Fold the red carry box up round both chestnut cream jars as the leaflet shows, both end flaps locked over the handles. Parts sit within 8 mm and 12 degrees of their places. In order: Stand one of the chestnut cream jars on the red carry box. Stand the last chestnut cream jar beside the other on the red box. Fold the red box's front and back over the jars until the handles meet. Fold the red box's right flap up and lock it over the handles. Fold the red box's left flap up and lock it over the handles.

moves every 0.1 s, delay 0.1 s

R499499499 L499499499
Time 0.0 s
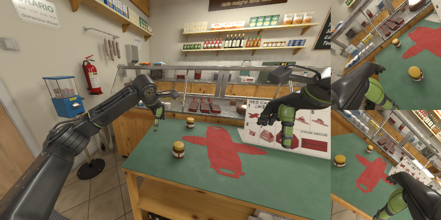C523 R580550319500600500526500597096t515488623i521606624m504606625r487607622l472604602e621537247 L492570367499600499475499403096t515512623i521394624m504394625r487393622l472396602e423557318 E514523

hold
Li501500500r500511501l500502501
Li502500500m501500500r500542494l502524507
Li502500500m502500500r502563467l506554496
Lr503550448l507561468
Ll505538455
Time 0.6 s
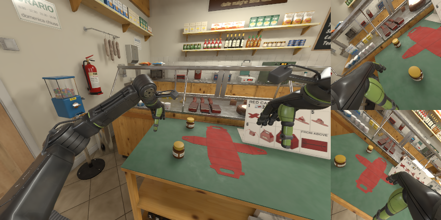C523 R580550319500600500526500597096t515488623i521606624m504606625r487607622l472604602e620537247 L491570367499600499475499403096t515512623i523395624m505394625r488450602l476438605e423557318 E514523

Ll501510466
Ll500499484
L500499499t500499500i501501500m500501500r500500495l500499494
L502501499t500495501i501508501m500505500
L506503500i500508501
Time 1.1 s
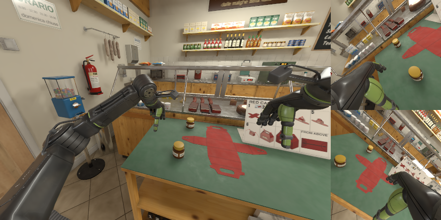C523 R580550319500600500526500597096t515488623i521606624m504606625r487607622l472604602e621537247 L492570367499600499475499403096t515511623i524396625m506394625r490460568l479461561e423557318 E514523

L513508501t500492501i500506501m500505500l500500499
R500499499 L520514503i500502500m500505500
L527520504501501500500t500498500m500501500
L533524504t500490501i500506500m500505500r500499498l501500499
L535527504500501499500t500499500i499500500m500502500r500499500l501500500
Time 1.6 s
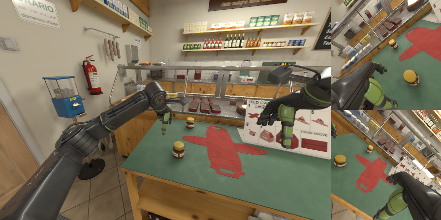C523 R580550319500600500526500597096t515488623i521606624m504606625r487607622l472604602e621537247 L502577369499600500474500403086t515503624i524404625m506401625r490460566l478461560e429560320 E514523

L533527505500501499500t500501500i500499500
L527527504r500500501
L520527502501501499500
L512524501
L504520500
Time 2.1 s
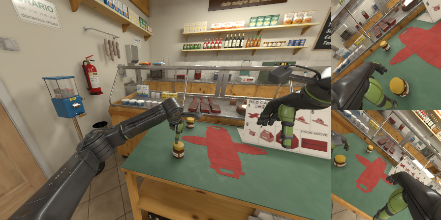C523 R580550318500600500526500597096t515488623i521606624m504606625r487607622l472604602e620537247 L517593371500600500472500404084t515502625i524404625m506404625r490460566l479461560e440567322 E514523

L501514500e500504500
L499510500
L499504499
hold
hold
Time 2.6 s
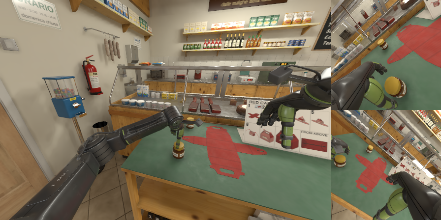C523 R580550318500600500526500597096t515488623i521606624m504606625r487607622l472604602e620537247 L518599371500600500472500404084t515503625i524404625m506404625r490460566l479461560e440570322 E514523

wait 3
L498498499
hold
L498498499
hold
hold
L499501500
L500504502
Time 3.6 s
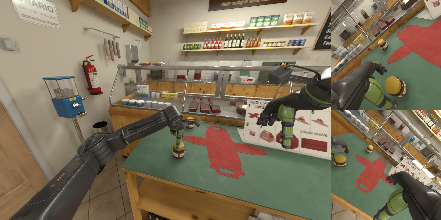C523 R580550318500600500526500597096t515488623i521606624m504606625r487607622l472604602e620537247 L517599371500600500472500404084t515503625i524404625m506404625r490460566l479461560e440570322 E514523

L500510503
L500513503
L500515502
L499514501
L499510500
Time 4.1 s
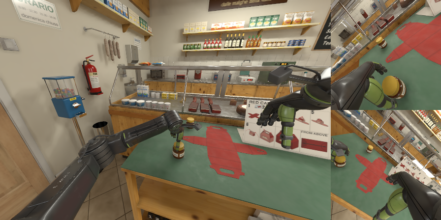C523 R580550318500600500526500597096t515488623i521606624m504606625r487607622l472604602e620537247 L518605373500600500472500404084t515503625i524404625m506404625r490460566l479461560e440573321 E514523

L499506500
hold
L499500499500500501500
hold
hold
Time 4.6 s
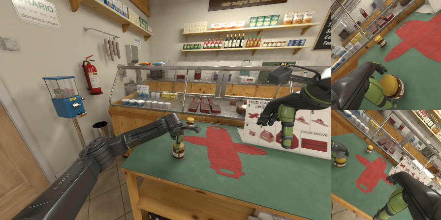C523 R580550318500600500526500597096t515488623i521606624m504606625r487607622l472604602e620537247 L518608373499600500472500404084t515503625i524404625m506404625r490460566l479461560e440575321 E514523

Lt500496500i500505500m500505500
hold
Lt500496500i500505500m501505500
Lt500496500i500505500m501505500
Lt500496500i500505500m500505500
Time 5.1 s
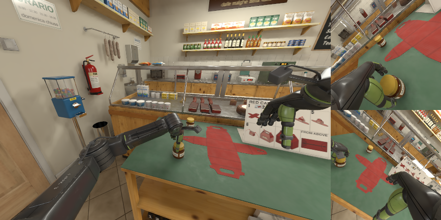C523 R580550318500600500526500597096t515488623i521606624m504606625r487607622l472604602e620537247 L518608373499600500472500404074t515498625i524410625m506409625r490460566l479461560e440575321 E514523

Li500505500m500505500
Lt500496500i500505500m500505500
Lt500496500i500505500m500505500
Li500505500m500505500
Lt500496500i500505500m500505500
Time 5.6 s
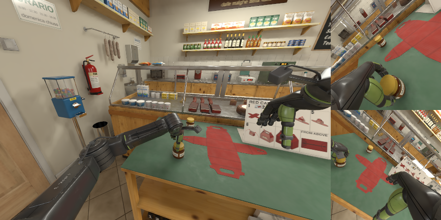C523 R580550318500600500526500597096t515488623i521606624m504606625r487607622l472604602e620537247 L518608373499600500472500404060t515492625i524418625m506417625r490460566l479461560e440575321 E514523

Lt500496500i500505500m500505500
Lt500496500i500499500m500501500
Lt500501500i500499500m500499500
Lt500490499i499506499m500505499r500500499l500500499
Lt501479497i499512498m500511497r500500497l500500497
Lt502471494i499516497m499515496
Li499515498r500500497l501500497
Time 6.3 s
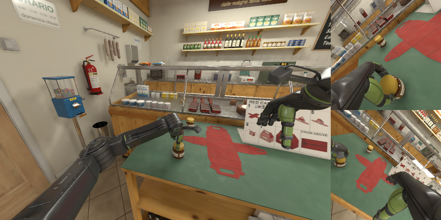C523 R580550318500600500526500597096t515488623i521606624m504606625r487607622l472604602e620537246 L518608373499600500472500404051t515487624i524421625m506421625r490460564l479461558e440575321 E514523

Lt502471494i499517497m500516496r500500497l501499497
hold
Lr500500497l500500498
Lr499500497l500500498
hold
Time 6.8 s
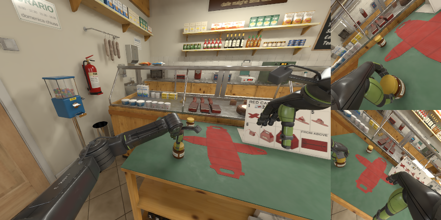C523 R580550318500600500526500597096t515488623i521606624m504606625r487607622l472604602e620537246 L518608373499600500472500404050t515487624i525421625m507421625r491460560l479460554e440575321 E514523

Rr500499500 Lt503471494r500499498l500499498
Ri501500500m501500500r500480501l501492504
Ri502500500m502500500r501448487l503463506
Ri502500500r502438457l507439486 Lr499499499l500499499
Rr502459447l506447460
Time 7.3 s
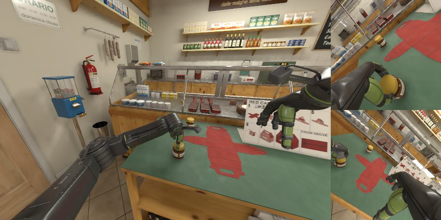C523 R580550318500600500526500597096t515488623i523605624m505606625r488567616l474579609e620537246 L518608373499600500472500404050t515487624i525421625m507421625r491459557l479459552e440575321 E514523

Rl504474456
Rr501499488l500497474 Lr500499499
Rr500500498l500500492
R499499499t500504501i500493501m500495500r500500497l501501495 L499498499
R501501498i500492501 L499495499
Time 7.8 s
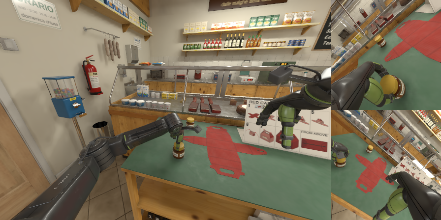C523 R580550318500600500526500597096t515488623i523605624m506606625r490540570l478539563e620537246 L518608373499600500472500404050t515487624i525421625m507422625r490458556l478458551e440575321 E514523

R505503496t500505501i501493501m500495500 L499490499
R509506494t500506501m500495500l500500499 L500481499
R513509492t500505500i500499500m500495500 L500472499
R514511491t500510502i499495501m500496501r500500499l500500499 L499463499
R514510492t500501500i500500499m501498500 L499457499
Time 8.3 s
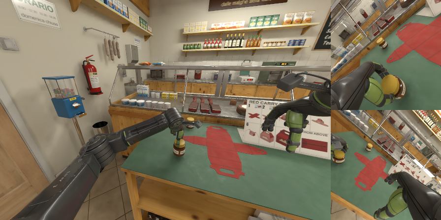C523 R585554316500600500526500597085t515497625i524596626m506597625r490540566l479539560e623540243 L518600373499600500472500404050t515487624i525422625m507423625r490458556l478458551e441572321 E514523

R510508494501499499500t500511501i500495501m500494500r500500498l500500499 L499459498t503470494m499513497r500499499
R506505496t500496499i500502499m500500499r500501500l500500501 L498464499e505479500
R502502497t500496499r500500501l500500501 L498474499e504485500
Rm500503500r500500501 L498483499t504470493i497517497m500510497e504491500
L499491499e502494500
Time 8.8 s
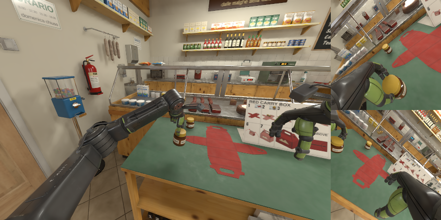C523 R589557314500600501525499597082t515498625i523595625m506596625r490540566l478539560e626544238 L517583373499600500472500404049t515487625i525422625m506425625r490457556l478458551e444562322 E514523

R499499500
hold
hold
Lt502471493
L499497499
R498497498
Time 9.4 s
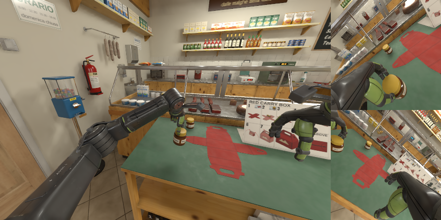C523 R590558314500600500525500597084t515497624i523596625m506596625r490540566l478539560e626544238 L518582372499600500472500404048t516486624i524421625m506425625r490457556l478458551e444561322 E514523

R497497498
hold
R498498499 Lt501471494
hold
hold
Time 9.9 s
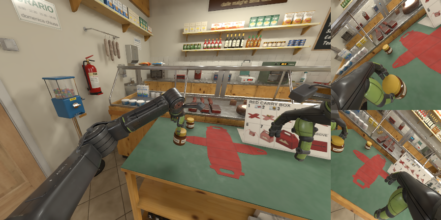C523 R589557314500600500525500597084t515497624i523596625m506596625r490540566l478539560e626544238 L518582373499600500472500404049t516487624i524421625m506425625r490457556l478458551e444561322 E514523

B500500501
B501499506
B502497515
B503494525
B504492535
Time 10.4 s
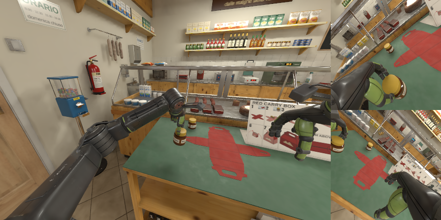C523 R589557314500600501525499597084t515497624i523596625m506596625r490540566l478539560e626544237 L518582373499600500472500404049t515487624i524421625m506425625r490457556l478458551e445561323 E514523

B505490543
B506489551
B507487558
B508486564
B509485570
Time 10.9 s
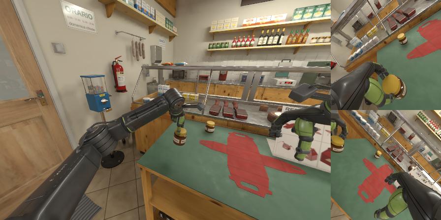C523 R589557314500600500525500597084t515497624i523596625m506596625r490540566l478539560e625544235 L518582373499600500472500404049t515487624i524421625m506425625r490457556l478458551e446561323 E514523

B509484574
B510483578
B510483580
B510483582
B510483581
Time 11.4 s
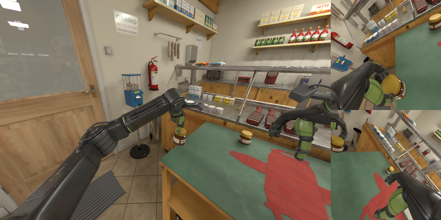C523 R589557314500600500525500597084t515497624i523596625m506596625r490540566l478539560e625544234 L518582373499600500472500404049t515487624i524421625m506425625r490457556l478458551e446561323 E514523

B511483580
B510483577
B509484574
Lt501471494i497518497m501510498 B508485570
B508486564
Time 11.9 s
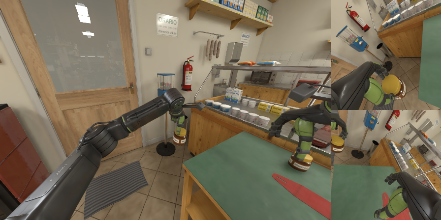C523 R589557314500600500525500597084t515497624i523596625m506596625r490540566l478539560e625544234 L518582373499600500472500404049t515487624i524421625m506425625r490457556l478458551e445561323 E514523

B507487557
B506489550
B505491542
B504493533
B503495524
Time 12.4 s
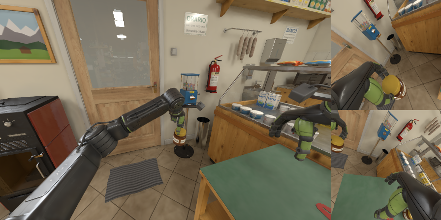C523 R589557314500600500525500597084t515497624i523596625m506596625r490540566l478539560e625544236 L518582372499600500472500404049t514486624i524421625m506424625r490457556l478458551e444561322 E514523

B502497514
hold
hold
hold
Lt504471494m501511497
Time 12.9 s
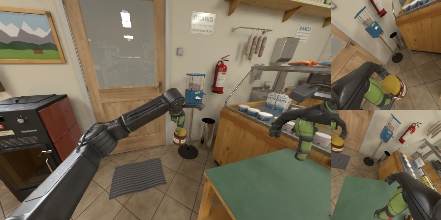C523 R589557314500600500525500597084t515497624i523596625m506596625r490540566l478539560e626544238 L518582372499600500472500404049t514486624i524421625m506424625r490457556l478458551e444561322 E514523

hold
hold
R504500499500501500500
R510502498500503500500
R520506497500505500500
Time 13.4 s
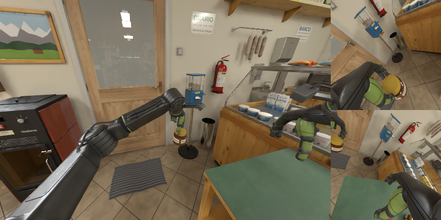C523 R591557314500600500526500597084t515497624i523596625m506596625r490540566l478539560e626544237 L518582373499600500472500404049t515487624i524421625m507424625r490457556l478458551e444561322 E514523

R530509496500507500500
R539511495500509500500
R545513495500510500500
R548515495500511500500
R548515495500511499500
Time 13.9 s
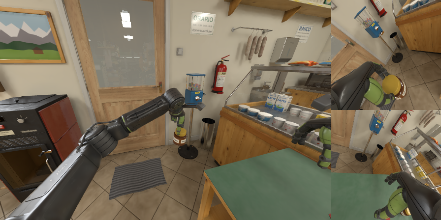C523 R610564312500600500540500591084t515497624i523596625m506596625r490540566l478539560e629550229 L518582373499600500472500404049t515487624i524421625m507424625r490457556l478458551e444561322 E514523

R548514495501511499500
R548514495501511500500
R548514495500511500500
R547514495500511499500
R547514495500511499500
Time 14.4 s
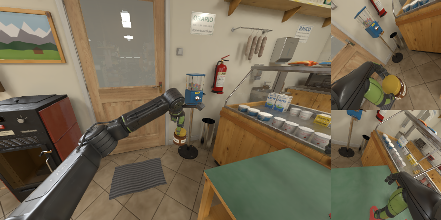C523 R637573309500600500558500581084t515497624i523596625m506596625r490540566l478539560e631555221 L518582373499600500472500404049t515487624i524421625m507424625r490457556l478458551e444561322 E514523

R548514495500511500500
R548514495501511500500e500500497
R547515495500511499500
R547513495500511499500
R547514496500511499500
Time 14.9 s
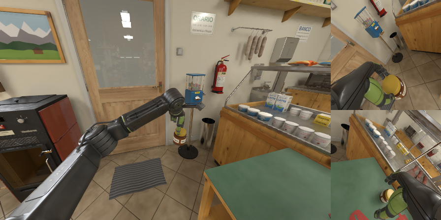C523 R664581307500600500574500567084t515497624i523596625m506596625r490540566l478539560e631557219 L517582373499600500472500404049t515487624i524421625m507424625r490457556l478458551e444561322 E514523

R545515496501511499500
R542516496501510499500
R533518496500508500500
R524520497500506500500
R513520499
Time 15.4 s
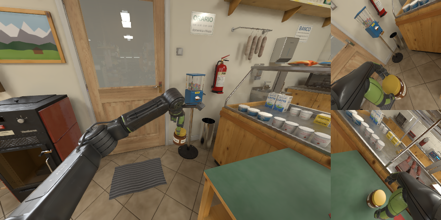C523 R686591305499600499585501553084t515497624i523596625m506596625r490540566l478539560e631558225 L517582373499600500472500404049t515487624i524421625m507424625r490457556l478458551e443561322 E514523

R505518499501502499500
R500513499
R498507499
R498503499
hold
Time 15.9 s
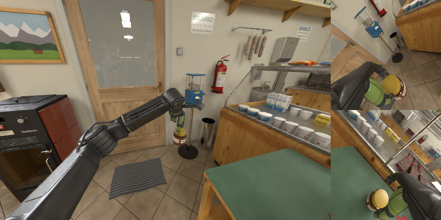C523 R689599304500600500586500551084t515497624i523596625m506596625r490540566l478539560e631560225 L517582373499600500472500404049t515487624i524421625m507424625r490457556l478458551e443561322 E514523

hold
hold
R500500498 Lt504471494
R501503497
R502508496
R502512495499499500500
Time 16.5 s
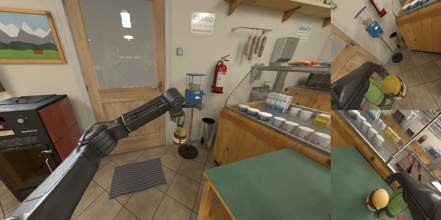C523 R690601304500600500586500551084t515497624i523596625m506596625r490540566l478539560e631561225 L517582373499600500472500404049t516487624i524421625m507425625r490457556l478458551e443561322 E514523

R501513496
R500512497
R499510498
R499505499
R499501499
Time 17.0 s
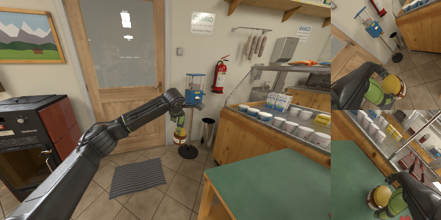C523 R690608303500600499585500552084t515497624i523596625m506596625r490540566l478539560e631563224 L517582373499600500472500404049t516487624i524421625m507425625r490457556l478458551e443561322 E514523

hold
hold
Rt500505500i500494500m500495500
hold
Rt500505500i500494500m500495500
Rt500504500i500494500m500495500
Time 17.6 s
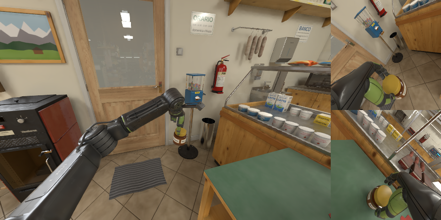C523 R691608303500600499585500552075t515502625i523591625m506592625r490540566l478539560e631563224 L517582373499600500472500404049t516487624i524421625m507425625r490457556l478458551e443561322 E514523

Rt500504500i500494500m500495500
Rt500504500i500494500m500495500 Lt501471494
Rt500504500i500494500m500495500
Rt500504500i500495500m500495500
Rt500504500i500495500m500495500
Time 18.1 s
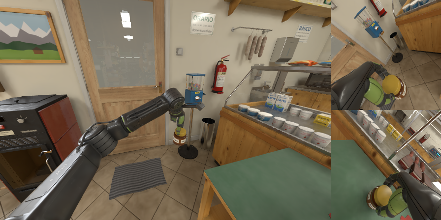C523 R690608303500600499585500552061t515507624i523581625m506584625r490540566l478539560e631563224 L517582373499600500472500404049t515487624i524421625m507425625r490457556l478458551e443561322 E514523

Rt500504500i500495500m500495500
Rt500504500i500495500m500495500
Rt500499500i500501500m500495500
Rt500501500i501500500m500499500
Rt500512499i500495500m500496499r500500499l501500499
Rt501524497i499489499m500490497r500500497l501500497
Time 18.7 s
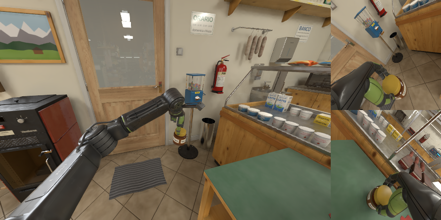C523 R691608303500600499585500552054t515510624i524579625m506579626r490540566l478539560e631563224 L517582373499600500472500404049t515487624i524421625m507425625r490457556l478458551e443561322 E514523

Rt502530494i498485497m500486496
Rr500500497l501500497
Rt502531494i498484497m500485496r500500497l501500498
Rl500500498
Rr500500497l500500498
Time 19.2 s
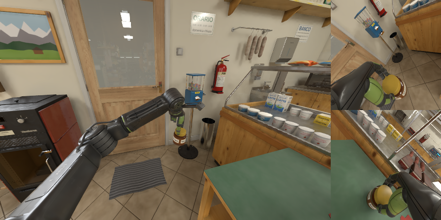C523 R691608303500600499585500552050t515512624i524577625m506578625r490540562l479539556e631563224 L517582373499600500472500404049t515487624i524421625m507425625r490457556l478458551e443561322 E514523

Rl500500498
Rr500501497l500501498
R498494499
R498489499r500501498l500501498
R496480501
R492474503
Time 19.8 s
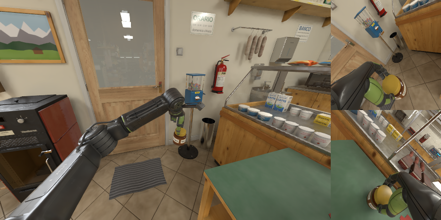C523 R690607302500600499585501552050t515512624i524577625m506578625r490541558l478541553e631563224 L517582373499600500472500404049t515487624i524421625m507425625r490457556l478458551e443561322 E514523

R483471508501499500500r500501499l500501499
R474475513500498500500
R464482519500497500500
R457488523500497500500r499502499
R453491526500496500500
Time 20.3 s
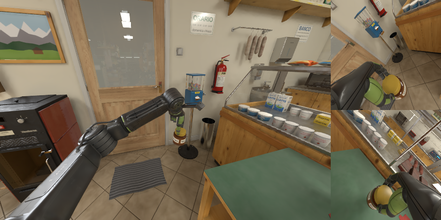C523 R680596309500600500584500554050t515512624i524577625m506578625r490542556l478542551e631560225 L517582373499600500472500404049t515487624i524421625m507425625r490457556l478458551e443561322 E514523

R453492526500496500500e497493515
R453492526500496500500
R453492525500497500500
R452493525500497500500
R452493526500496500500
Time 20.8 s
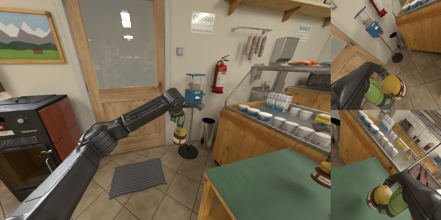C523 R656594323500600500580500560050t515512624i524577625m506578625r490543556l478542551e629558233 L517582372499600500472500404049t515487624i524421625m507425625r490457556l478458551e443561322 E514523

R453492526501496500500
R453492526501496500500
R453492525500496500500
R452492525500496501500
R453492525500496501500
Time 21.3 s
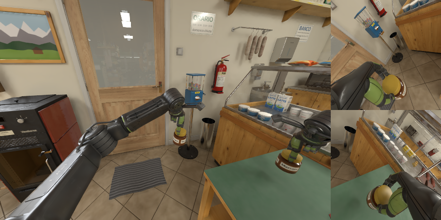C523 R631591338500600500576500565050t515512624i524577625m506578625r490543556l478542551e624556247 L517582372499600500472500404049t515487624i524421625m507425625r490457556l478458551e443561322 E514523

R453492525500496500500
R453492526500497500500
R453492525501497500500
R458493522501497500500 Lt503471494
R465493518500497500500
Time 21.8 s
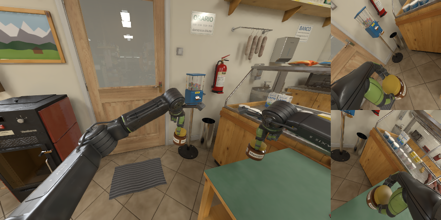C523 R606589352500600500571500570050t515512624i524577625m506578625r490543556l478542551e614553263 L518582372499600500472500404049t515487624i524421625m507425625r490457556l478458551e444561322 E514523

R475494513500498500500
R484496507
R493497502
hold
hold
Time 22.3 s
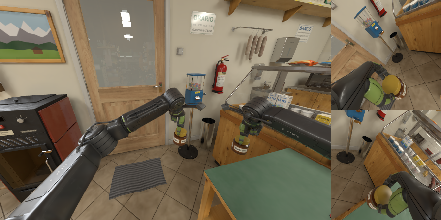C523 R595587359500600500569500572050t515512624i524577625m506577625r490543556l478542551e607552271 L518582372499600500472500404049t515487624i524421625m507425625r490457556l478458551e444561321 E514523

hold
hold
hold
B497498498
B488491491
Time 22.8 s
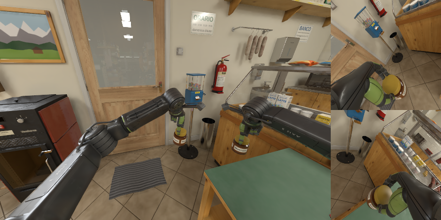C523 R595587359500600500569500572050t515512624i524577625m506578625r490543556l478542551e607552271 L518582372499600500472500404049t515487624i524421625m507425625r490457556l478458551e444561322 E514523

B476482481
B465474471
R504495493501500500500 B457468465
B454465463
Rt503531493 B454466464
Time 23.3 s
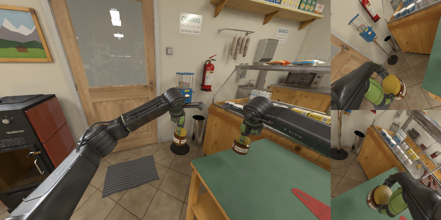C523 R595587358500600500569500572050t515512624i524577625m506578625r490543556l478542551e608551269 L518582371500600500472500404049t515487624i524421625m507425625r490457556l478458551e444561321 E514523

B459470467
B468477474
R496497502 B480485483
B491493493
B493493494
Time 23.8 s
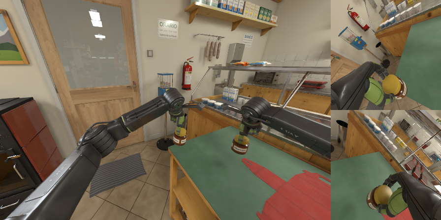C522 R594587360500600501569500572050t515512624i524577625m506578625r490543556l478542551e606552274 L517582373499600500472500404049t516487624i524421625m507425625r490457556l478458551e443561324 E514523

B487485487
B476474478
B466464470
B460458465
B459457464
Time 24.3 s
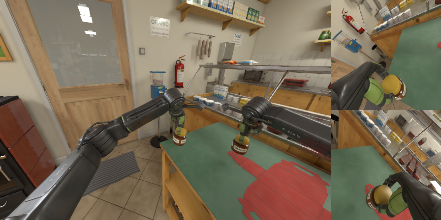C523 R595587358500600500569500572050t516512624i524577625m506578625r490543556l478542551e609551268 L518582371500600500472500404049t515487624i524421625m507425625r490457556l478458551e445560319 E514523

B462460467
B467466472
B476475478
B486485486
hold
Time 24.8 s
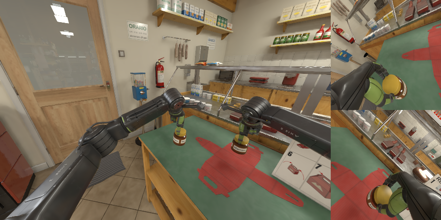C523 R594587360500600501569500572050t516512624i524577625m506578625r490543556l478542551e606552273 L517582373499600500473500404049t516487624i524421625m507425625r490457556l478458551e442561323 E514523

hold
hold
hold
hold
Rt501530494
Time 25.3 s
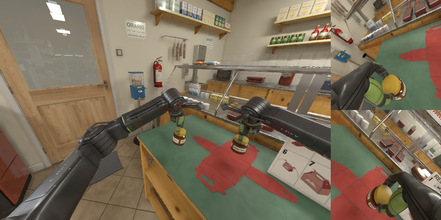C523 R595588359500600500569500572050t516512624i524577625m506578625r490543556l478542551e607551270 L518583372500600500473500404049t515487624i524421625m507425625r490457556l478458551e444561321 E514523

hold
hold
hold
hold
E495504
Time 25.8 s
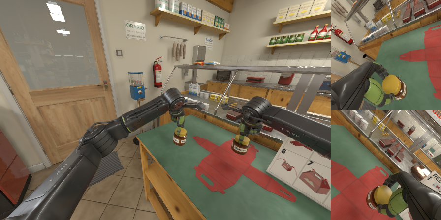C523 R595587359500600500569500572050t515512624i524577625m506578625r490543556l478542551e607552271 L518582372499600500472500404049t516487624i524421625m507425625r490457556l478458551e444561321 E514523

E474517
E446535
E423549
E420551
E440538
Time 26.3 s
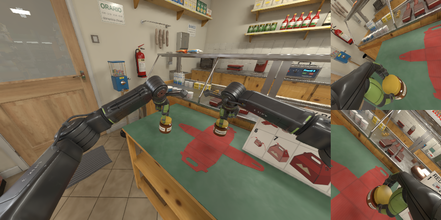C529 R569584374500600500555500583050t515512624i524577625m506578625r490543556l478542551e597549290 L491579373499600500490500401049t516487624i524421625m507425625r490457556l478458551e428558311 E504529

hold
hold
hold
hold
hold
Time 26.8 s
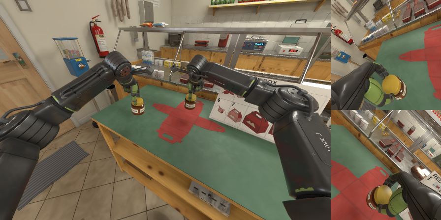C537 R537581387500600500537500593050t515512624i524577625m506578625r490543556l478542551e582545310 L461576369499600500511500401049t516487624i524421625m507425625r490457556l478458551e411555295 E492537

hold
R500501498
R500507497
R501516497
R502522497
R502524497
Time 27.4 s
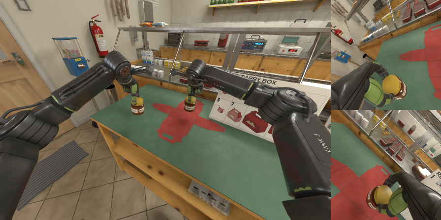C537 R537587386500600500537500593050t515512624i524577625m506578625r490543556l478542551e583547310 L461576369499600500511500401049t516487624i524421625m507425625r490457556l478458551e411555295 E492537

R500521497500501500500
R500515497
R500507498
R500501499
hold
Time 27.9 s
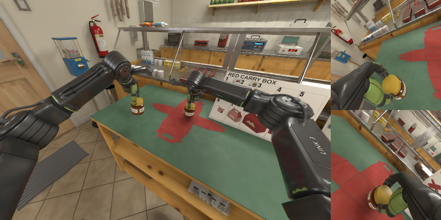C537 R538596385500600500538500593050t515512624i524577625m506578625r490543556l478542551e584552309 L461576369499600500511500401049t516487624i524421625m507425625r490457556l478458551e411555295 E492537

hold
hold
R500499498
R501502498
R503505498
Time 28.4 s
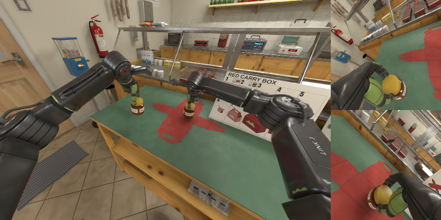C537 R538597386500600500538500593050t515512624i524577625m506578625r490543556l478542551e584552309 L461576369499600500511500401049t516487624i524421625m507425625r490457556l478458551e411555295 E492537

R503506499
R502507499
R500505499
R499502498 Lt501471494
R499500498
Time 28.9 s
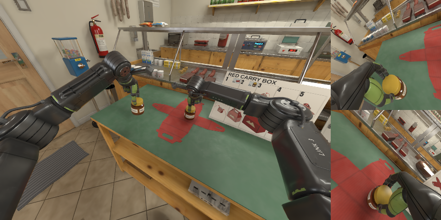C537 R539602386500600500538500593050t515512624i524577625m506578625r490543556l478542551e585555309 L461576369499600500511500401049t515487624i524421625m507425625r490457556l478458551e411555295 E492537

hold
hold
R499501498t500515498i499492499m500493499
Rt499500500i500499500m500499500
Rt500498500i500502500m500502500
Rt500496500i500504500m500504500
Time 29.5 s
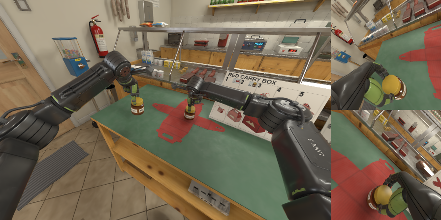C537 R539602386500600500538500593053t515511624i524578625m506579626r490543556l478542551e585555309 L460576369499600500511500401049t514487624i524421625m507425625r490457556l478458551e411555295 E492537

Rt500491500i500510500m500510500r500499502l500499501
Rt500484499i500519499m500520499r501497503l500500503
R500498499t500489500i500514500m501515500r500499505l500499503
R500496499m501507500r500499503l501498506
R500490499r500501505 Lt504471494
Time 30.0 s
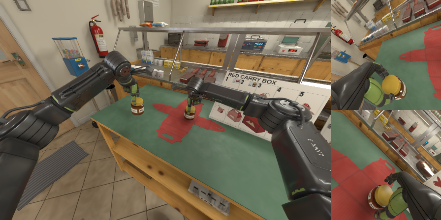C537 R539602386500600500538500593086t515496624i524597625m506598625r490541560l478541554e585555309 L461576369499600500511500401049t514487624i524421625m507425625r490457556l478458551e411555295 E492537

R500484498t500501500m500499500r500499505l500500503
R497479494m500499500l500500502
R493478489r500500502
R488484480r500500501
R483492471r500500501
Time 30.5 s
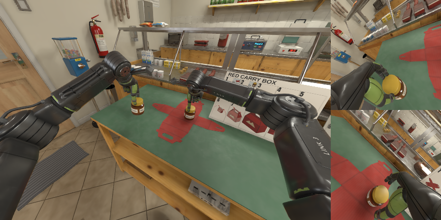C537 R537594383500600500538500593085t515497624i524597626m507597625r490540565l478539559e585552309 L461576369499600500511500401049t516487624i524421625m507425625r490457556l478458551e411555295 E492537

R479498464
R477500462
R477501462
R477502463499499501500
R476504464499499503500
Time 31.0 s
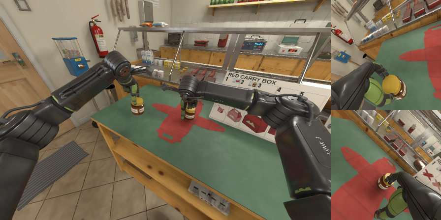C537 R525594364500600501538499593085t515497624i524597626m507597625r490540566l478539559e586550309 L460576370499600500511500401049t516487624i524421625m507425625r490457556l478458551e411555295 E492537

R476508465499499505500
R475512467499498508500
R475514468499497510500
R475514469499497510500
R475514469499498510500
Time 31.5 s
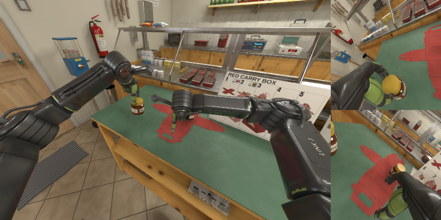C537 R511600346487599499534505594085t515497624i524597626m507597625r490540566l478539559e584554310 L461576370499600500511500401049t516487624i524421625m507425625r490457556l478458551e412555295 E492537

R476515471499498510500
R479517475499498509500
R486519483500498506500
R493519490500499503500
R497514495
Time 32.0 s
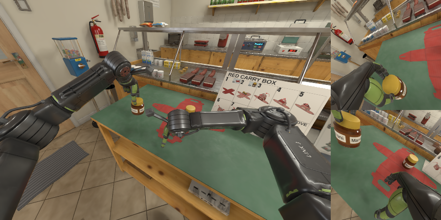C537 R501609334473596498529510595085t515497624i524597626m507597625r490540566l478539559e582562311 L461576370499600500511500401049t516487624i524421625m507425625r490457556l478458551e412555295 E492537

R499509498
Lt501471494
hold
R500499500
hold
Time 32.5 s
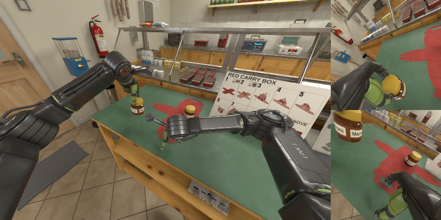C537 R500613334472596498529511595085t515497624i524597626m507597625r490540566l478539559e582565311 L461576370499600500511500401049t515487624i524421625m507425625r490457556l478458551e412555295 E492537

hold
R501501499
R502503499
R502504499
R501504499
R500504499
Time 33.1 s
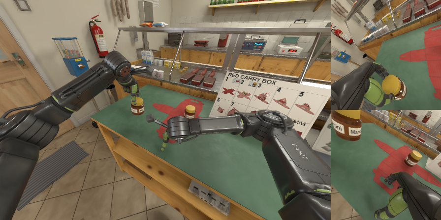C537 R501615334472596498529511595085t515497624i524597626m507597625r490540566l478539559e582566310 L461576370499600500511500401049t514487624i524421625m507425625r490457556l478458551e412555295 E492537

R500503499 Lt503471494
R500499499
hold
hold
hold
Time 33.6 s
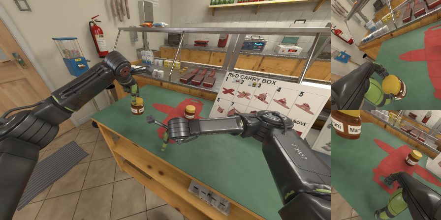C537 R501615334473596498529510595084t515497624i524597626m507596625r490540566l478539559e582566310 L460576370499600500511500401049t515487624i524421625m507425625r490457556l478458551e412555295 E492537

hold
Rm499501500
hold
R499499498
R499500497
R498500495
R497500494
R496500492m500498500
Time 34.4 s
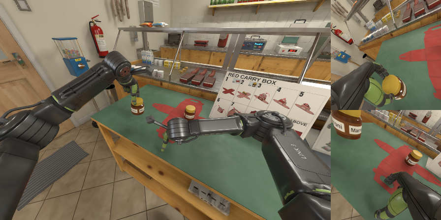C537 R500615333472596498529510595085t515497624i524597626m506598625r490540566l478539559e582566311 L461576370499600500511500401049t515487624i524421625m507425625r490457556l478458551e412555295 E492537

R495500490 Lt504471494i497518496
R493499488
R491499485
R489499481m501495501
R487498478
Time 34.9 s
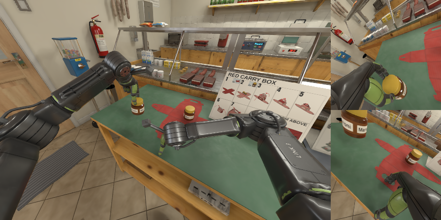C537 R497615328473596498530510595086t515497624i524597626m506600625r490540566l478539559e578567312 L461576370499600500511500401049t516487624i524421625m507425625r490457556l478458551e411555295 E492537

R486498477m501494501
R486498477
R486498476
R486498476m500496500
R485499476
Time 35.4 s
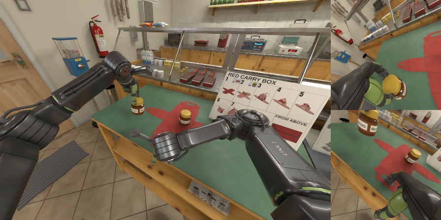C537 R490615317472596498530510595085t515497624i524597626m507597626r490540566l478539559e568568315 L461576370499600500511500401049t516487624i523421625m507425625r490457556l478458551e412555295 E492537

R485500476m500500499
R486500477m500503500
R486501477
R486501476 Lt501471494
R486501476
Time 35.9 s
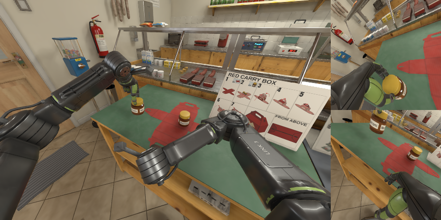C537 R482615304472596498529511595084t515497624i524597626m507596626r490540566l478539559e554570316 L461576370499600500511500401049t516487624i523421625m507425625r490457556l478458551e412555295 E492537

R488499479
R490498482
R493499487
R495500491
R498500495
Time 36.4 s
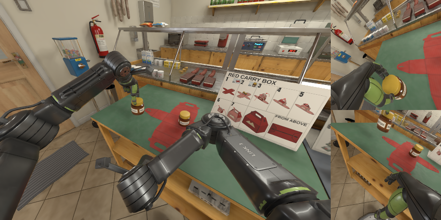C537 R476616294472596498529510595084t515497624i524597626m507596626r490540566l478539559e541572315 L461576370500600500511500401049t515487624i524422625m507425625r490457556l478458551e412555295 E492537

hold
hold
R501495500
R503490502e504486503
R508484507501501500500e509471505
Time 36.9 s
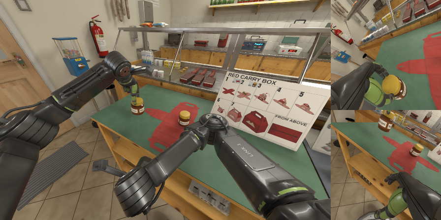C537 R475615293473596498529511595084t515497624i524597626m507596626r490540566l478539559e540572315 L461576370500600500511500401049t515487624i524422625m507425625r490457556l478458551e412555295 E492537

R515480513501502499500e518460506
R524479520501503498500e531451505
R532480526501504498500e541445500
R536482530501505498500e546447494
R538483531502506497500e545453489
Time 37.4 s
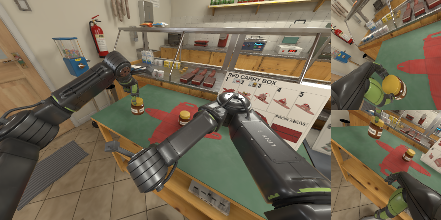C537 R485606302474597500534509594084t515497624i524597626m507596626r490540566l478539559e552550316 L461576370500600500511500401049t515487624i524422625m507425625r490457556l478458551e412555295 E492537

R539483532502506497500e545467486
R538483532501505497500e546484486
R538483532501505496500
R538483532502506496500
R538483533502506497500
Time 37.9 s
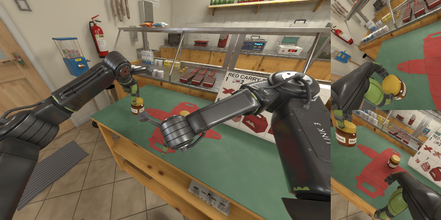C537 R505597320480598505543505590084t515497624i524597626m507596626r490540566l478539559e576535309 L461576370499600500511500401049t515487624i524422625m507425625r490457556l478458551e412555295 E492537

R537485534502505497500 L501498499
R535487537502504498500 L505499500500503500500
R533490540 L511502502500506500500
R530493545501501499500 L520505506500511500500
R529496547 L529509509500515500500
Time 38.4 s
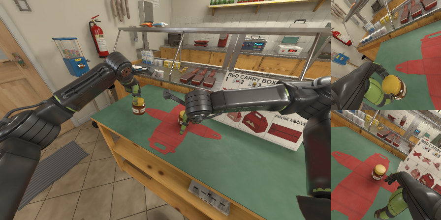C537 R525590340484598509550501586084t515497624i524597626m507596626r490540566l478539559e595536301 L463577370499600500506500400049t515487624i524422625m507425625r490457556l478458551e413555296 E492537

R529497548 L539512512500520500500
R529496548 L544514514500523500500
R528495548 L547515514501525499500
R527496548 L546516514501525499500
R523500547 L544516514501524499500e544500507
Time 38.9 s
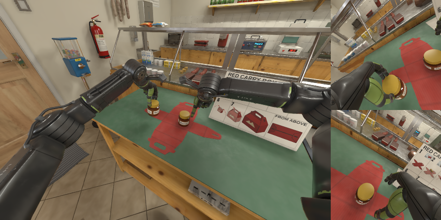C537 R541589366485598509551501586084t515497624i524597626m507596626r490540566l478539559e600540298 L483585377499600499469499405049t515487624i523422625m507425625r490457556l478458551e427559300 E492537

R517504547500500499500 L541516512501522499500e545493505
R509511545499500497500 L533515510501517500500
R503516543499500496500 L523513507501513500500
R499520542498500495500 L512510503500507499500
R498520541498500496500 L504505500500503499500
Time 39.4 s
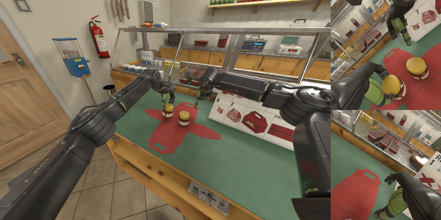C537 R551594392488599506551501586084t515497624i524597626m507596626r490540566l478539559e590544305 L503596384499600500437499422049t515487624i523422625m507425625r490457556l478458551e449558301 E492537

R497518536499500496500 Le503495500
R497515530500500497500 L499498497501500500500
R496513526500500497500 Le500494500
R496511521499500498500
R496507514500500498500
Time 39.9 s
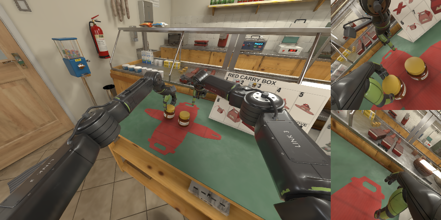C537 R552603411495600503551500586084t515497624i524597626m507596626r490540566l478539559e567552315 L505598384500600500435500424049t515487624i523422625m507425625r490457556l478458551e452558301 E492537

R496504506e449515502
R496502500e464511500 Le504496500
R497500496500500500500
hold
hold
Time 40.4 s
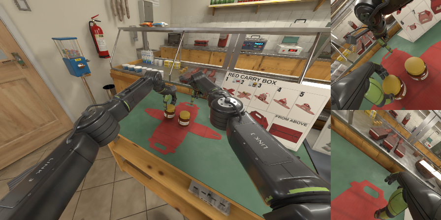C537 R552606416496600502551500586084t515497624i524597626m507596626r490540566l478539559e547557316 L505597385500600500435500424049t515487624i523422625m507425625r490457556l478458551e452557301 E492537

hold
hold
hold
hold
hold
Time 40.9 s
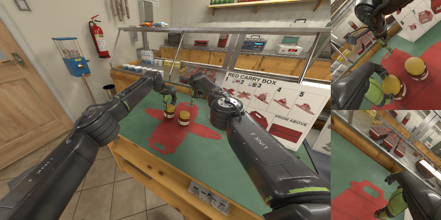C537 R552606416496600502551500586084t515497624i524597626m507596626r490540566l478539559e547557316 L505597385500600500435500424049t515487624i523422625m507425625r490457556l478458551e452557301 E492537

L498497496
hold
hold
hold
L501498497
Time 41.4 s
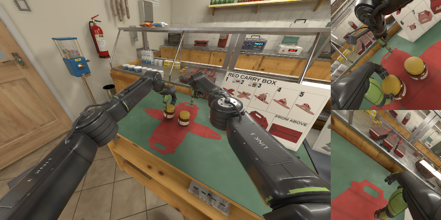C537 R552606416496600502551500586084t515497624i524597626m507596626r490540566l478539559e547557316 L505597384500600500435500424049t515487624i523422625m507425625r490457556l478458551e450557301 E492537

Re500502500 L503499495e502497500
L505501493e499499499
L506502492e498500500
Re500500500 L507504491e499500500
L505505492
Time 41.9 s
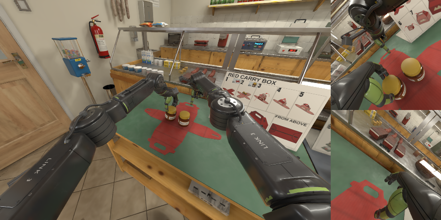C537 R552606416496600502551500586084t515497624i524597626m507596626r490540566l478539559e547557316 L507599382500600500435500424049t515487624i523422625m507425625r490457556l478458551e449558301 E492537

L502505495499500500500
Re500502500 L500505497e503500500
L500505497e502500500
L500505497e501503500
L500505498e503504500
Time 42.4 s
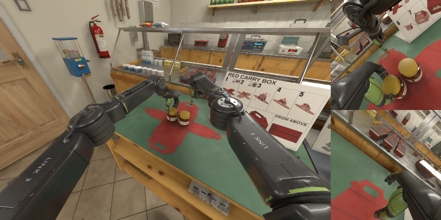C537 R552606416496600502551500586084t515497624i524597626m507596626r490540566l478539559e547557317 L508600381500600500436500423049t514487624i523422625m506425625r490457556l478458551e449557302 E492537

Le502503500
hold
hold
L499498499500500500500t504470494i498516497m500510497
hold
hold
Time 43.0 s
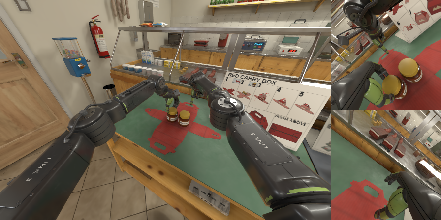C537 R552606416496600502551500586084t515497624i524597626m507596626r490540566l478539559e547557316 L508600382501600500436500424049t515487624i523422625m506425625r490457556l478458551e449557302 E492537

hold
hold
L499497498
hold
hold
hold
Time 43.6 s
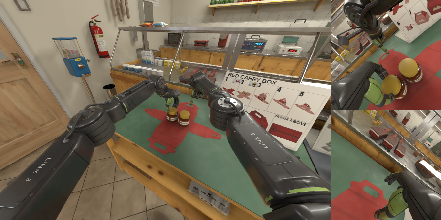C537 R552606416496600502551500586084t515497624i524597626m507596626r490540566l478539559e547557316 L508600381500600500436500424049t515487624i523422625m506425625r490457556l478458551e448557301 E492537

L499502497t502476496i498514498m500508498
L499506497500501500500t501491499i499505499m500503499
L500506497t500501500i500499500m500499500
L500506497499500501500t500503500i500497500m500497500
L500505497499499501500t500505500i500496500m500495500
Lt500514499i500485500m501483500r500501502l501502502
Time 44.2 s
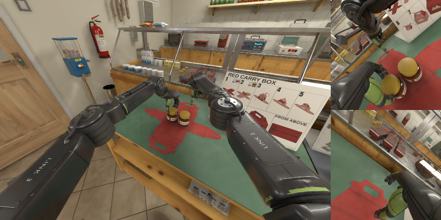C537 R552605416496600502551500586084t515497624i524597626m507596626r490540566l478539559e547557317 L508602381500600500435500424053t515489624i523419625m506423625r490457556l478458551e449558302 E492537

Lt500514500i500484501m501481500r500502506l500502505
L498496498t500510500i500490500m500486500r500501505l500501504
L499490498t500503500m500495500r500501503l500501503
L499484498r500502504l500500502
L497480494t500499500
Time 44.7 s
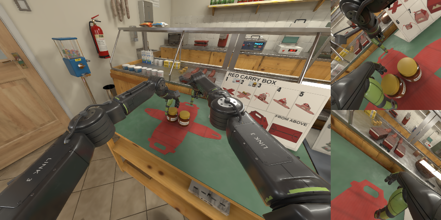C537 R552606416496600502551500586084t515497624i524597626m507596626r490540566l478539559e547557316 L508601381500600500436500423085t515504624i523404625m506403625r490459561l478460555e448557302 E492537

Re501501500 L494479488r500501503l501500502e482488500
L488485478r500500502e466490500
L483493469l500500502e455496498
L480498463r500499501l500500502e451499494
L479501461
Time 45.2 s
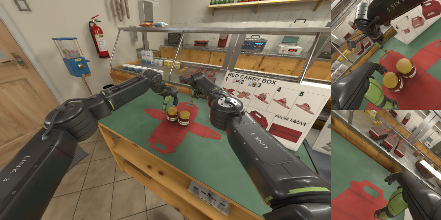C537 R552606416496600502551500586084t515497624i524597626m507596626r490540566l478539559e547557316 L504593373500600500436500423085t515503624i523404625m506403625r490461565l479461558e434552301 E492537

L479502460
L480504460
L481506460497501499500
L482509461494502497500e469506486
L483512462492503496500
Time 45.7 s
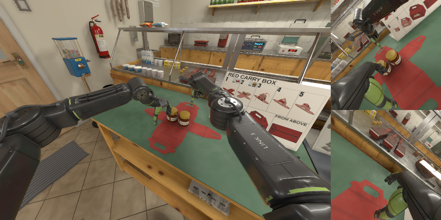C537 R552606416496600502551500586084t515497624i524597626m507596626r490540566l478539559e547557317 L494595352501600499435500424085t515503624i523404625m506403625r490460566l479461560e412553295 E492537

L484514463491503496500
L485515463490503496500
L485515463490503496500
L486516465491503496500
L488516470492502497500
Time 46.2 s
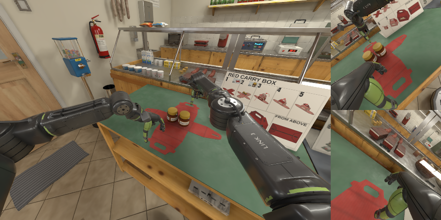C537 R552606416496600502551500586084t515497624i524597626m507596626r490540566l478539559e547557317 L485603331508598483431493428085t515503624i523404625m506403625r490460566l479461560e397559287 E492537

L492518480494501498500
L496519489497501499500e496508496
L499515495
L500509498
L500504499
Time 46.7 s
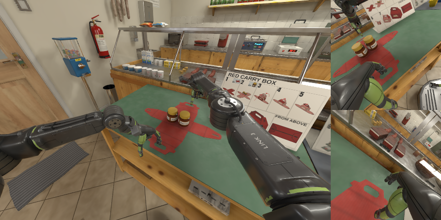C537 R552606416496600502551500586084t515497624i524597626m507596626r490540566l478539559e547557317 L482612322511596474429489430085t515503624i523404625m506403625r490460566l479461560e392565282 E492537

hold
hold
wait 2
L501499500
L502500501
hold
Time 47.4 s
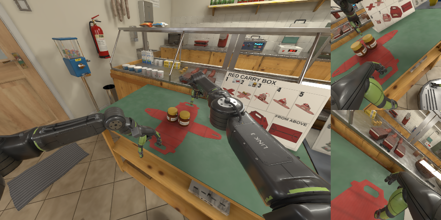C537 R552605416496600502551500586084t515497624i524597626m507596626r490540566l478539559e547557317 L482614322511596474429489430085t515503624i523404625m506403625r490460566l479461560e392565282 E492537

hold
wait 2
L500502498
L500504498
L500504499
L500503500
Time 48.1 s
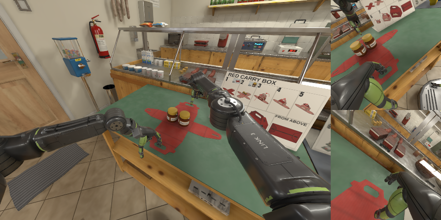C537 R552606416496600502551500586084t515497624i524597626m507596626r490540566l478539559e547557317 L482615322511596474429489430085t515503624i523404625m506403625r490460566l479461560e392566282 E492537

L500503499
L500503499
hold
L500499499
hold
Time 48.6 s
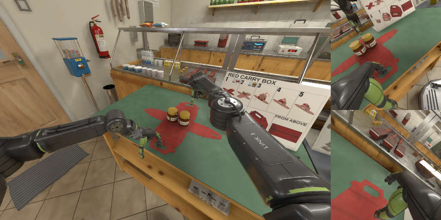C537 R552605416496600502551500586084t515497624i524597626m507596626r490540566l478539559e547557317 L482616322511596475429490430084t515503624i523404625m507404625r490460566l479461560e392567282 E492537

hold
Lm499500500
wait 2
L500500498
L500501497
L499502496
L498502494
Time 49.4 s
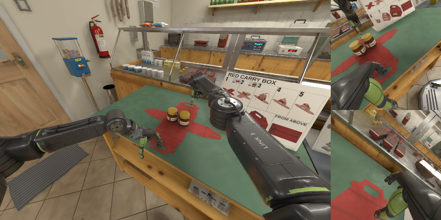C537 R552606416496600502551500586084t515497624i524597626m507596626r490540566l478539559e547557317 L482616322511596475429490430085t515503624i523404625m506403625r490460566l479461560e392567282 E492537

L497503493499500500500
L496503492m500503501
L495502490
L495502489
L494502489m500505501
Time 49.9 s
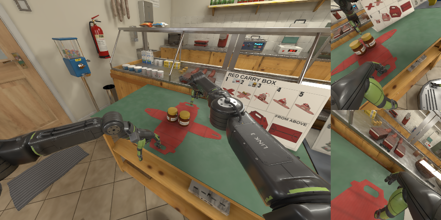C537 R552606416496600502551500586084t515497624i524597626m507596626r490540566l478539559e547557317 L481616319512596475429491430086t515503624i523404625m506401625r490460566l479461560e389567280 E492537

L493502487m501508501
L493502484m501512501
L492502483m500513501
L491501483m500513501
L490501483m500513501
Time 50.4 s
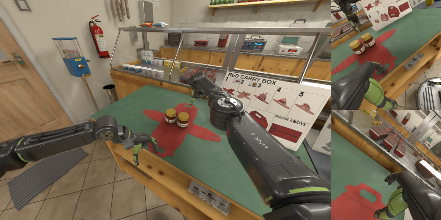C537 R552606416496600502551500586084t515497624i524597626m507596626r490540566l478539559e547557317 L478616314512596475430491430086t515503624i523404625m507399625r490460566l479461560e385567276 E492537

L491501483
L491501483m499511500
L491501483m499509500
L491500483
L492500484m500506500
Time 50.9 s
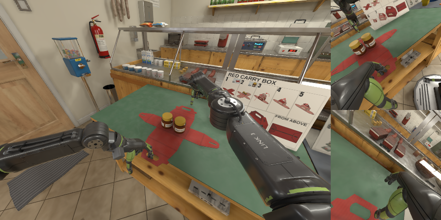C537 R552606416496600502551500586084t515497624i524597626m507596626r490540566l478539559e547557317 L473616306512596475430490430083t515503624i523404625m506407626r490460566l479461560e380567269 E492537

L493500486m500505500
L495500489m500502500
L497500493m500496500
L499500496m500493500
Lm500493499
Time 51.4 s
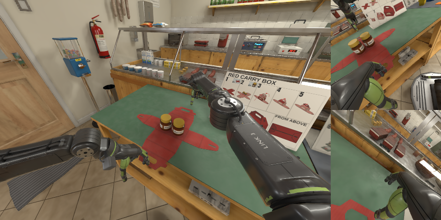C537 R552605416496600502551500586084t515497624i524597626m507596626r490540566l478539559e547557317 L470616300511596474429489430081t515503624i523404625m506411626r490460566l479461560e377567264 E492537

Lm500493499
hold
Lm500496500
Ri499500500
Rt500498500i498502500m499490499
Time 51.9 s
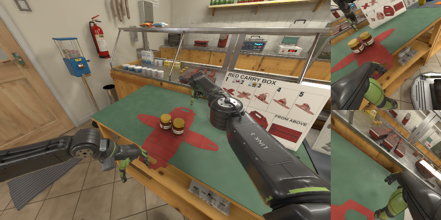C537 R552606416496600502551500586084t515497624i524597626m507596626r490540566l478539559e547557317 L469617299511596474429489430085t515503624i523404625m506403625r490460566l479461560e377567264 E492537

Rt500495500i495506500m498463484
Rt500492499i493507498m499454465
Rt500493498i493506498m501464455 Lm501500501
Rt500496499i496503499m501484469
Rm501495487
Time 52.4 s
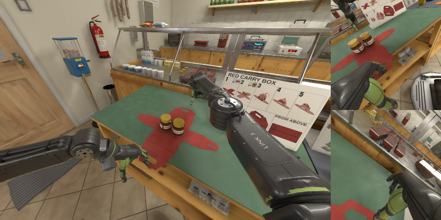C537 R552606416496600502551500586072t515490624i517604624m505549592r490540566l478539559e547557317 L469617300511596474429489430085t515503624i523404625m506402625r490460566l479461560e377567264 E492537

Rm500498493 Lm500501500
hold
Rt500512502i500490502m500500497 L500498499t500507500i500492500m500493500
Ri500489502 L500495498m499491500
Rt500513500i500487500 L500491499501500499500m499491499
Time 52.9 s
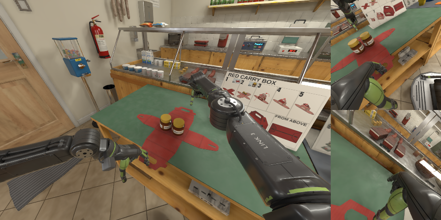C537 R552606416496600502551500586068t515490624i515603625m506543574r490540566l478539559e547557317 L469616299511596474429489430088t515505624i524401625m507401626r490460566l479461560e377567264 E492537

Rt500509496i500489493 L501488500503501498500m499497499
Rt500509490i500489488 L501488502505503495500m500501500
Rt501512483i501489483 L502491504507506492500m500503500
Rt501509486i501490489 L502495506509507490500
Rt501512491i501490494 L502497506510508489500
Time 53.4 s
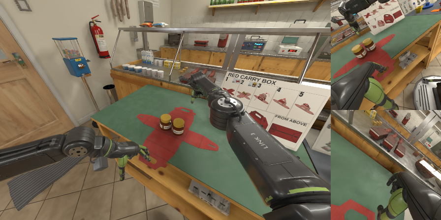C537 R552605416496600502551500586036t516511615i516580613m506544574r490540566l478539559e547557317 L470612301517596480426499433096t515510624i524396625m506395625r490460566l479461560e375566261 E492537

Rt501511497i501490499 L502498506510508489500
Rt501510499i501495500 L503499506510508489500
Rt500501500i500496500 L503499506510508489500
Rt500499500i500498500 L503499506510508489500
L502499506510507488500
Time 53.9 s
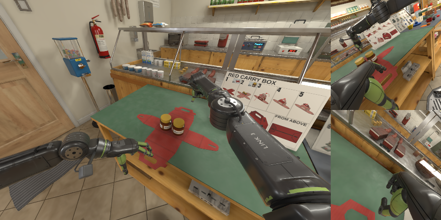C537 R552605416496600502551500586016t517525607i517569608m506544574r490540566l478539559e547557317 L472611305535593494419527447096t515510624i524396625m506396625r490460566l479461560e372571255 E492537

Rt500503500 L502498507511507488500
Rt500503499i501496499m500500499r500500499l501500500 L503499507511508489500
Rt500503500i500499500m500500499r500499500 L503499506510508490500
Ri500501500m500500501r500500501 L502499505508506491500
Rm500500501r500500501e506499500 L502499503506504494500
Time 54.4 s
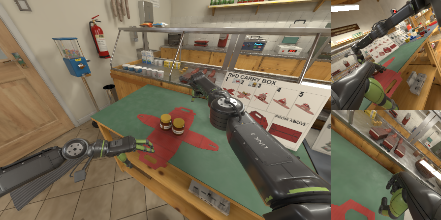C537 R552605416496600502551500586013t517526606i518565607m506543574r490540566l479539559e547557317 L474610309554584504422552465096t515510624i524396625m506396625r490460566l479461560e373580251 E492537

R499501497e512499501 L502499501504503496500
R498504495 Le501501501
R495507493500500499500 L501499500501500500500
R493509492
R491512491499500499500
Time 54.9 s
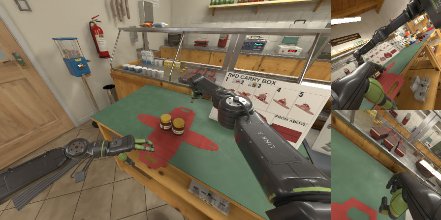C537 R550608415497600502551500586013t517527607i517567608m506543575r490540566l479539559e555556317 L474610311560580507424559472096t515510624i524396625m506396625r490460566l479461560e374584250 E492537

R491512490
R490512490 L500499499
R491512491500500499500
R491512491
R491511491499500499500
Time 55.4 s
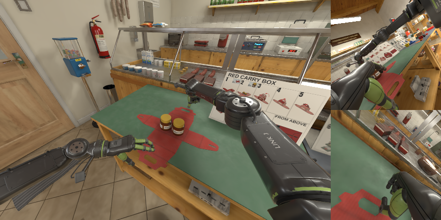C537 R545615411499600501551500586013t517527607i517567608m506543575r490540566l479539559e560557317 L474610311559580507424559472096t515510624i524396625m506396625r490460566l479461560e374584250 E492537

R493509493
R494506495
R497503496
hold
hold
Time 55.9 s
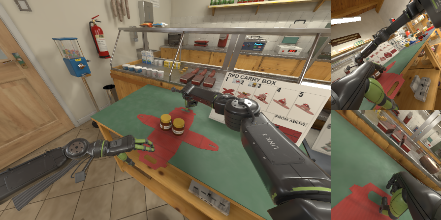C537 R541620408500600500551500586013t517527607i517567608m506543575r490540566l479539559e560558317 L474610311559580507424559472096t515510624i524396625m506396625r490460566l479461560e374584250 E492537

hold
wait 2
R501499500
R502499500
R501499499
hold
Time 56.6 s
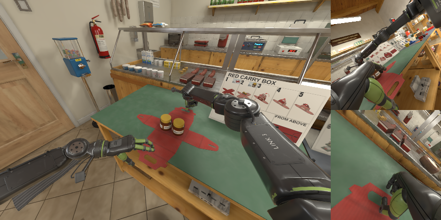C537 R542620408500600500551500586013t517527607i517567608m506543575r490540566l479539559e560558317 L474610311559580507424559472096t515510624i524396625m506396625r490460566l479461560e374584250 E492537

hold
hold
R500501499
R500503498
R499505498500500499500
R500504499
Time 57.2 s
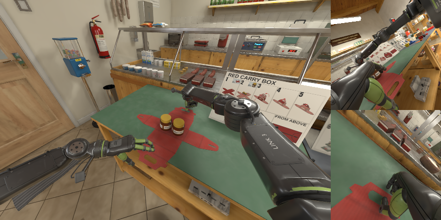C537 R542621408500600500551500586013t517527607i517567608m506543575r490540566l479539559e560558317 L474610311559580507424559472096t515510624i524396625m506396625r490460566l479461560e374584250 E492537

R500504499
R501503499
R500503499
hold
R501499499
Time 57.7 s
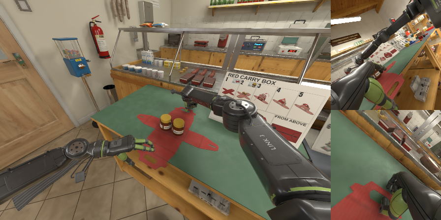C537 R542622408501600500551499586013t517527606i517567607m506543575r490540566l479539559e559560317 L474610311559580507424559472096t515510624i524396625m506396625r490460566l479461560e374584250 E492537

hold
R501499499
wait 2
Ri499500501
Rt500505500i500495501
R500500498t501505500
Ri501495500
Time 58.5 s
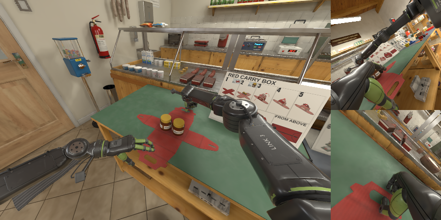C537 R542622408501600500551500586012t517528607i517566608m506543575r490540566l479539559e559560317 L474610311559580507424559472096t515510624i524396625m506396625r490460566l479461560e374584250 E492537

Ri501495500
Rt500501500i501495500
Rt499496500i500495500
Rt500499500i500499500
Rt500503498i500497498m500500499r500500498
Rt501507497i501494497m500500497r500500497l500500497
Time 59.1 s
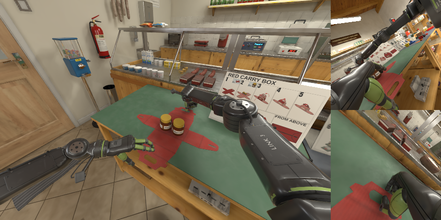C537 R542622408501600500551499586006t517530607i518559608m506543574r490540566l479539559e559559317 L474610311559580507424559472096t515510624i524396625m506396625r490460566l479461560e374584250 E492537

Rt501508496i502492496r500500497
Rm500500497r500500497
Rt501508496i502491495m500500497r500500497l501501498
Rt500508496m500500497r500500497l501501498
Rm500500497r500500497l501501498
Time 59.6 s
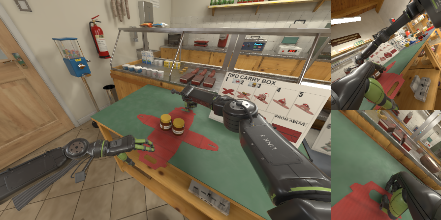C537 R542622408501600500551500586004t518532606i519560608m506544570r490540562l479540556e559559317 L474610311559580507424559472096t515510624i524396625m506396625r490460566l479461560e374584250 E492537

Ri500491496m500500497r500500497l500500498
hold
Rm500500497r500501498l500500498
R501499499501500500500
R500498498502500499500
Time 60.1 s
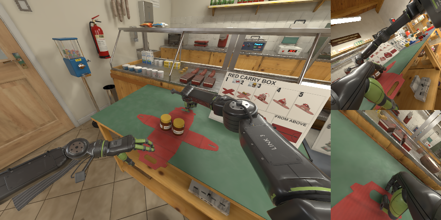C537 R542622408501600500551500586004t517533607i518560608m506544566r490540558l479540553e559559317 L474610311559580507424559472096t515510624i524396625m506396625r490460566l479461560e374584250 E492537

R500495498504500498500m500501498r499501499l500501499
R499491498506500497500
R498486497509500496500
R498483496511499494500i502490494m500501499r500501499
R498481495513499493500
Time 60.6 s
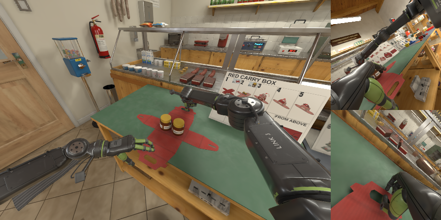C537 R541619407505599509551489586005t517533606i518560609m506545563r490541557l478542551e563556316 L474610311559580507424559472096t515510624i524396625m506396625r490460566l479461560e374584250 E492537

R497480494514500492500
R496478492515501491500
R496477491516500491500
R495476490516500491500
R494475488515500491500
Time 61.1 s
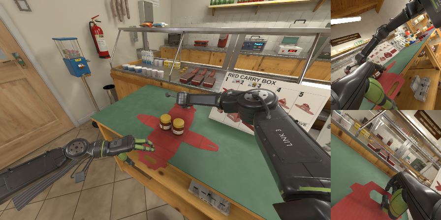C537 R540609406520592535546460579005t517533606i518560608m506545562r490542556l478542551e568549315 L474610311559580507424559472096t515510624i524396625m506396625r490460566l479461560e374584250 E492537

R492474487514500492500
R491473485513500493500
R491475484510500494500
R492478484508500495500
R494486488
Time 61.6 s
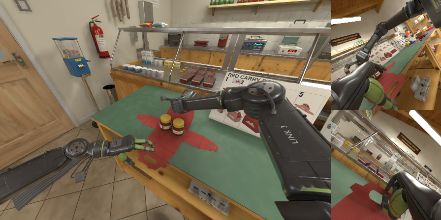C537 R537595400532577556539436566005t518532607i518560608m506545562r490542556l478542551e567543314 L474610311559580507424559472096t515510624i524396625m506396625r490460566l479461560e374584250 E492537

R498496495
R502506503496500502500
R506514510492500505500
R508519513489500506500
R508520512487500507500
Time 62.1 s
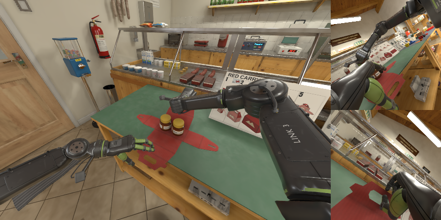C537 R537594400531577555539437567005t518532607i518559607m506545562r490542556l478542551e568542314 L474610311559580507424559472096t515510624i524396625m506396625r490460566l479461560e374584250 E492537

R506519510487500507500
R505517509488500507500
R504514507489500507500
R503509505492500505500
R502505502496500503500
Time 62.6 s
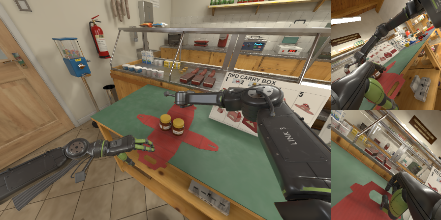C537 R539604405521591536546458578005t518532607i518560608m506545562r490542556l478542551e568546315 L474610311559580507424559472096t515510624i524396625m506396625r490460566l479461560e374584250 E492537

R501501500499500501500
hold
hold
Rt500504498i501495498
R501499500t499500500i500499500
Rt500498500i500502500
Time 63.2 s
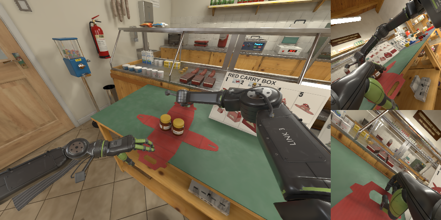C537 R540606405519593533547462580005t517532607i518560608m506545562r490542556l478542551e568547315 L474610311559580507424559472096t515510624i524396625m506396625r490460566l479461560e374584250 E492537

Rt500495500i499505500
Rt500491501i499510500m500499503r500499502l500499501
R500497498t500493501m500499506r500497503l500499504
R500494497t500497499r500499506l500499503
R500489496m500500506r500500504l501499505
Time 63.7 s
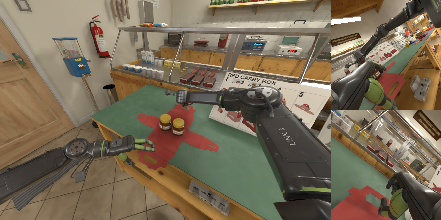C537 R540606405519593533547462580018t517524608i517569608m506544567r490540559l478540554e568547315 L474610311559580507424559472096t515510624i524396625m506396625r490460566l479461560e374584250 E492537

R502484496498500502500m500500505r500499503l501499504
R506480496495500506500m500499505r500500502l501499504
R512479499491499510500r500500502l500500502
R518479503488499513500r500500502l500500502
R521481505487499515500m500500501r500500502l500500501
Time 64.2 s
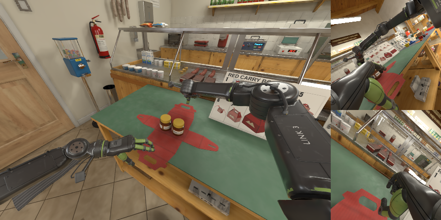C537 R542597404509597524549475583018t517524606i517570608m506543574r490540564l479539559e573543313 L474610311559580507424559472096t515510624i524396625m506396625r490460566l479461560e374584250 E492537

R520483504488499515500
R515488503491499511500
R509492502494499507500
R504496500
hold
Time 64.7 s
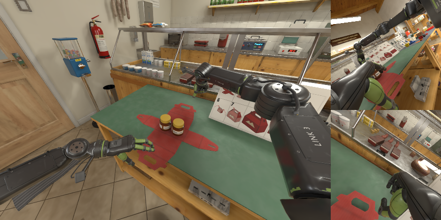C537 R549591406488599507551500586018t517524606i517570608m506543574r490540566l479539560e577542312 L474610311559580507424559472096t515510624i524396625m506396625r490460566l479461560e374584250 E492537

hold
hold
Rt503502501i499503502m500500501
Rt525515503i499521508m499499515r500499505l500500501
Rt544534496i501548505m498529545r498509534l499500516
Rt544551482i504558494m498582543r494550554l492521540
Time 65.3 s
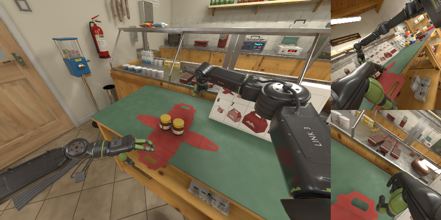C537 R550591405488599507551500586016t533532610i516583615m506542585r490539569l479539561e577542311 L474610311559580507424559472096t515510624i524396625m506396625r490460566l479461560e374584250 E492537

Rt522558469i507550480m499601513r493594532l483565536
Rt496550468i509526483m500575485r494594496l481579509
Rt488530480i507511491r498556477l487559485
Rt494511490i504500500m500508494l497523485
Rt497501500i500482512m500492505r501500499l500506494
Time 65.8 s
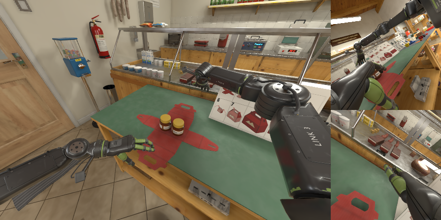C537 R550591405488599507551500586028t560603573i526643598m504647608r482642601l459618590e577542311 L474610311559580507424559472096t515510624i524396625m506396625r490460566l479461560e374584250 E492537

Rt502496504i497458515m501468513r502480512l502493505
Rt503494506i497451505m501448507r503455514l505473511
Rt505495504i498460495m500452497r503449503l507460506
Ri499480494m500472493r502459493l506462497
Ri500492497l503478494
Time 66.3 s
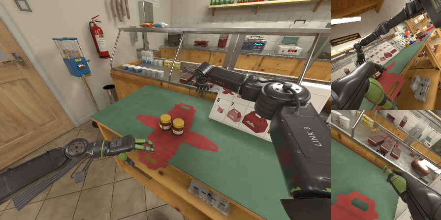C537 R550591405488599507551500586000t564597578i523585607m505591615r486592611l466585597e577542311 L474610311559580507424559472096t515510624i524396625m506396625r490460566l479461560e374584250 E492537

Rt500499502i500497498m500495498l501490497
Rt499499502m500497498l501495498
R500502499 L501501499
R499508498l500499499 L502505500
R498520497499500499500 L504511502
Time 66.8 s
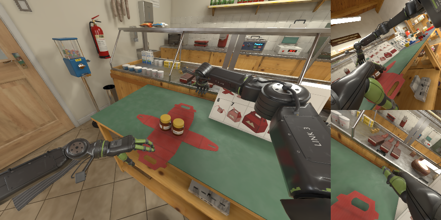C537 R549592405489599507551500586000t564596580i523580605m505584611r486579605l468568591e577542312 L474611311559580507424559472096t515510624i524396625m506396625r490460566l479461560e374584250 E492537

R496532496498500498500 L507517504
R495539495498500497500 L510517507
R496540495 L513512511
R497535495500500499500 L513501512
R497529494 L510489510
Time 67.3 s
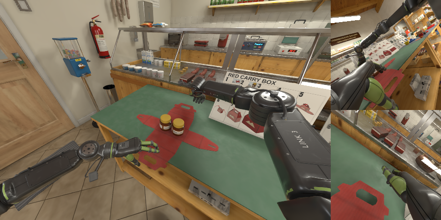C537 R548610403492600505551500586000t564596580i523580605m505584611r486579605l468569591e576549313 L480618315560580507424559472096t515510624i524396625m506396625r490460566l479461560e378589254 E492537

R495521490 L506478507
R493512485 L503471504500500500500e498484510
R491502482 L502467504500499500500
R491494481501500501500 L503464507499498500500t498497501
R493486483502500503500 L505463511498497500500
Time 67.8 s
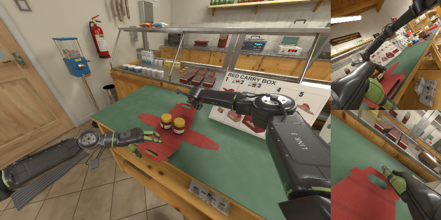C537 R544618397492600505551500586000t564596580i523580605m505584611r486579605l468569591e578552312 L482605319559580508424559471096t516511623i524396625m506396625r490460566l479461560e379584260 E492537

R494479485502500505500 L507461515497494500500
R494473485503499507500 L508461519496492500500e504472518
R492468483504499508500 L509463523495490499500e507469520
R491465481504500508500i500498500 L511466527495488499500e509465521
R489465479504500507500e515484489 L511469530494486500500e511464522
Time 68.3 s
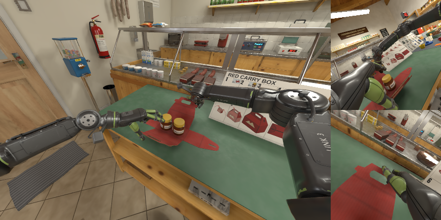C537 R539605389481598511550500586000t564596580i523581605m505584611r486579605l468569591e587546308 L485586330558581510430556456096t515509624i524396625m506396625r490460566l479461560e380570269 E492537

R487466476504500507500 L512473533493485500500e516465522
R485467474504500506500 L513477536493485500500e519466521
R484471471503499506500i500499500 L514482537493486500500e522471521
R482474468503498505500 L514486537494487500500e526474521
R482478467503497505500 L513490535495488500500e526480519
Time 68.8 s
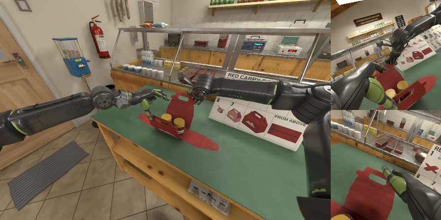C537 R531588375469593518550500587000t564596580i523580605m505584611r486579605l468569591e595539302 L492574349555583514444548433096t515509624i523396625m506396625r490460566l479461560e390552281 E492537

R482484466502495504500 L512495534495489500500
R482488467501495504500 L510501529495491503500
R484492470501495503500 L507509521495493507500
R488495476501496502500i500500501 L504515513495495510500
R491496483500497502500i500501500 L502520507494496512500
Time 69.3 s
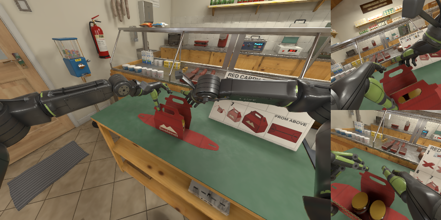C537 R521581359461590519543500590000t564596580i523580605m505584611r486579605l468569591e599536298 L497575365546588514453537420096t515510624i523396625m506396625r490460566l479461560e403544290 E492537

R494498490 L500521502494497513500
L498519498496497513500
Rr501499500 L498514496497498510500e511490503
L498509496499499506500t501500500
L499504497500499503500t501500500
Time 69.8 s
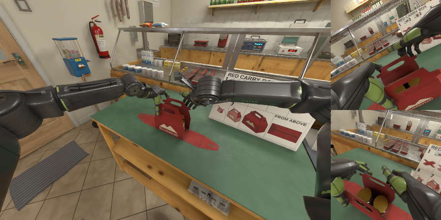C537 R519581356460590518541501591000t564596580i523581605m505584611r487579605l468569591e599536297 L496585365526596507451520415096t514509624i523396625m506396625r490460566l479461560e411540293 E492537

Lt500501500
L500500498
Li501501500
hold
hold
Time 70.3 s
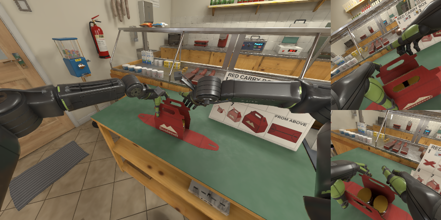C537 R519581356460590518541501591000t564596580i523581605m505584611r487578605l468569591e600536297 L496586365525597508451519415096t514510624i524397625m506396625r490460566l479461560e412539293 E492537

Lt501500500
hold
R499498498
hold
R499499499
hold
Lt500497501i500502501m500506500
R503497500 L500499500
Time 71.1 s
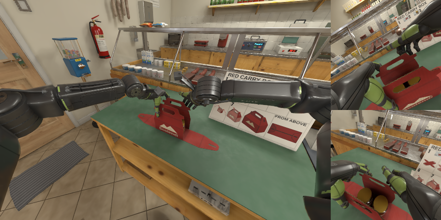C537 R519581356460590518541501591000t564596580i523581605m505584611r487578605l468569591e599536297 L496586365525597508451519415096t515510624i524397625m506396625r490460566l479461560e412539293 E492537

R507495501 L501499500500501501500m500506500
R515493502500500499500 L502499501t500499500i500499500m500506500
R523491503499501498500 L502499502500501500500t500501500m500506500
R532489501498503495500 L501499502500501500500m500505500
R539488499497504492500e514494484 Lm500505500
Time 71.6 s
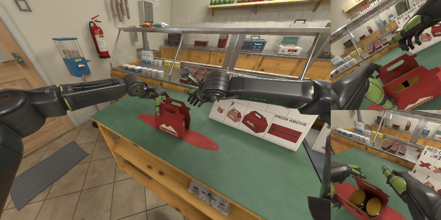C537 R527578357462591517542501591000t564596580i523581605m505584611r487578605l468569591e603536294 L497586366525597507450519415091t515508624i524398625m506407625r490460566l479461560e413540294 E492537

R543489496496505490500 L500498500m500505500
R543491494495505489500 Lm500505500
R539498489494505489500 Lm500505500
R532505484494504489500 Lm500505500
R524515477495503489500 Lm500505500
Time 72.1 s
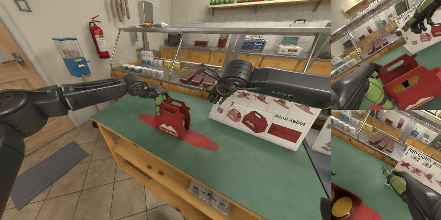C537 R550576353480597511550500586000t564596580i523581605m505584611r487578605l468569591e611535286 L497586366524597507450519416088t515509624i524398626m506414625r490460566l479461560e413540294 E492537

R517523471495501490500 Lt500491502i500502501m500502500
R513529467494500490500 L499499498t500474503i499510502m500509498r500500498l500500498
R511531466494500490500 Lt501459501i499518503m500516496r500500497l501500497
R509529468495500491500e504505496 Lt502461499i499518503m500518496
R508525472496500493500 Lt502475496i499514501m500517496r500500497l501499497
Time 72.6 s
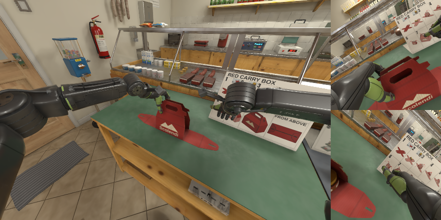C537 R560590337499600501551499586000t564596580i523581605m505584611r487578605l468569591e615539281 L497586366524597507450519416046t515480627i523412628m506427623r490460564l479461557e413540294 E492537

R506518479497500495500 Lt503471486i499528492m499527493r500500497
R504511486497500496500 Lt502473485i499524491m499529491r500500497l500500498
R501504493 Lt503468484i499524490m499535489r500500497l500500498
Li499511496m499530488l500500498
Lt502475488i500505499m499524489r500499497l500499498
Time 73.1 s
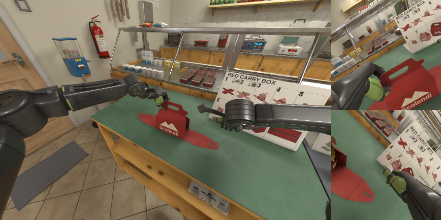C537 R562597329506600497551500586000t564596580i523581605m505584611r487578605l468569591e617541280 L497587366524597507449518416000t517461621i522446620m505448623r491460559l479460554e413541294 E492537

Lt502473486i500503500m498522487l500499498
Lt502471485i500504500m497523486
Lt502470485i499505499m497524485r499499499l500499499
L499496499t501469484i499506498m497524484
L498495499
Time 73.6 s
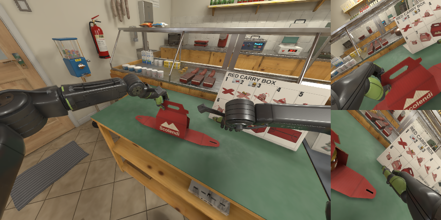C537 R562597329506600497551500586000t564596580i523581605m505584611r487578605l468569591e617541280 L497587366524597507449519416000t517462622i522447622m506451626r490459557l478459551e413540294 E492537

Lm496525483r500498499
hold
R499499499
hold
Rt501499501i500500501
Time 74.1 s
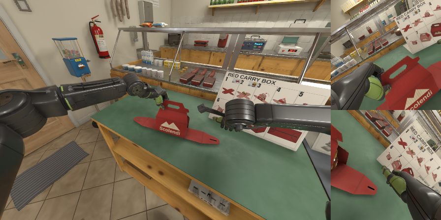C537 R562597329506600497551500586000t564596580i523581605m505584611r487578605l468569591e617541280 L497586366524597507449519416000t517462622i522447622m506452626r490457556l478458551e413540294 E492537

Rt509487508i499503508m500494498r500498500
Rt511458527i496512517m500482492r500488496l501494498 Lt500468484i500505499
Rt491429540i494520517m500469480r501471485l504483492
Rt451412535i494519509m501469470r502467467l508474479
Rt443432518i497510502m500480475r502477469l508477476 Lt500468483m496525482
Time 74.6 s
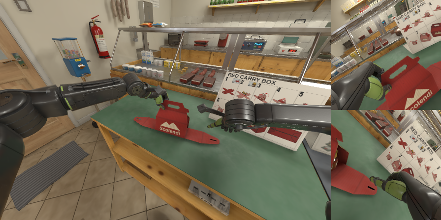C537 R562597329506600497551500586022t569542614i519599624m505558596r488556596l471557586e617541280 L497586366524597507449519416000t517462623i522447623m506452626r490457556l478458551e413540294 E492537

Rt462462502i497503499m500491488r501491481l507489481
Rt487484497m501498494r501499493l504497489
Rt493494498m501499496r501499495l502500494
Ri500503499m501499497
Rt496512501i500488501r500499498 Lt499468483i499503499m496525481
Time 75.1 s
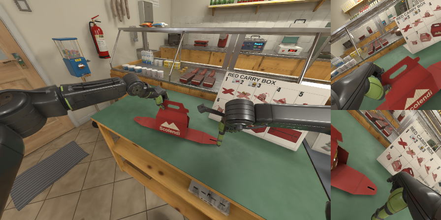C537 R562597329506600497551500586070t518488623i515602625m506544575r490541567l478539561e617541280 L497586366524597507449519416000t517462623i522447623m506452626r490457556l478458551e413540294 E492537

Rt498512501 L499499498
Rt499512501i500489498 L499502498
Rt500509496i500492489 L499506499i500504498m496526480
R500499499t500510490i501489482 L500509499
Rt501512483i501493487 L500513499
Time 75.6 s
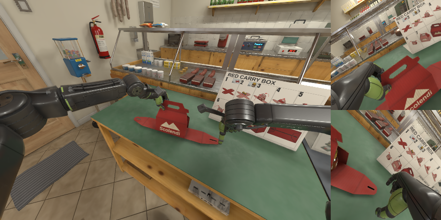C537 R562597329506600497551500586044t515505623i515584619m506543575r490540566l479539560e617541281 L497587366525597508449520416000t517462623i522447623m506452626r490457556l478458551e413541294 E492537

R500503501t500507487i500497492 L500516499t498468483i500502499
R500507502500499500500t500504492 L499516498
R501511503500498500500t499503500i500496499m500500499r500500499l500500499 L499519497
R502515504500497500500t500501499i500499500m500500499r500500499 L499522497t498470484i499504498m496527479
R503517505500497500500t500500499i500501500m499500500r500499500 L499523496t503469483i498511495m497522486
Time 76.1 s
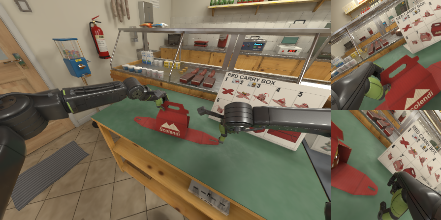C537 R563601331506600497550500587029t515516609i516577608m506543574r490540566l479540559e617542281 L497589367526596509450521416000t517460622i523445623m506450626r490457556l478458551e413542295 E492537

R503518506500497500500i500502500m500500501r500500501 L499523495
R502518506500496500500l500500501 L499519495
R502518506500496500500 L500511496
R502517505501497500500 L500503497
R502517504501497500500 L500499496
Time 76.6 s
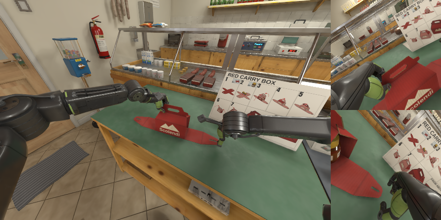C537 R565611334506600497544500590031t516516607i516578608m506543575r490540567l478539560e618547280 L497592367524597508450520416000t518460622i523445623m507449627r490457556l478458551e413543295 E492537

R502517504500497500500 L500497496e500496499
R502516505500497500500 L500498497e500496499
R502513504500497500500 L500500498
R502509502
R501504500
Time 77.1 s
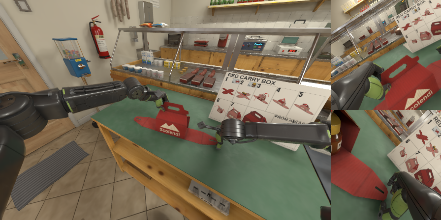C537 R566621336507600497539500592031t516516607i516578608m506543575r490540567l478540560e618550281 L497589366524597508450520416000t518460622i523445623m506450627r490457556l478458551e413542294 E492537

hold
R499499499
L500503497
hold
R499500500500499500500
R498502500
R498504499500499500500
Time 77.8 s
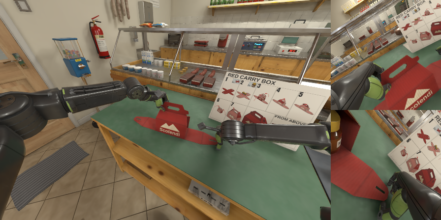C537 R566622336507600497538500592031t516516607i516578608m506543575r490540567l478540560e618551281 L497589366524597508450520416000t518460622i523445623m506450627r490457556l478458551e413542294 E492537

R498504499
R500499499500500500500 L499499499500500500500
R500499499
hold
hold
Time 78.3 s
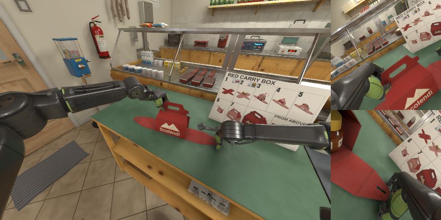C537 R566622337506600497538500593030t515516607i516578607m506543575r490540567l478540560e618551281 L497589366524597508449520416000t518460622i523445623m506450627r490457556l478458551e413542294 E492537

hold
R499499499
Rt501504499i500495500
Rt501505499
Ri501495500
Ri500495500
R499499499t500499500i500499500
R499500499t500502499i500498499m500500499r500500499l501500499
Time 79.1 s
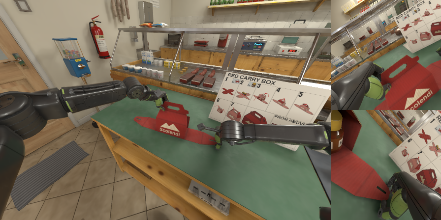C537 R566622337506600497538500593024t516519606i516573608m506543575r490540567l478540560e618551281 L497589366524597508449520416000t518460622i523445623m506450627r490457556l478458551e412542294 E492537

Rt500503499i500497499m500500497r500500497l501500498
R499500499l501500497
R499500499t500503500m500500497r500500497
Rm500500497r500500497l500500498
Rt500503499i500496499m500500497l500500498
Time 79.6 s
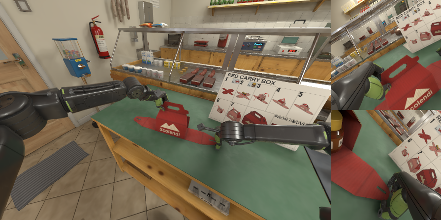C537 R566623337506600498538500593024t516520606i517573607m506544571r490540563l479540557e618551281 L497589366524597508449520416000t518460622i523445623m506450627r490457556l478458551e412542294 E492537

hold
Rm500500498r500501498l500501498
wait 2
R499499499 L499502499
R499497499 L499503498
R499493499 L499504497t501469483i498510495m497522486
R498488499 L499506497
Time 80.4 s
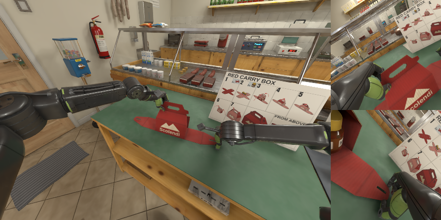C537 R566622336507600497538500593023t516520606i517573607m506544568r490541560l478541554e618551281 L496589366525597508449520416000t518459622i523445623m506450627r490457556l478458551e412542294 E492537

R497483500 L499507497
R496480501 L498508497
R494477501 L498508496
R492475502 L499509496
R489473503 L499509497
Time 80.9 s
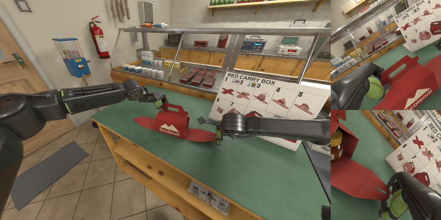C537 R564613337507600498538500593023t516520607i517573607m506544568r490541560l478541554e618549281 L496590365525597509450520416000t518459622i523445623m507449627r490457556l478458551e411542294 E492537

R487473504 L499510496
R485474505 L499509496
R484475505 L499509497
R482476505e486484512
R481478506e485482512
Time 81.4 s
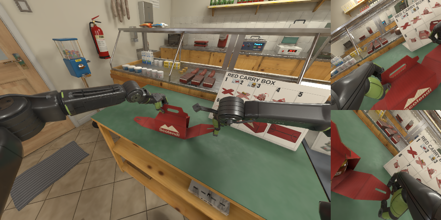C537 R558599340507600498538500593023t515520607i517573607m506544568r490541560l478541554e614543285 L496592365524597509450520416000t518458622i523444623m507449627r490457556l478458551e411543294 E492537

R479480507e484484513
R478482507t502503499i500496501e483488514
R479484507t502504498i500496500m500501499r500501499
R480487507
R481489506t503506498i501493498m500500497r500501498l500501498 Lt501471484i497512495m496524484
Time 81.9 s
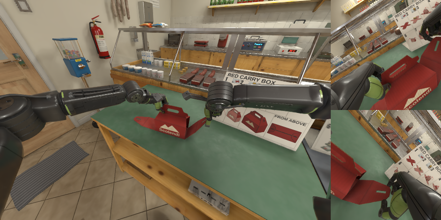C537 R548590344506600498538500593023t516521606i516573608m506544567r490541560l478541554e606535291 L496592365524597508450520416000t518458622i523444623m507448627r490457556l478458551e411543294 E492537

R482491505500500501500t501504500m500500497r500501498
R485493505502500504500t500501501i500498500
R489496504503500508500t500500501m500501500
R493499502505500512500i500499501m500500501r499500501l501499501
R495500501506500515500t500501500m500500502
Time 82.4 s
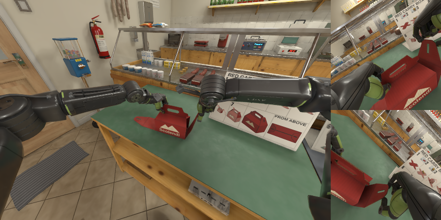C537 R540587347498600500538500593016t517525606i517567606m506545564r490542558l478542552e601533295 L496592365524597508449520416000t518459622i522444623m507448627r490457556l478458551e411543294 E492537

R495501501506500516500t500502500i500498500
R493501502507500516500t500503500i500497500
R493500502506500513500t500504499i500496499m500500499r500500499l500500499
R496500501m500500498
Rt501504499i501497499r500501498l500501499
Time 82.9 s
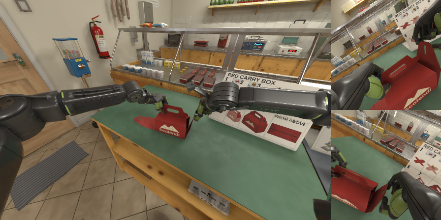C537 R536587349473596511538500593010t517529605i518563606m506545565r490542558l478541553e609540290 L496592365524597508449520416000t518459622i522444623m507449627r490457556l478458551e411543294 E492537

Ri500498500l500501499 L499499499500500500500
Ri500498500m500500499
Rt500502500i500498500
Rt500502500i500497500
Rt500503500 Lt500471484i499511495m496524484
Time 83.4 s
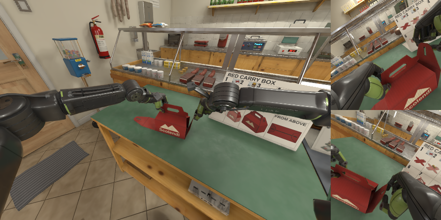C537 R536587349473596511538500593004t518533605i518560606m506545563r490543557l478542552e610540289 L496591365524597509449520416000t518459622i522444623m507449627r490457556l478458551e411542294 E492537

Ri500498500
R493498501503500508500 L499506499
R486497505507500519500t500500501i500501501m500500502r500499501l501499501 L499511498
R486498505508500519500t500500501m500500503r500499502l501499502 L499512498499499500500
R491498503505500512500r500499503
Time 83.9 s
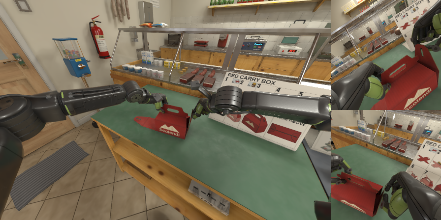C537 R532586351457589517538500593001t518535605i519558607m506544564r490542557l478541552e612543288 L496592365524597509449520416000t518459622i522444623m507449627r490457556l478458551e411543294 E492537

R495499501502500505500t500498501i500503501m500499509r500498508l501498506 L499506499499500500500
hold
Rm500500506l500499504
Ri499500500l500500502
hold
L499499499500500500500
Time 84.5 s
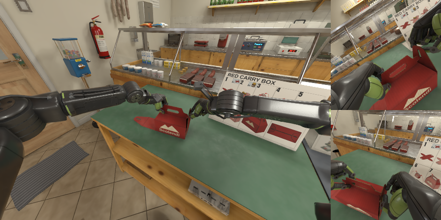C537 R530586351451585520538500593004t518533606i518561608m506544574r490540566l479539559e613545287 L496592365524597508449520416000t518459622i522444623m507449627r490457556l478458551e411543294 E492537

Lt499471484m496525483
hold
hold
hold
R498499500500500501500
R497500500501500503500
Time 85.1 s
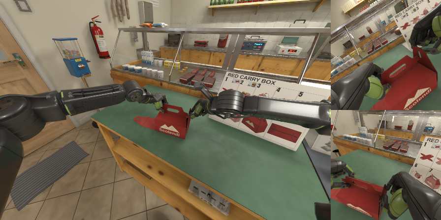C537 R530586351451585520538500593004t518533606i518561608m506544574r490540566l479539559e613545287 L496591365525597508449520416000t518459622i522444623m507449627r490457556l478458551e411543294 E492537

R495501501502500503500
R495501501501500502500
R494500501
R494499501
R494499501
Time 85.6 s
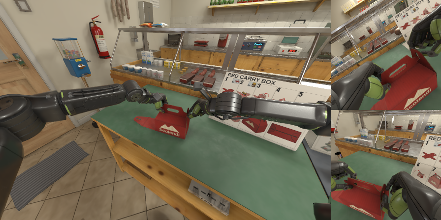C537 R528587352448583521538500593004t518533606i518561608m506544574r490540566l479539559e613546287 L496591365525597508449520416000t518459622i522444623m507449627r490457556l478458551e411543294 E492537

R494499501
R494499501t500499500
R494498501501500501500
R494499501 Lt498471484
R494499501
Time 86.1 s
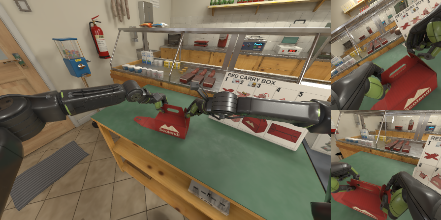C537 R525587353447582522538500593005t517533606i518561608m506544574r490540566l479539559e611546290 L496591365525597508449520416000t518459622i522444623m507449627r490457556l478458551e411543294 E492537

R494499501
R494499501
R495499501
R496499501
R499499499 L499499499
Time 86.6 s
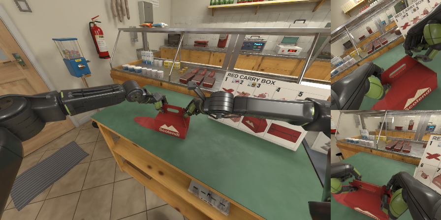C537 R523587354447582522538500593005t517532606i518561607m506544574r490540566l479539559e609546292 L496591365524597508449520416000t518459622i522444623m507449627r490457556l478458551e411543294 E492537

Rt501501500i500501501
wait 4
Lt498483493i500506498m498515492
Lt500498500i500501500m500502500
Lt500502500i500498500m500498500
Ri499501501 Lt500504500i500496500m500496500
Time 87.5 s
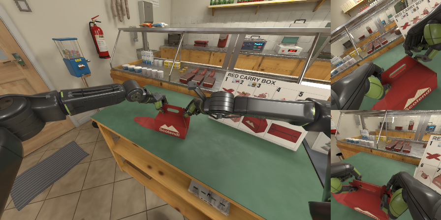C537 R523587354447582522538500593004t518533606i518561608m506544574r490540566l479539559e609546291 L496591365524597508449520416000t518460622i523444624m506448628r490457556l478458551e411543294 E492537

L499499499t499509500i500490500m500488498r500501502l500501501
L499497499t498522501i500479501m500476497r500503503l501502503
R499500499t500499500 L496492500t498517502i501484502m500480498r500503504l501502505
L493487501t498510501i501494501m500490499r500501506l500500504
L488483503500499501500r500500505l500500503
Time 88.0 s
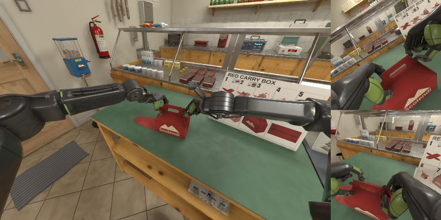C537 R523587354447582522538500593004t518533606i518561608m506544574r490540566l479539559e609546291 L495590365524597508449520416038t516478624i523425625m507426625r490460559l479460554e411543293 E492537

L483480504500498502500r500501503
L475480505500495505500r500500502l500500502
L467482507499493507500r500500502
L463485508499492509500l500500502e496484493
L461487508499492510500e497484493
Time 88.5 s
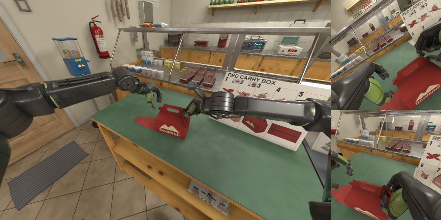C537 R523587354447582522538500593005t518533606i518561608m506544574r490540566l479539559e609546291 L484581368517598509454516413040t515480624i524426625m507425625r490460565l478460558e408538291 E492537

L463494509498493509500e498491496
L464503512498495508500l501501501e499498499
L465512515498497506500
L467519516498498505500
L469522516498499505500
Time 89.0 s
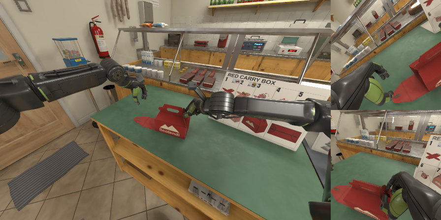C537 R523587354447582522538500593005t518533606i518561608m506544574r490540566l479539559e609546291 L464581374501600506462506408040t515480624i524426625m507425625r490460566l479461560e406535289 E492537

L472520515498500505500
L479514511
L487509506499500502500
L494504502
L498500500
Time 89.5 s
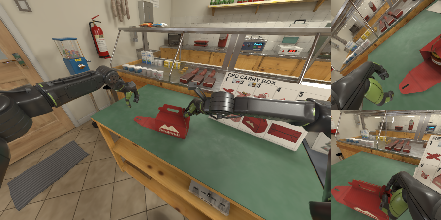C537 R524587354447582522538500593005t518533606i518561608m506544574r490540566l479539559e610546291 L451590381494600503462500407040t515480624i524426625m507425625r490460566l479461560e407541291 E492537

hold
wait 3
L500500499
L500501499
hold
hold
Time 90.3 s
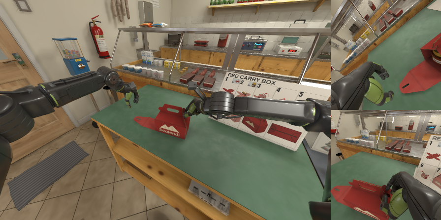C537 R523587354447582522538500593005t518533606i518561608m506544574r490540566l479539559e610546291 L451591381494600503462500407040t515480624i524426625m507425625r490460566l479461560e407541291 E492537

hold
Lt500501501i500498501m500501500
Lt500507502i499491502m499510495
Lt500518501i496481501m498521482
Ri500501501 Lt500526499i494475498m499528463
Lt500524497i494478496m501520458
Li495487497m501509474
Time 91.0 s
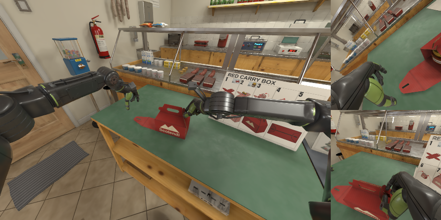C537 R523587354447582522538500593005t518533606i518561608m506544574r490540566l479539559e610546291 L451591381494600503462500407059t515502625i519403626m505453596r490460566l479461560e407541291 E492537

Lm501502490
Lm500500495
Ri499501501 Lt500501500
Lt500497501i500503501
L499501499t500484501i500512502m500500499
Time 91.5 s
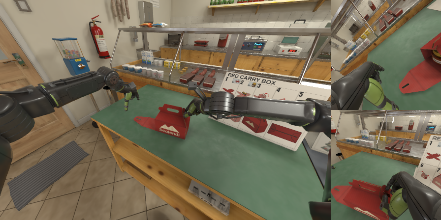C537 R523587354447582522538500593005t518533606i518561608m506544574r490540566l479539559e610546291 L451591381494600503462500407072t515512623i515394624m506456575r490460566l479461560e407541291 E492537

L499503499t500483499
L499508499t500486495i500513497
L499514500t500489489i500511491
L499519500t501490485i501514483
L499522500t501491496i500507498m500500499l500500499
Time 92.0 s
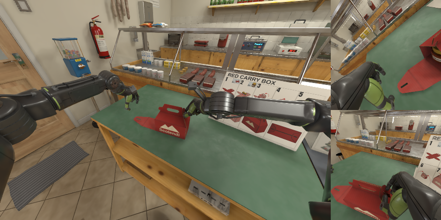C537 R523587354447582522538500593005t518533606i518561608m506544574r490540566l479539559e610546291 L451596382494600503462500407039t515489616i515415619m506456575r490460566l479461560e407543292 E492537

L499524500t499501499i499499498e501509502
L499524500t499499499i500501499
L500523500t500489495i502514493m500500498r500499498l500500499
L499523500t502478492i504523491m500500497r500500497l501500497
L499520500500499500500t500504499i499496499m500500499r500500499l500500499
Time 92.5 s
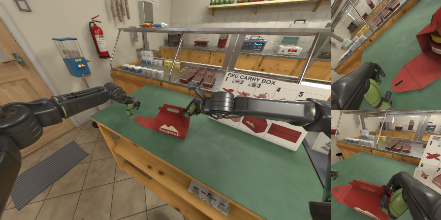C537 R523587354447582522538500593005t518533606i518561608m506544574r490540566l479539559e610546291 L451609382494600503462500407022t516479610i516428611m506456573r490459565l479461559e407549293 E492537

L499518499t500510499i499489498m500500502r500500502l500500502
L500515499l500500502
L499513499
L499510499
L499509499
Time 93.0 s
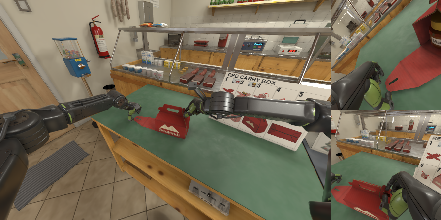C537 R523587354447582522538500593005t518533606i518561608m506544574r490540566l479539559e610546291 L451618382494600502463500407030t516484607i516422608m506456574r490460566l479461559e408554293 E492537

L499506499
L499503499
L499501499
hold
hold
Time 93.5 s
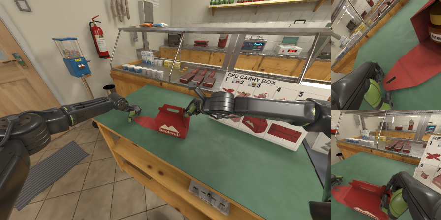C537 R523587354447582522538500593005t518533606i518561608m506544574r490540566l479539559e610546291 L451621382494600502463500407030t516484607i516422608m506456574r490460566l479461559e408556294 E492537

hold
L499501499
L499503499
L499505499501501500500e502501502
L500505499
L500503499
R499499499 L499499499
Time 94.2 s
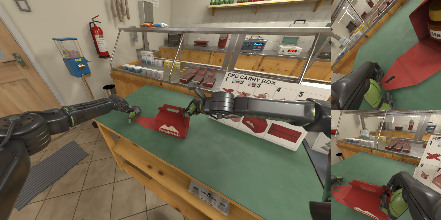C537 R523587354447582522538500593005t518533606i518561608m506544574r490540566l479539559e610546291 L451623382494600503462501407030t516484607i516422608m506456574r490460566l479461559e408556294 E492537

hold
hold
hold
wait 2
L500499499t500496499i500505500
hold
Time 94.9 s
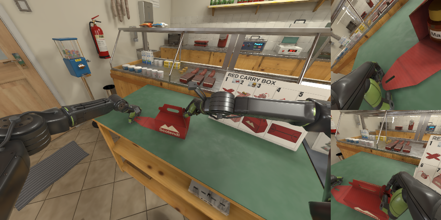C537 R524587354447582522538500593005t518533606i518561608m506544574r490540566l479539559e610546291 L451623382494600503462501407030t516484607i516422608m506456574r490460566l479461559e408556294 E492537

Lt501495499i501505500
Lt501496500i500500499
Ri499500500 Lt500501500i500501500
Ri500500499 L500500499t500499499i500503499m500500499r500500499
Lt500498499i501505499m500500497r500500497l500499498
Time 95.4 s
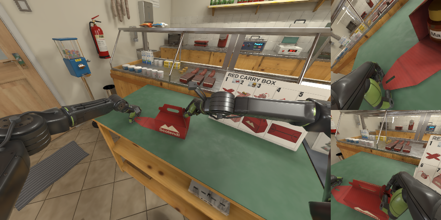C537 R524587354447582522538500593005t518533606i518561608m506544574r490540566l479539559e610546291 L451623382494600503462501407024t516480606i516426607m506456574r490460566l479461559e408556294 E492537

L499501499
Lt500497499m500500497r500500497l501500497
Lm500500497r500500497l500500498
Lm500500497l500500498
Lr500499498l500499498
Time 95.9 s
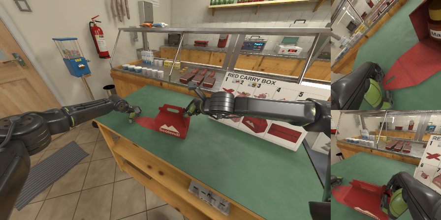C537 R523587354447582522538500593005t518533606i518561607m506544574r490540566l479539559e610546291 L451623382494600503462501407024t516480606i517427607m506456569r490460561l479460556e408556294 E492537

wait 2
L500498499
L500497498
L501493498499500500500
Ri500500501 L501489498
L502484497
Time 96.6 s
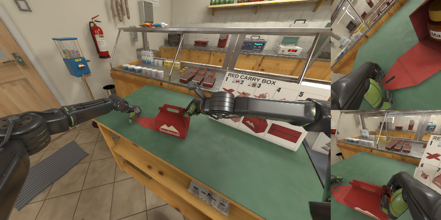C537 R524587354447582522538500593005t518532606i518561607m506544574r490540566l479539559e610546291 L451622382494600503462500407023t516480607i517427607m506456568r491459560l479459554e408556293 E492537

L504481497
L506478496
L508475496
L510473495499500500500
L512473494
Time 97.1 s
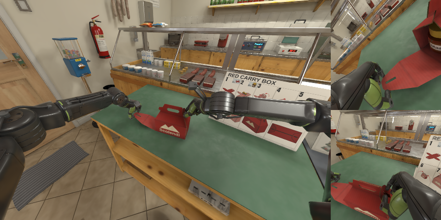C537 R524587354447582522538500593005t518532606i518561608m506544574r490540566l479539559e610546291 L453612381494600503463500407023t516480607i517427607m506456568r491459560l479459554e407551293 E492537

L514474493e506484501
L516475492e506484500
L517476492e507485500
L518478491
L520480491
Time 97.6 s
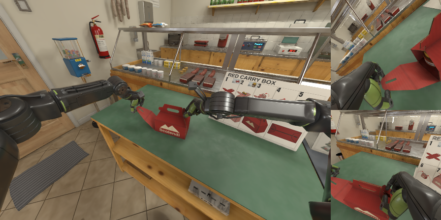C537 R524587354447582522538500593005t518532606i518561608m506544574r490540566l479539559e610546291 L460599379494600503463500407023t515480607i517427607m506456568r491459560l479459554e409543293 E492537

L521482490t502497499i500504500m500500499
L521484490t502496499m500500498r499499499l500500499
L520487491t503495499i501505500m500499498r499499498
L518489492t503494499i501507499m500499498l500499498
Ri500499500 L516491492m500499498r500499498
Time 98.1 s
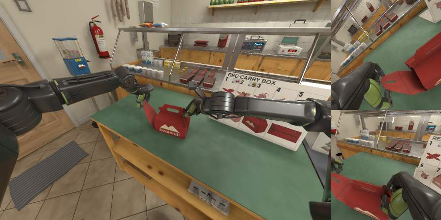C537 R523587354447582522538500593005t518532606i518561608m506544574r490540566l479539559e610546291 L470589375494600502463500407023t515479606i517427607m506456566r490458559l478459554e413537293 E492537

L513493493499500496500t500496499i500504499m500500497r500499498l500499498
L510495494497500492500t500496499i501503499r500499498
L506498496496500489500i501503499m500500499
L502499498497500492500t500497500i500504500
Ri500501500 Lt500497500i500504500
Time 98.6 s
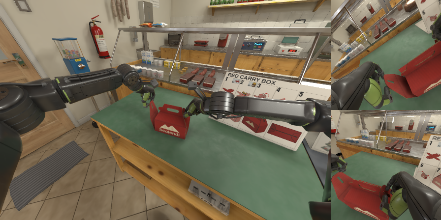C537 R523587354447582522538500593005t518532606i518561608m506544574r490540566l479539559e609546291 L478587371503600498462500407011t517471605i518436605m506455563r490457556l478458551e414537294 E492537

Lt500502502i499498503m500500502r500501502l501501502
Lt500501502i499498502m500501511r500503510l501503508
L501499498497500493500i500499501
L504500496494500483500t500499500
L506500495492500479500t501497499i501504499m500499500r500499500l500499500
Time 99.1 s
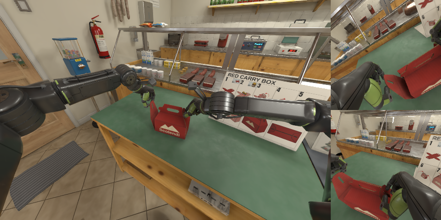C537 R523587354447582522538500593005t518532606i518561608m506544574r490540566l479539559e609546291 L478587371510599495462499407009t517471607i518436608m506457572r490460564l479461558e413539294 E492537

L508499495493500481500m500500497r500500497l501499498
L511498494494500483500r500500497l501500497
L510498494494500484500t500498499m500500497r500500497l500500498
L508499495495500488500i500501500m500500497r500500497l500500498
Ri500499500 L505499497497500492500t500498500i500502500m500500497r500499498l500499498
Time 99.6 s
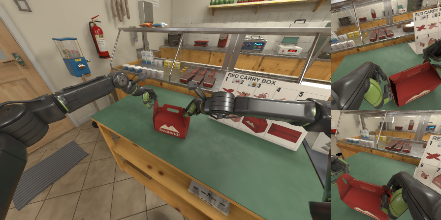C537 R523587354447582522538500593005t518532606i518561608m506544574r490540566l479539559e610546291 L485586368542589483463500407004t518467606i519440607m506456570r490460562l479461556e408550293 E492537

L503499498498500496500t500499500r500499498
Lt500501501i500498501m500500506r500500505l500501504
Lr500501505
hold
Li499499500r500500502l500500502
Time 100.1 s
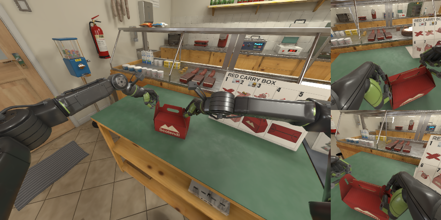C537 R523587354447582522538500593005t518532606i518561608m506544574r490540566l479539559e610546291 L487586368549585480463499407004t518467606i519440608m506457572r490460564l478461558e408553294 E492537

L501499498500500498500
L502500497500500496500
Ri499500501 L503500496500499497500
L503500496
L504499497500500499500l501500500
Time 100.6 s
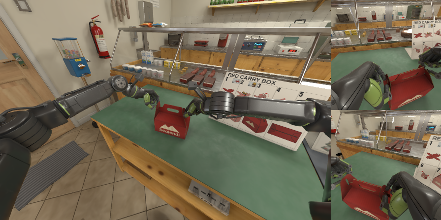C537 R524587354447582522538500593005t518532606i518561608m506544574r490540566l479539559e610546291 L488587367552583480463501407005t518467606i518438608m506456574r490460566l478461560e408554293 E492537

Ri499501500 L504499497
L505499497e503497502
L505499497e502496500
L505498497
L504499497499500499500t500500501
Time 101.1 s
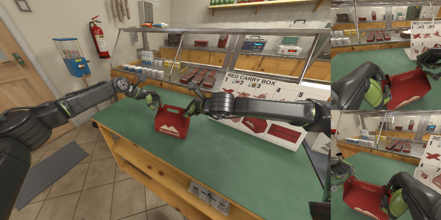C537 R524587354447582522538500593005t518532606i518561608m506544574r490540566l479539559e610546291 L491587366553583480463501407005t518467606i518438608m506456574r490460566l479461560e408553294 E492537

L504498497
L504500497
L505500497
L505499497
L503498497
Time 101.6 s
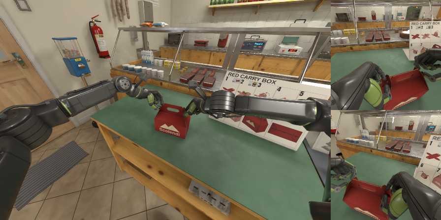C537 R524586354447582522538500593005t518532606i518561608m506544574r490540566l479539559e610545291 L493586365553582479463500407005t517467607i518438608m506456574r490460566l479461560e409552294 E492537

hold
Lt501500500
L501499498
Rt500498500i499503500 Lt502503500i500498501
R501498498t499487501i498516500 L499498498t500516500i498484500
R504497497t497483508i495531511 L497497499t499524507i497469511
R509494496t498480515i496532516 L492495502t499532516i497458515
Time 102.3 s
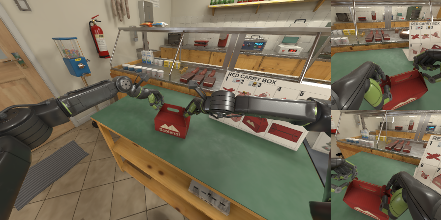C537 R524586354447582522538500593012t518528606i517566608m506544574r490540566l479539559e610545290 L494586365554582479463500407011t518471607i518435608m506456574r490460566l479461560e409552294 E492537

R513492494t501479515i499517513 L487493504t498522515i500473513
R516489490500500498500t500485510i502503506 L481490504501500501500t501510509i501497505
R519487486499500496500t501492504i502496502 L475488502501500504500t500499502i501510502
R521485481497500493500t500498501 L469485500503500507500t500498501i500509501
R523484476496500490500t499499500 L465483498504500509500t499499500e487482491
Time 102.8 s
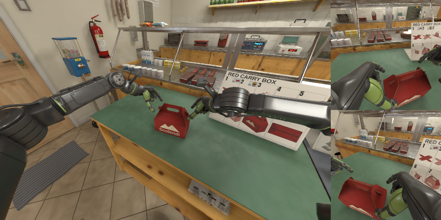C537 R531582350449584521538499593053t516501624i515594625m506544574r490540566l479539559e615545284 L486582366551583480463500407056t517501624i515403625m506456574r490460566l479461560e406551293 E492537

R524483473495499489500 L463483496504500511500t498500500
R525483472495499488500 L462483495505500512500t499500500
R524484473495499488500 L463485496505500512500
R523484475495500489500 L465485497504500511500
R517487480496500491500 L473488497503500509500
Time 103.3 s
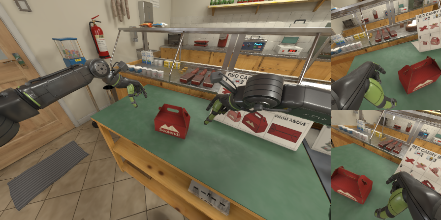C537 R545574336466593513537500593054t515500625i515593625m506544574r490540566l479539559e621543275 L466575366534593487463501407053t515499624i515407625m506456574r490460566l479461560e399543287 E492537

R512491486498500493500 L482492497502500506500
R506495492 L490495498501500503500
R501498497499500499500
hold
hold
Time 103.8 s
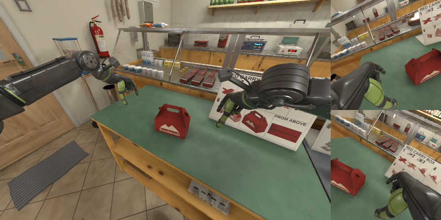C537 R551571329476597510537500593054t515500625i515593625m506544574r490540566l479539559e622542272 L457571365525596490463500407053t515500624i515407625m506456574r490460566l479461560e396540284 E492537

hold
hold
hold
hold
R500499499
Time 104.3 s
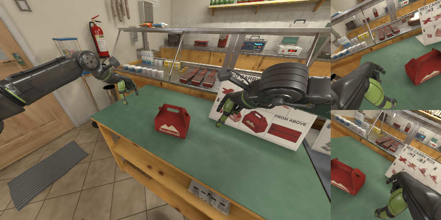C537 R551571329476597509537500593054t515500625i515593625m506544574r490540566l479539559e622542272 L457571365525596490463500407053t515500624i515407625m506456574r490460566l479461560e396540284 E492537

hold
hold
hold
hold
hold
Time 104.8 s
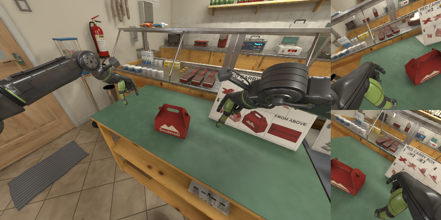C537 R551571330476597509537500593054t515500625i515593625m506544574r490540566l479539559e622542272 L457571365525596490463500407053t515500624i515407625m506456574r490460566l479461560e396540284 E492537

done
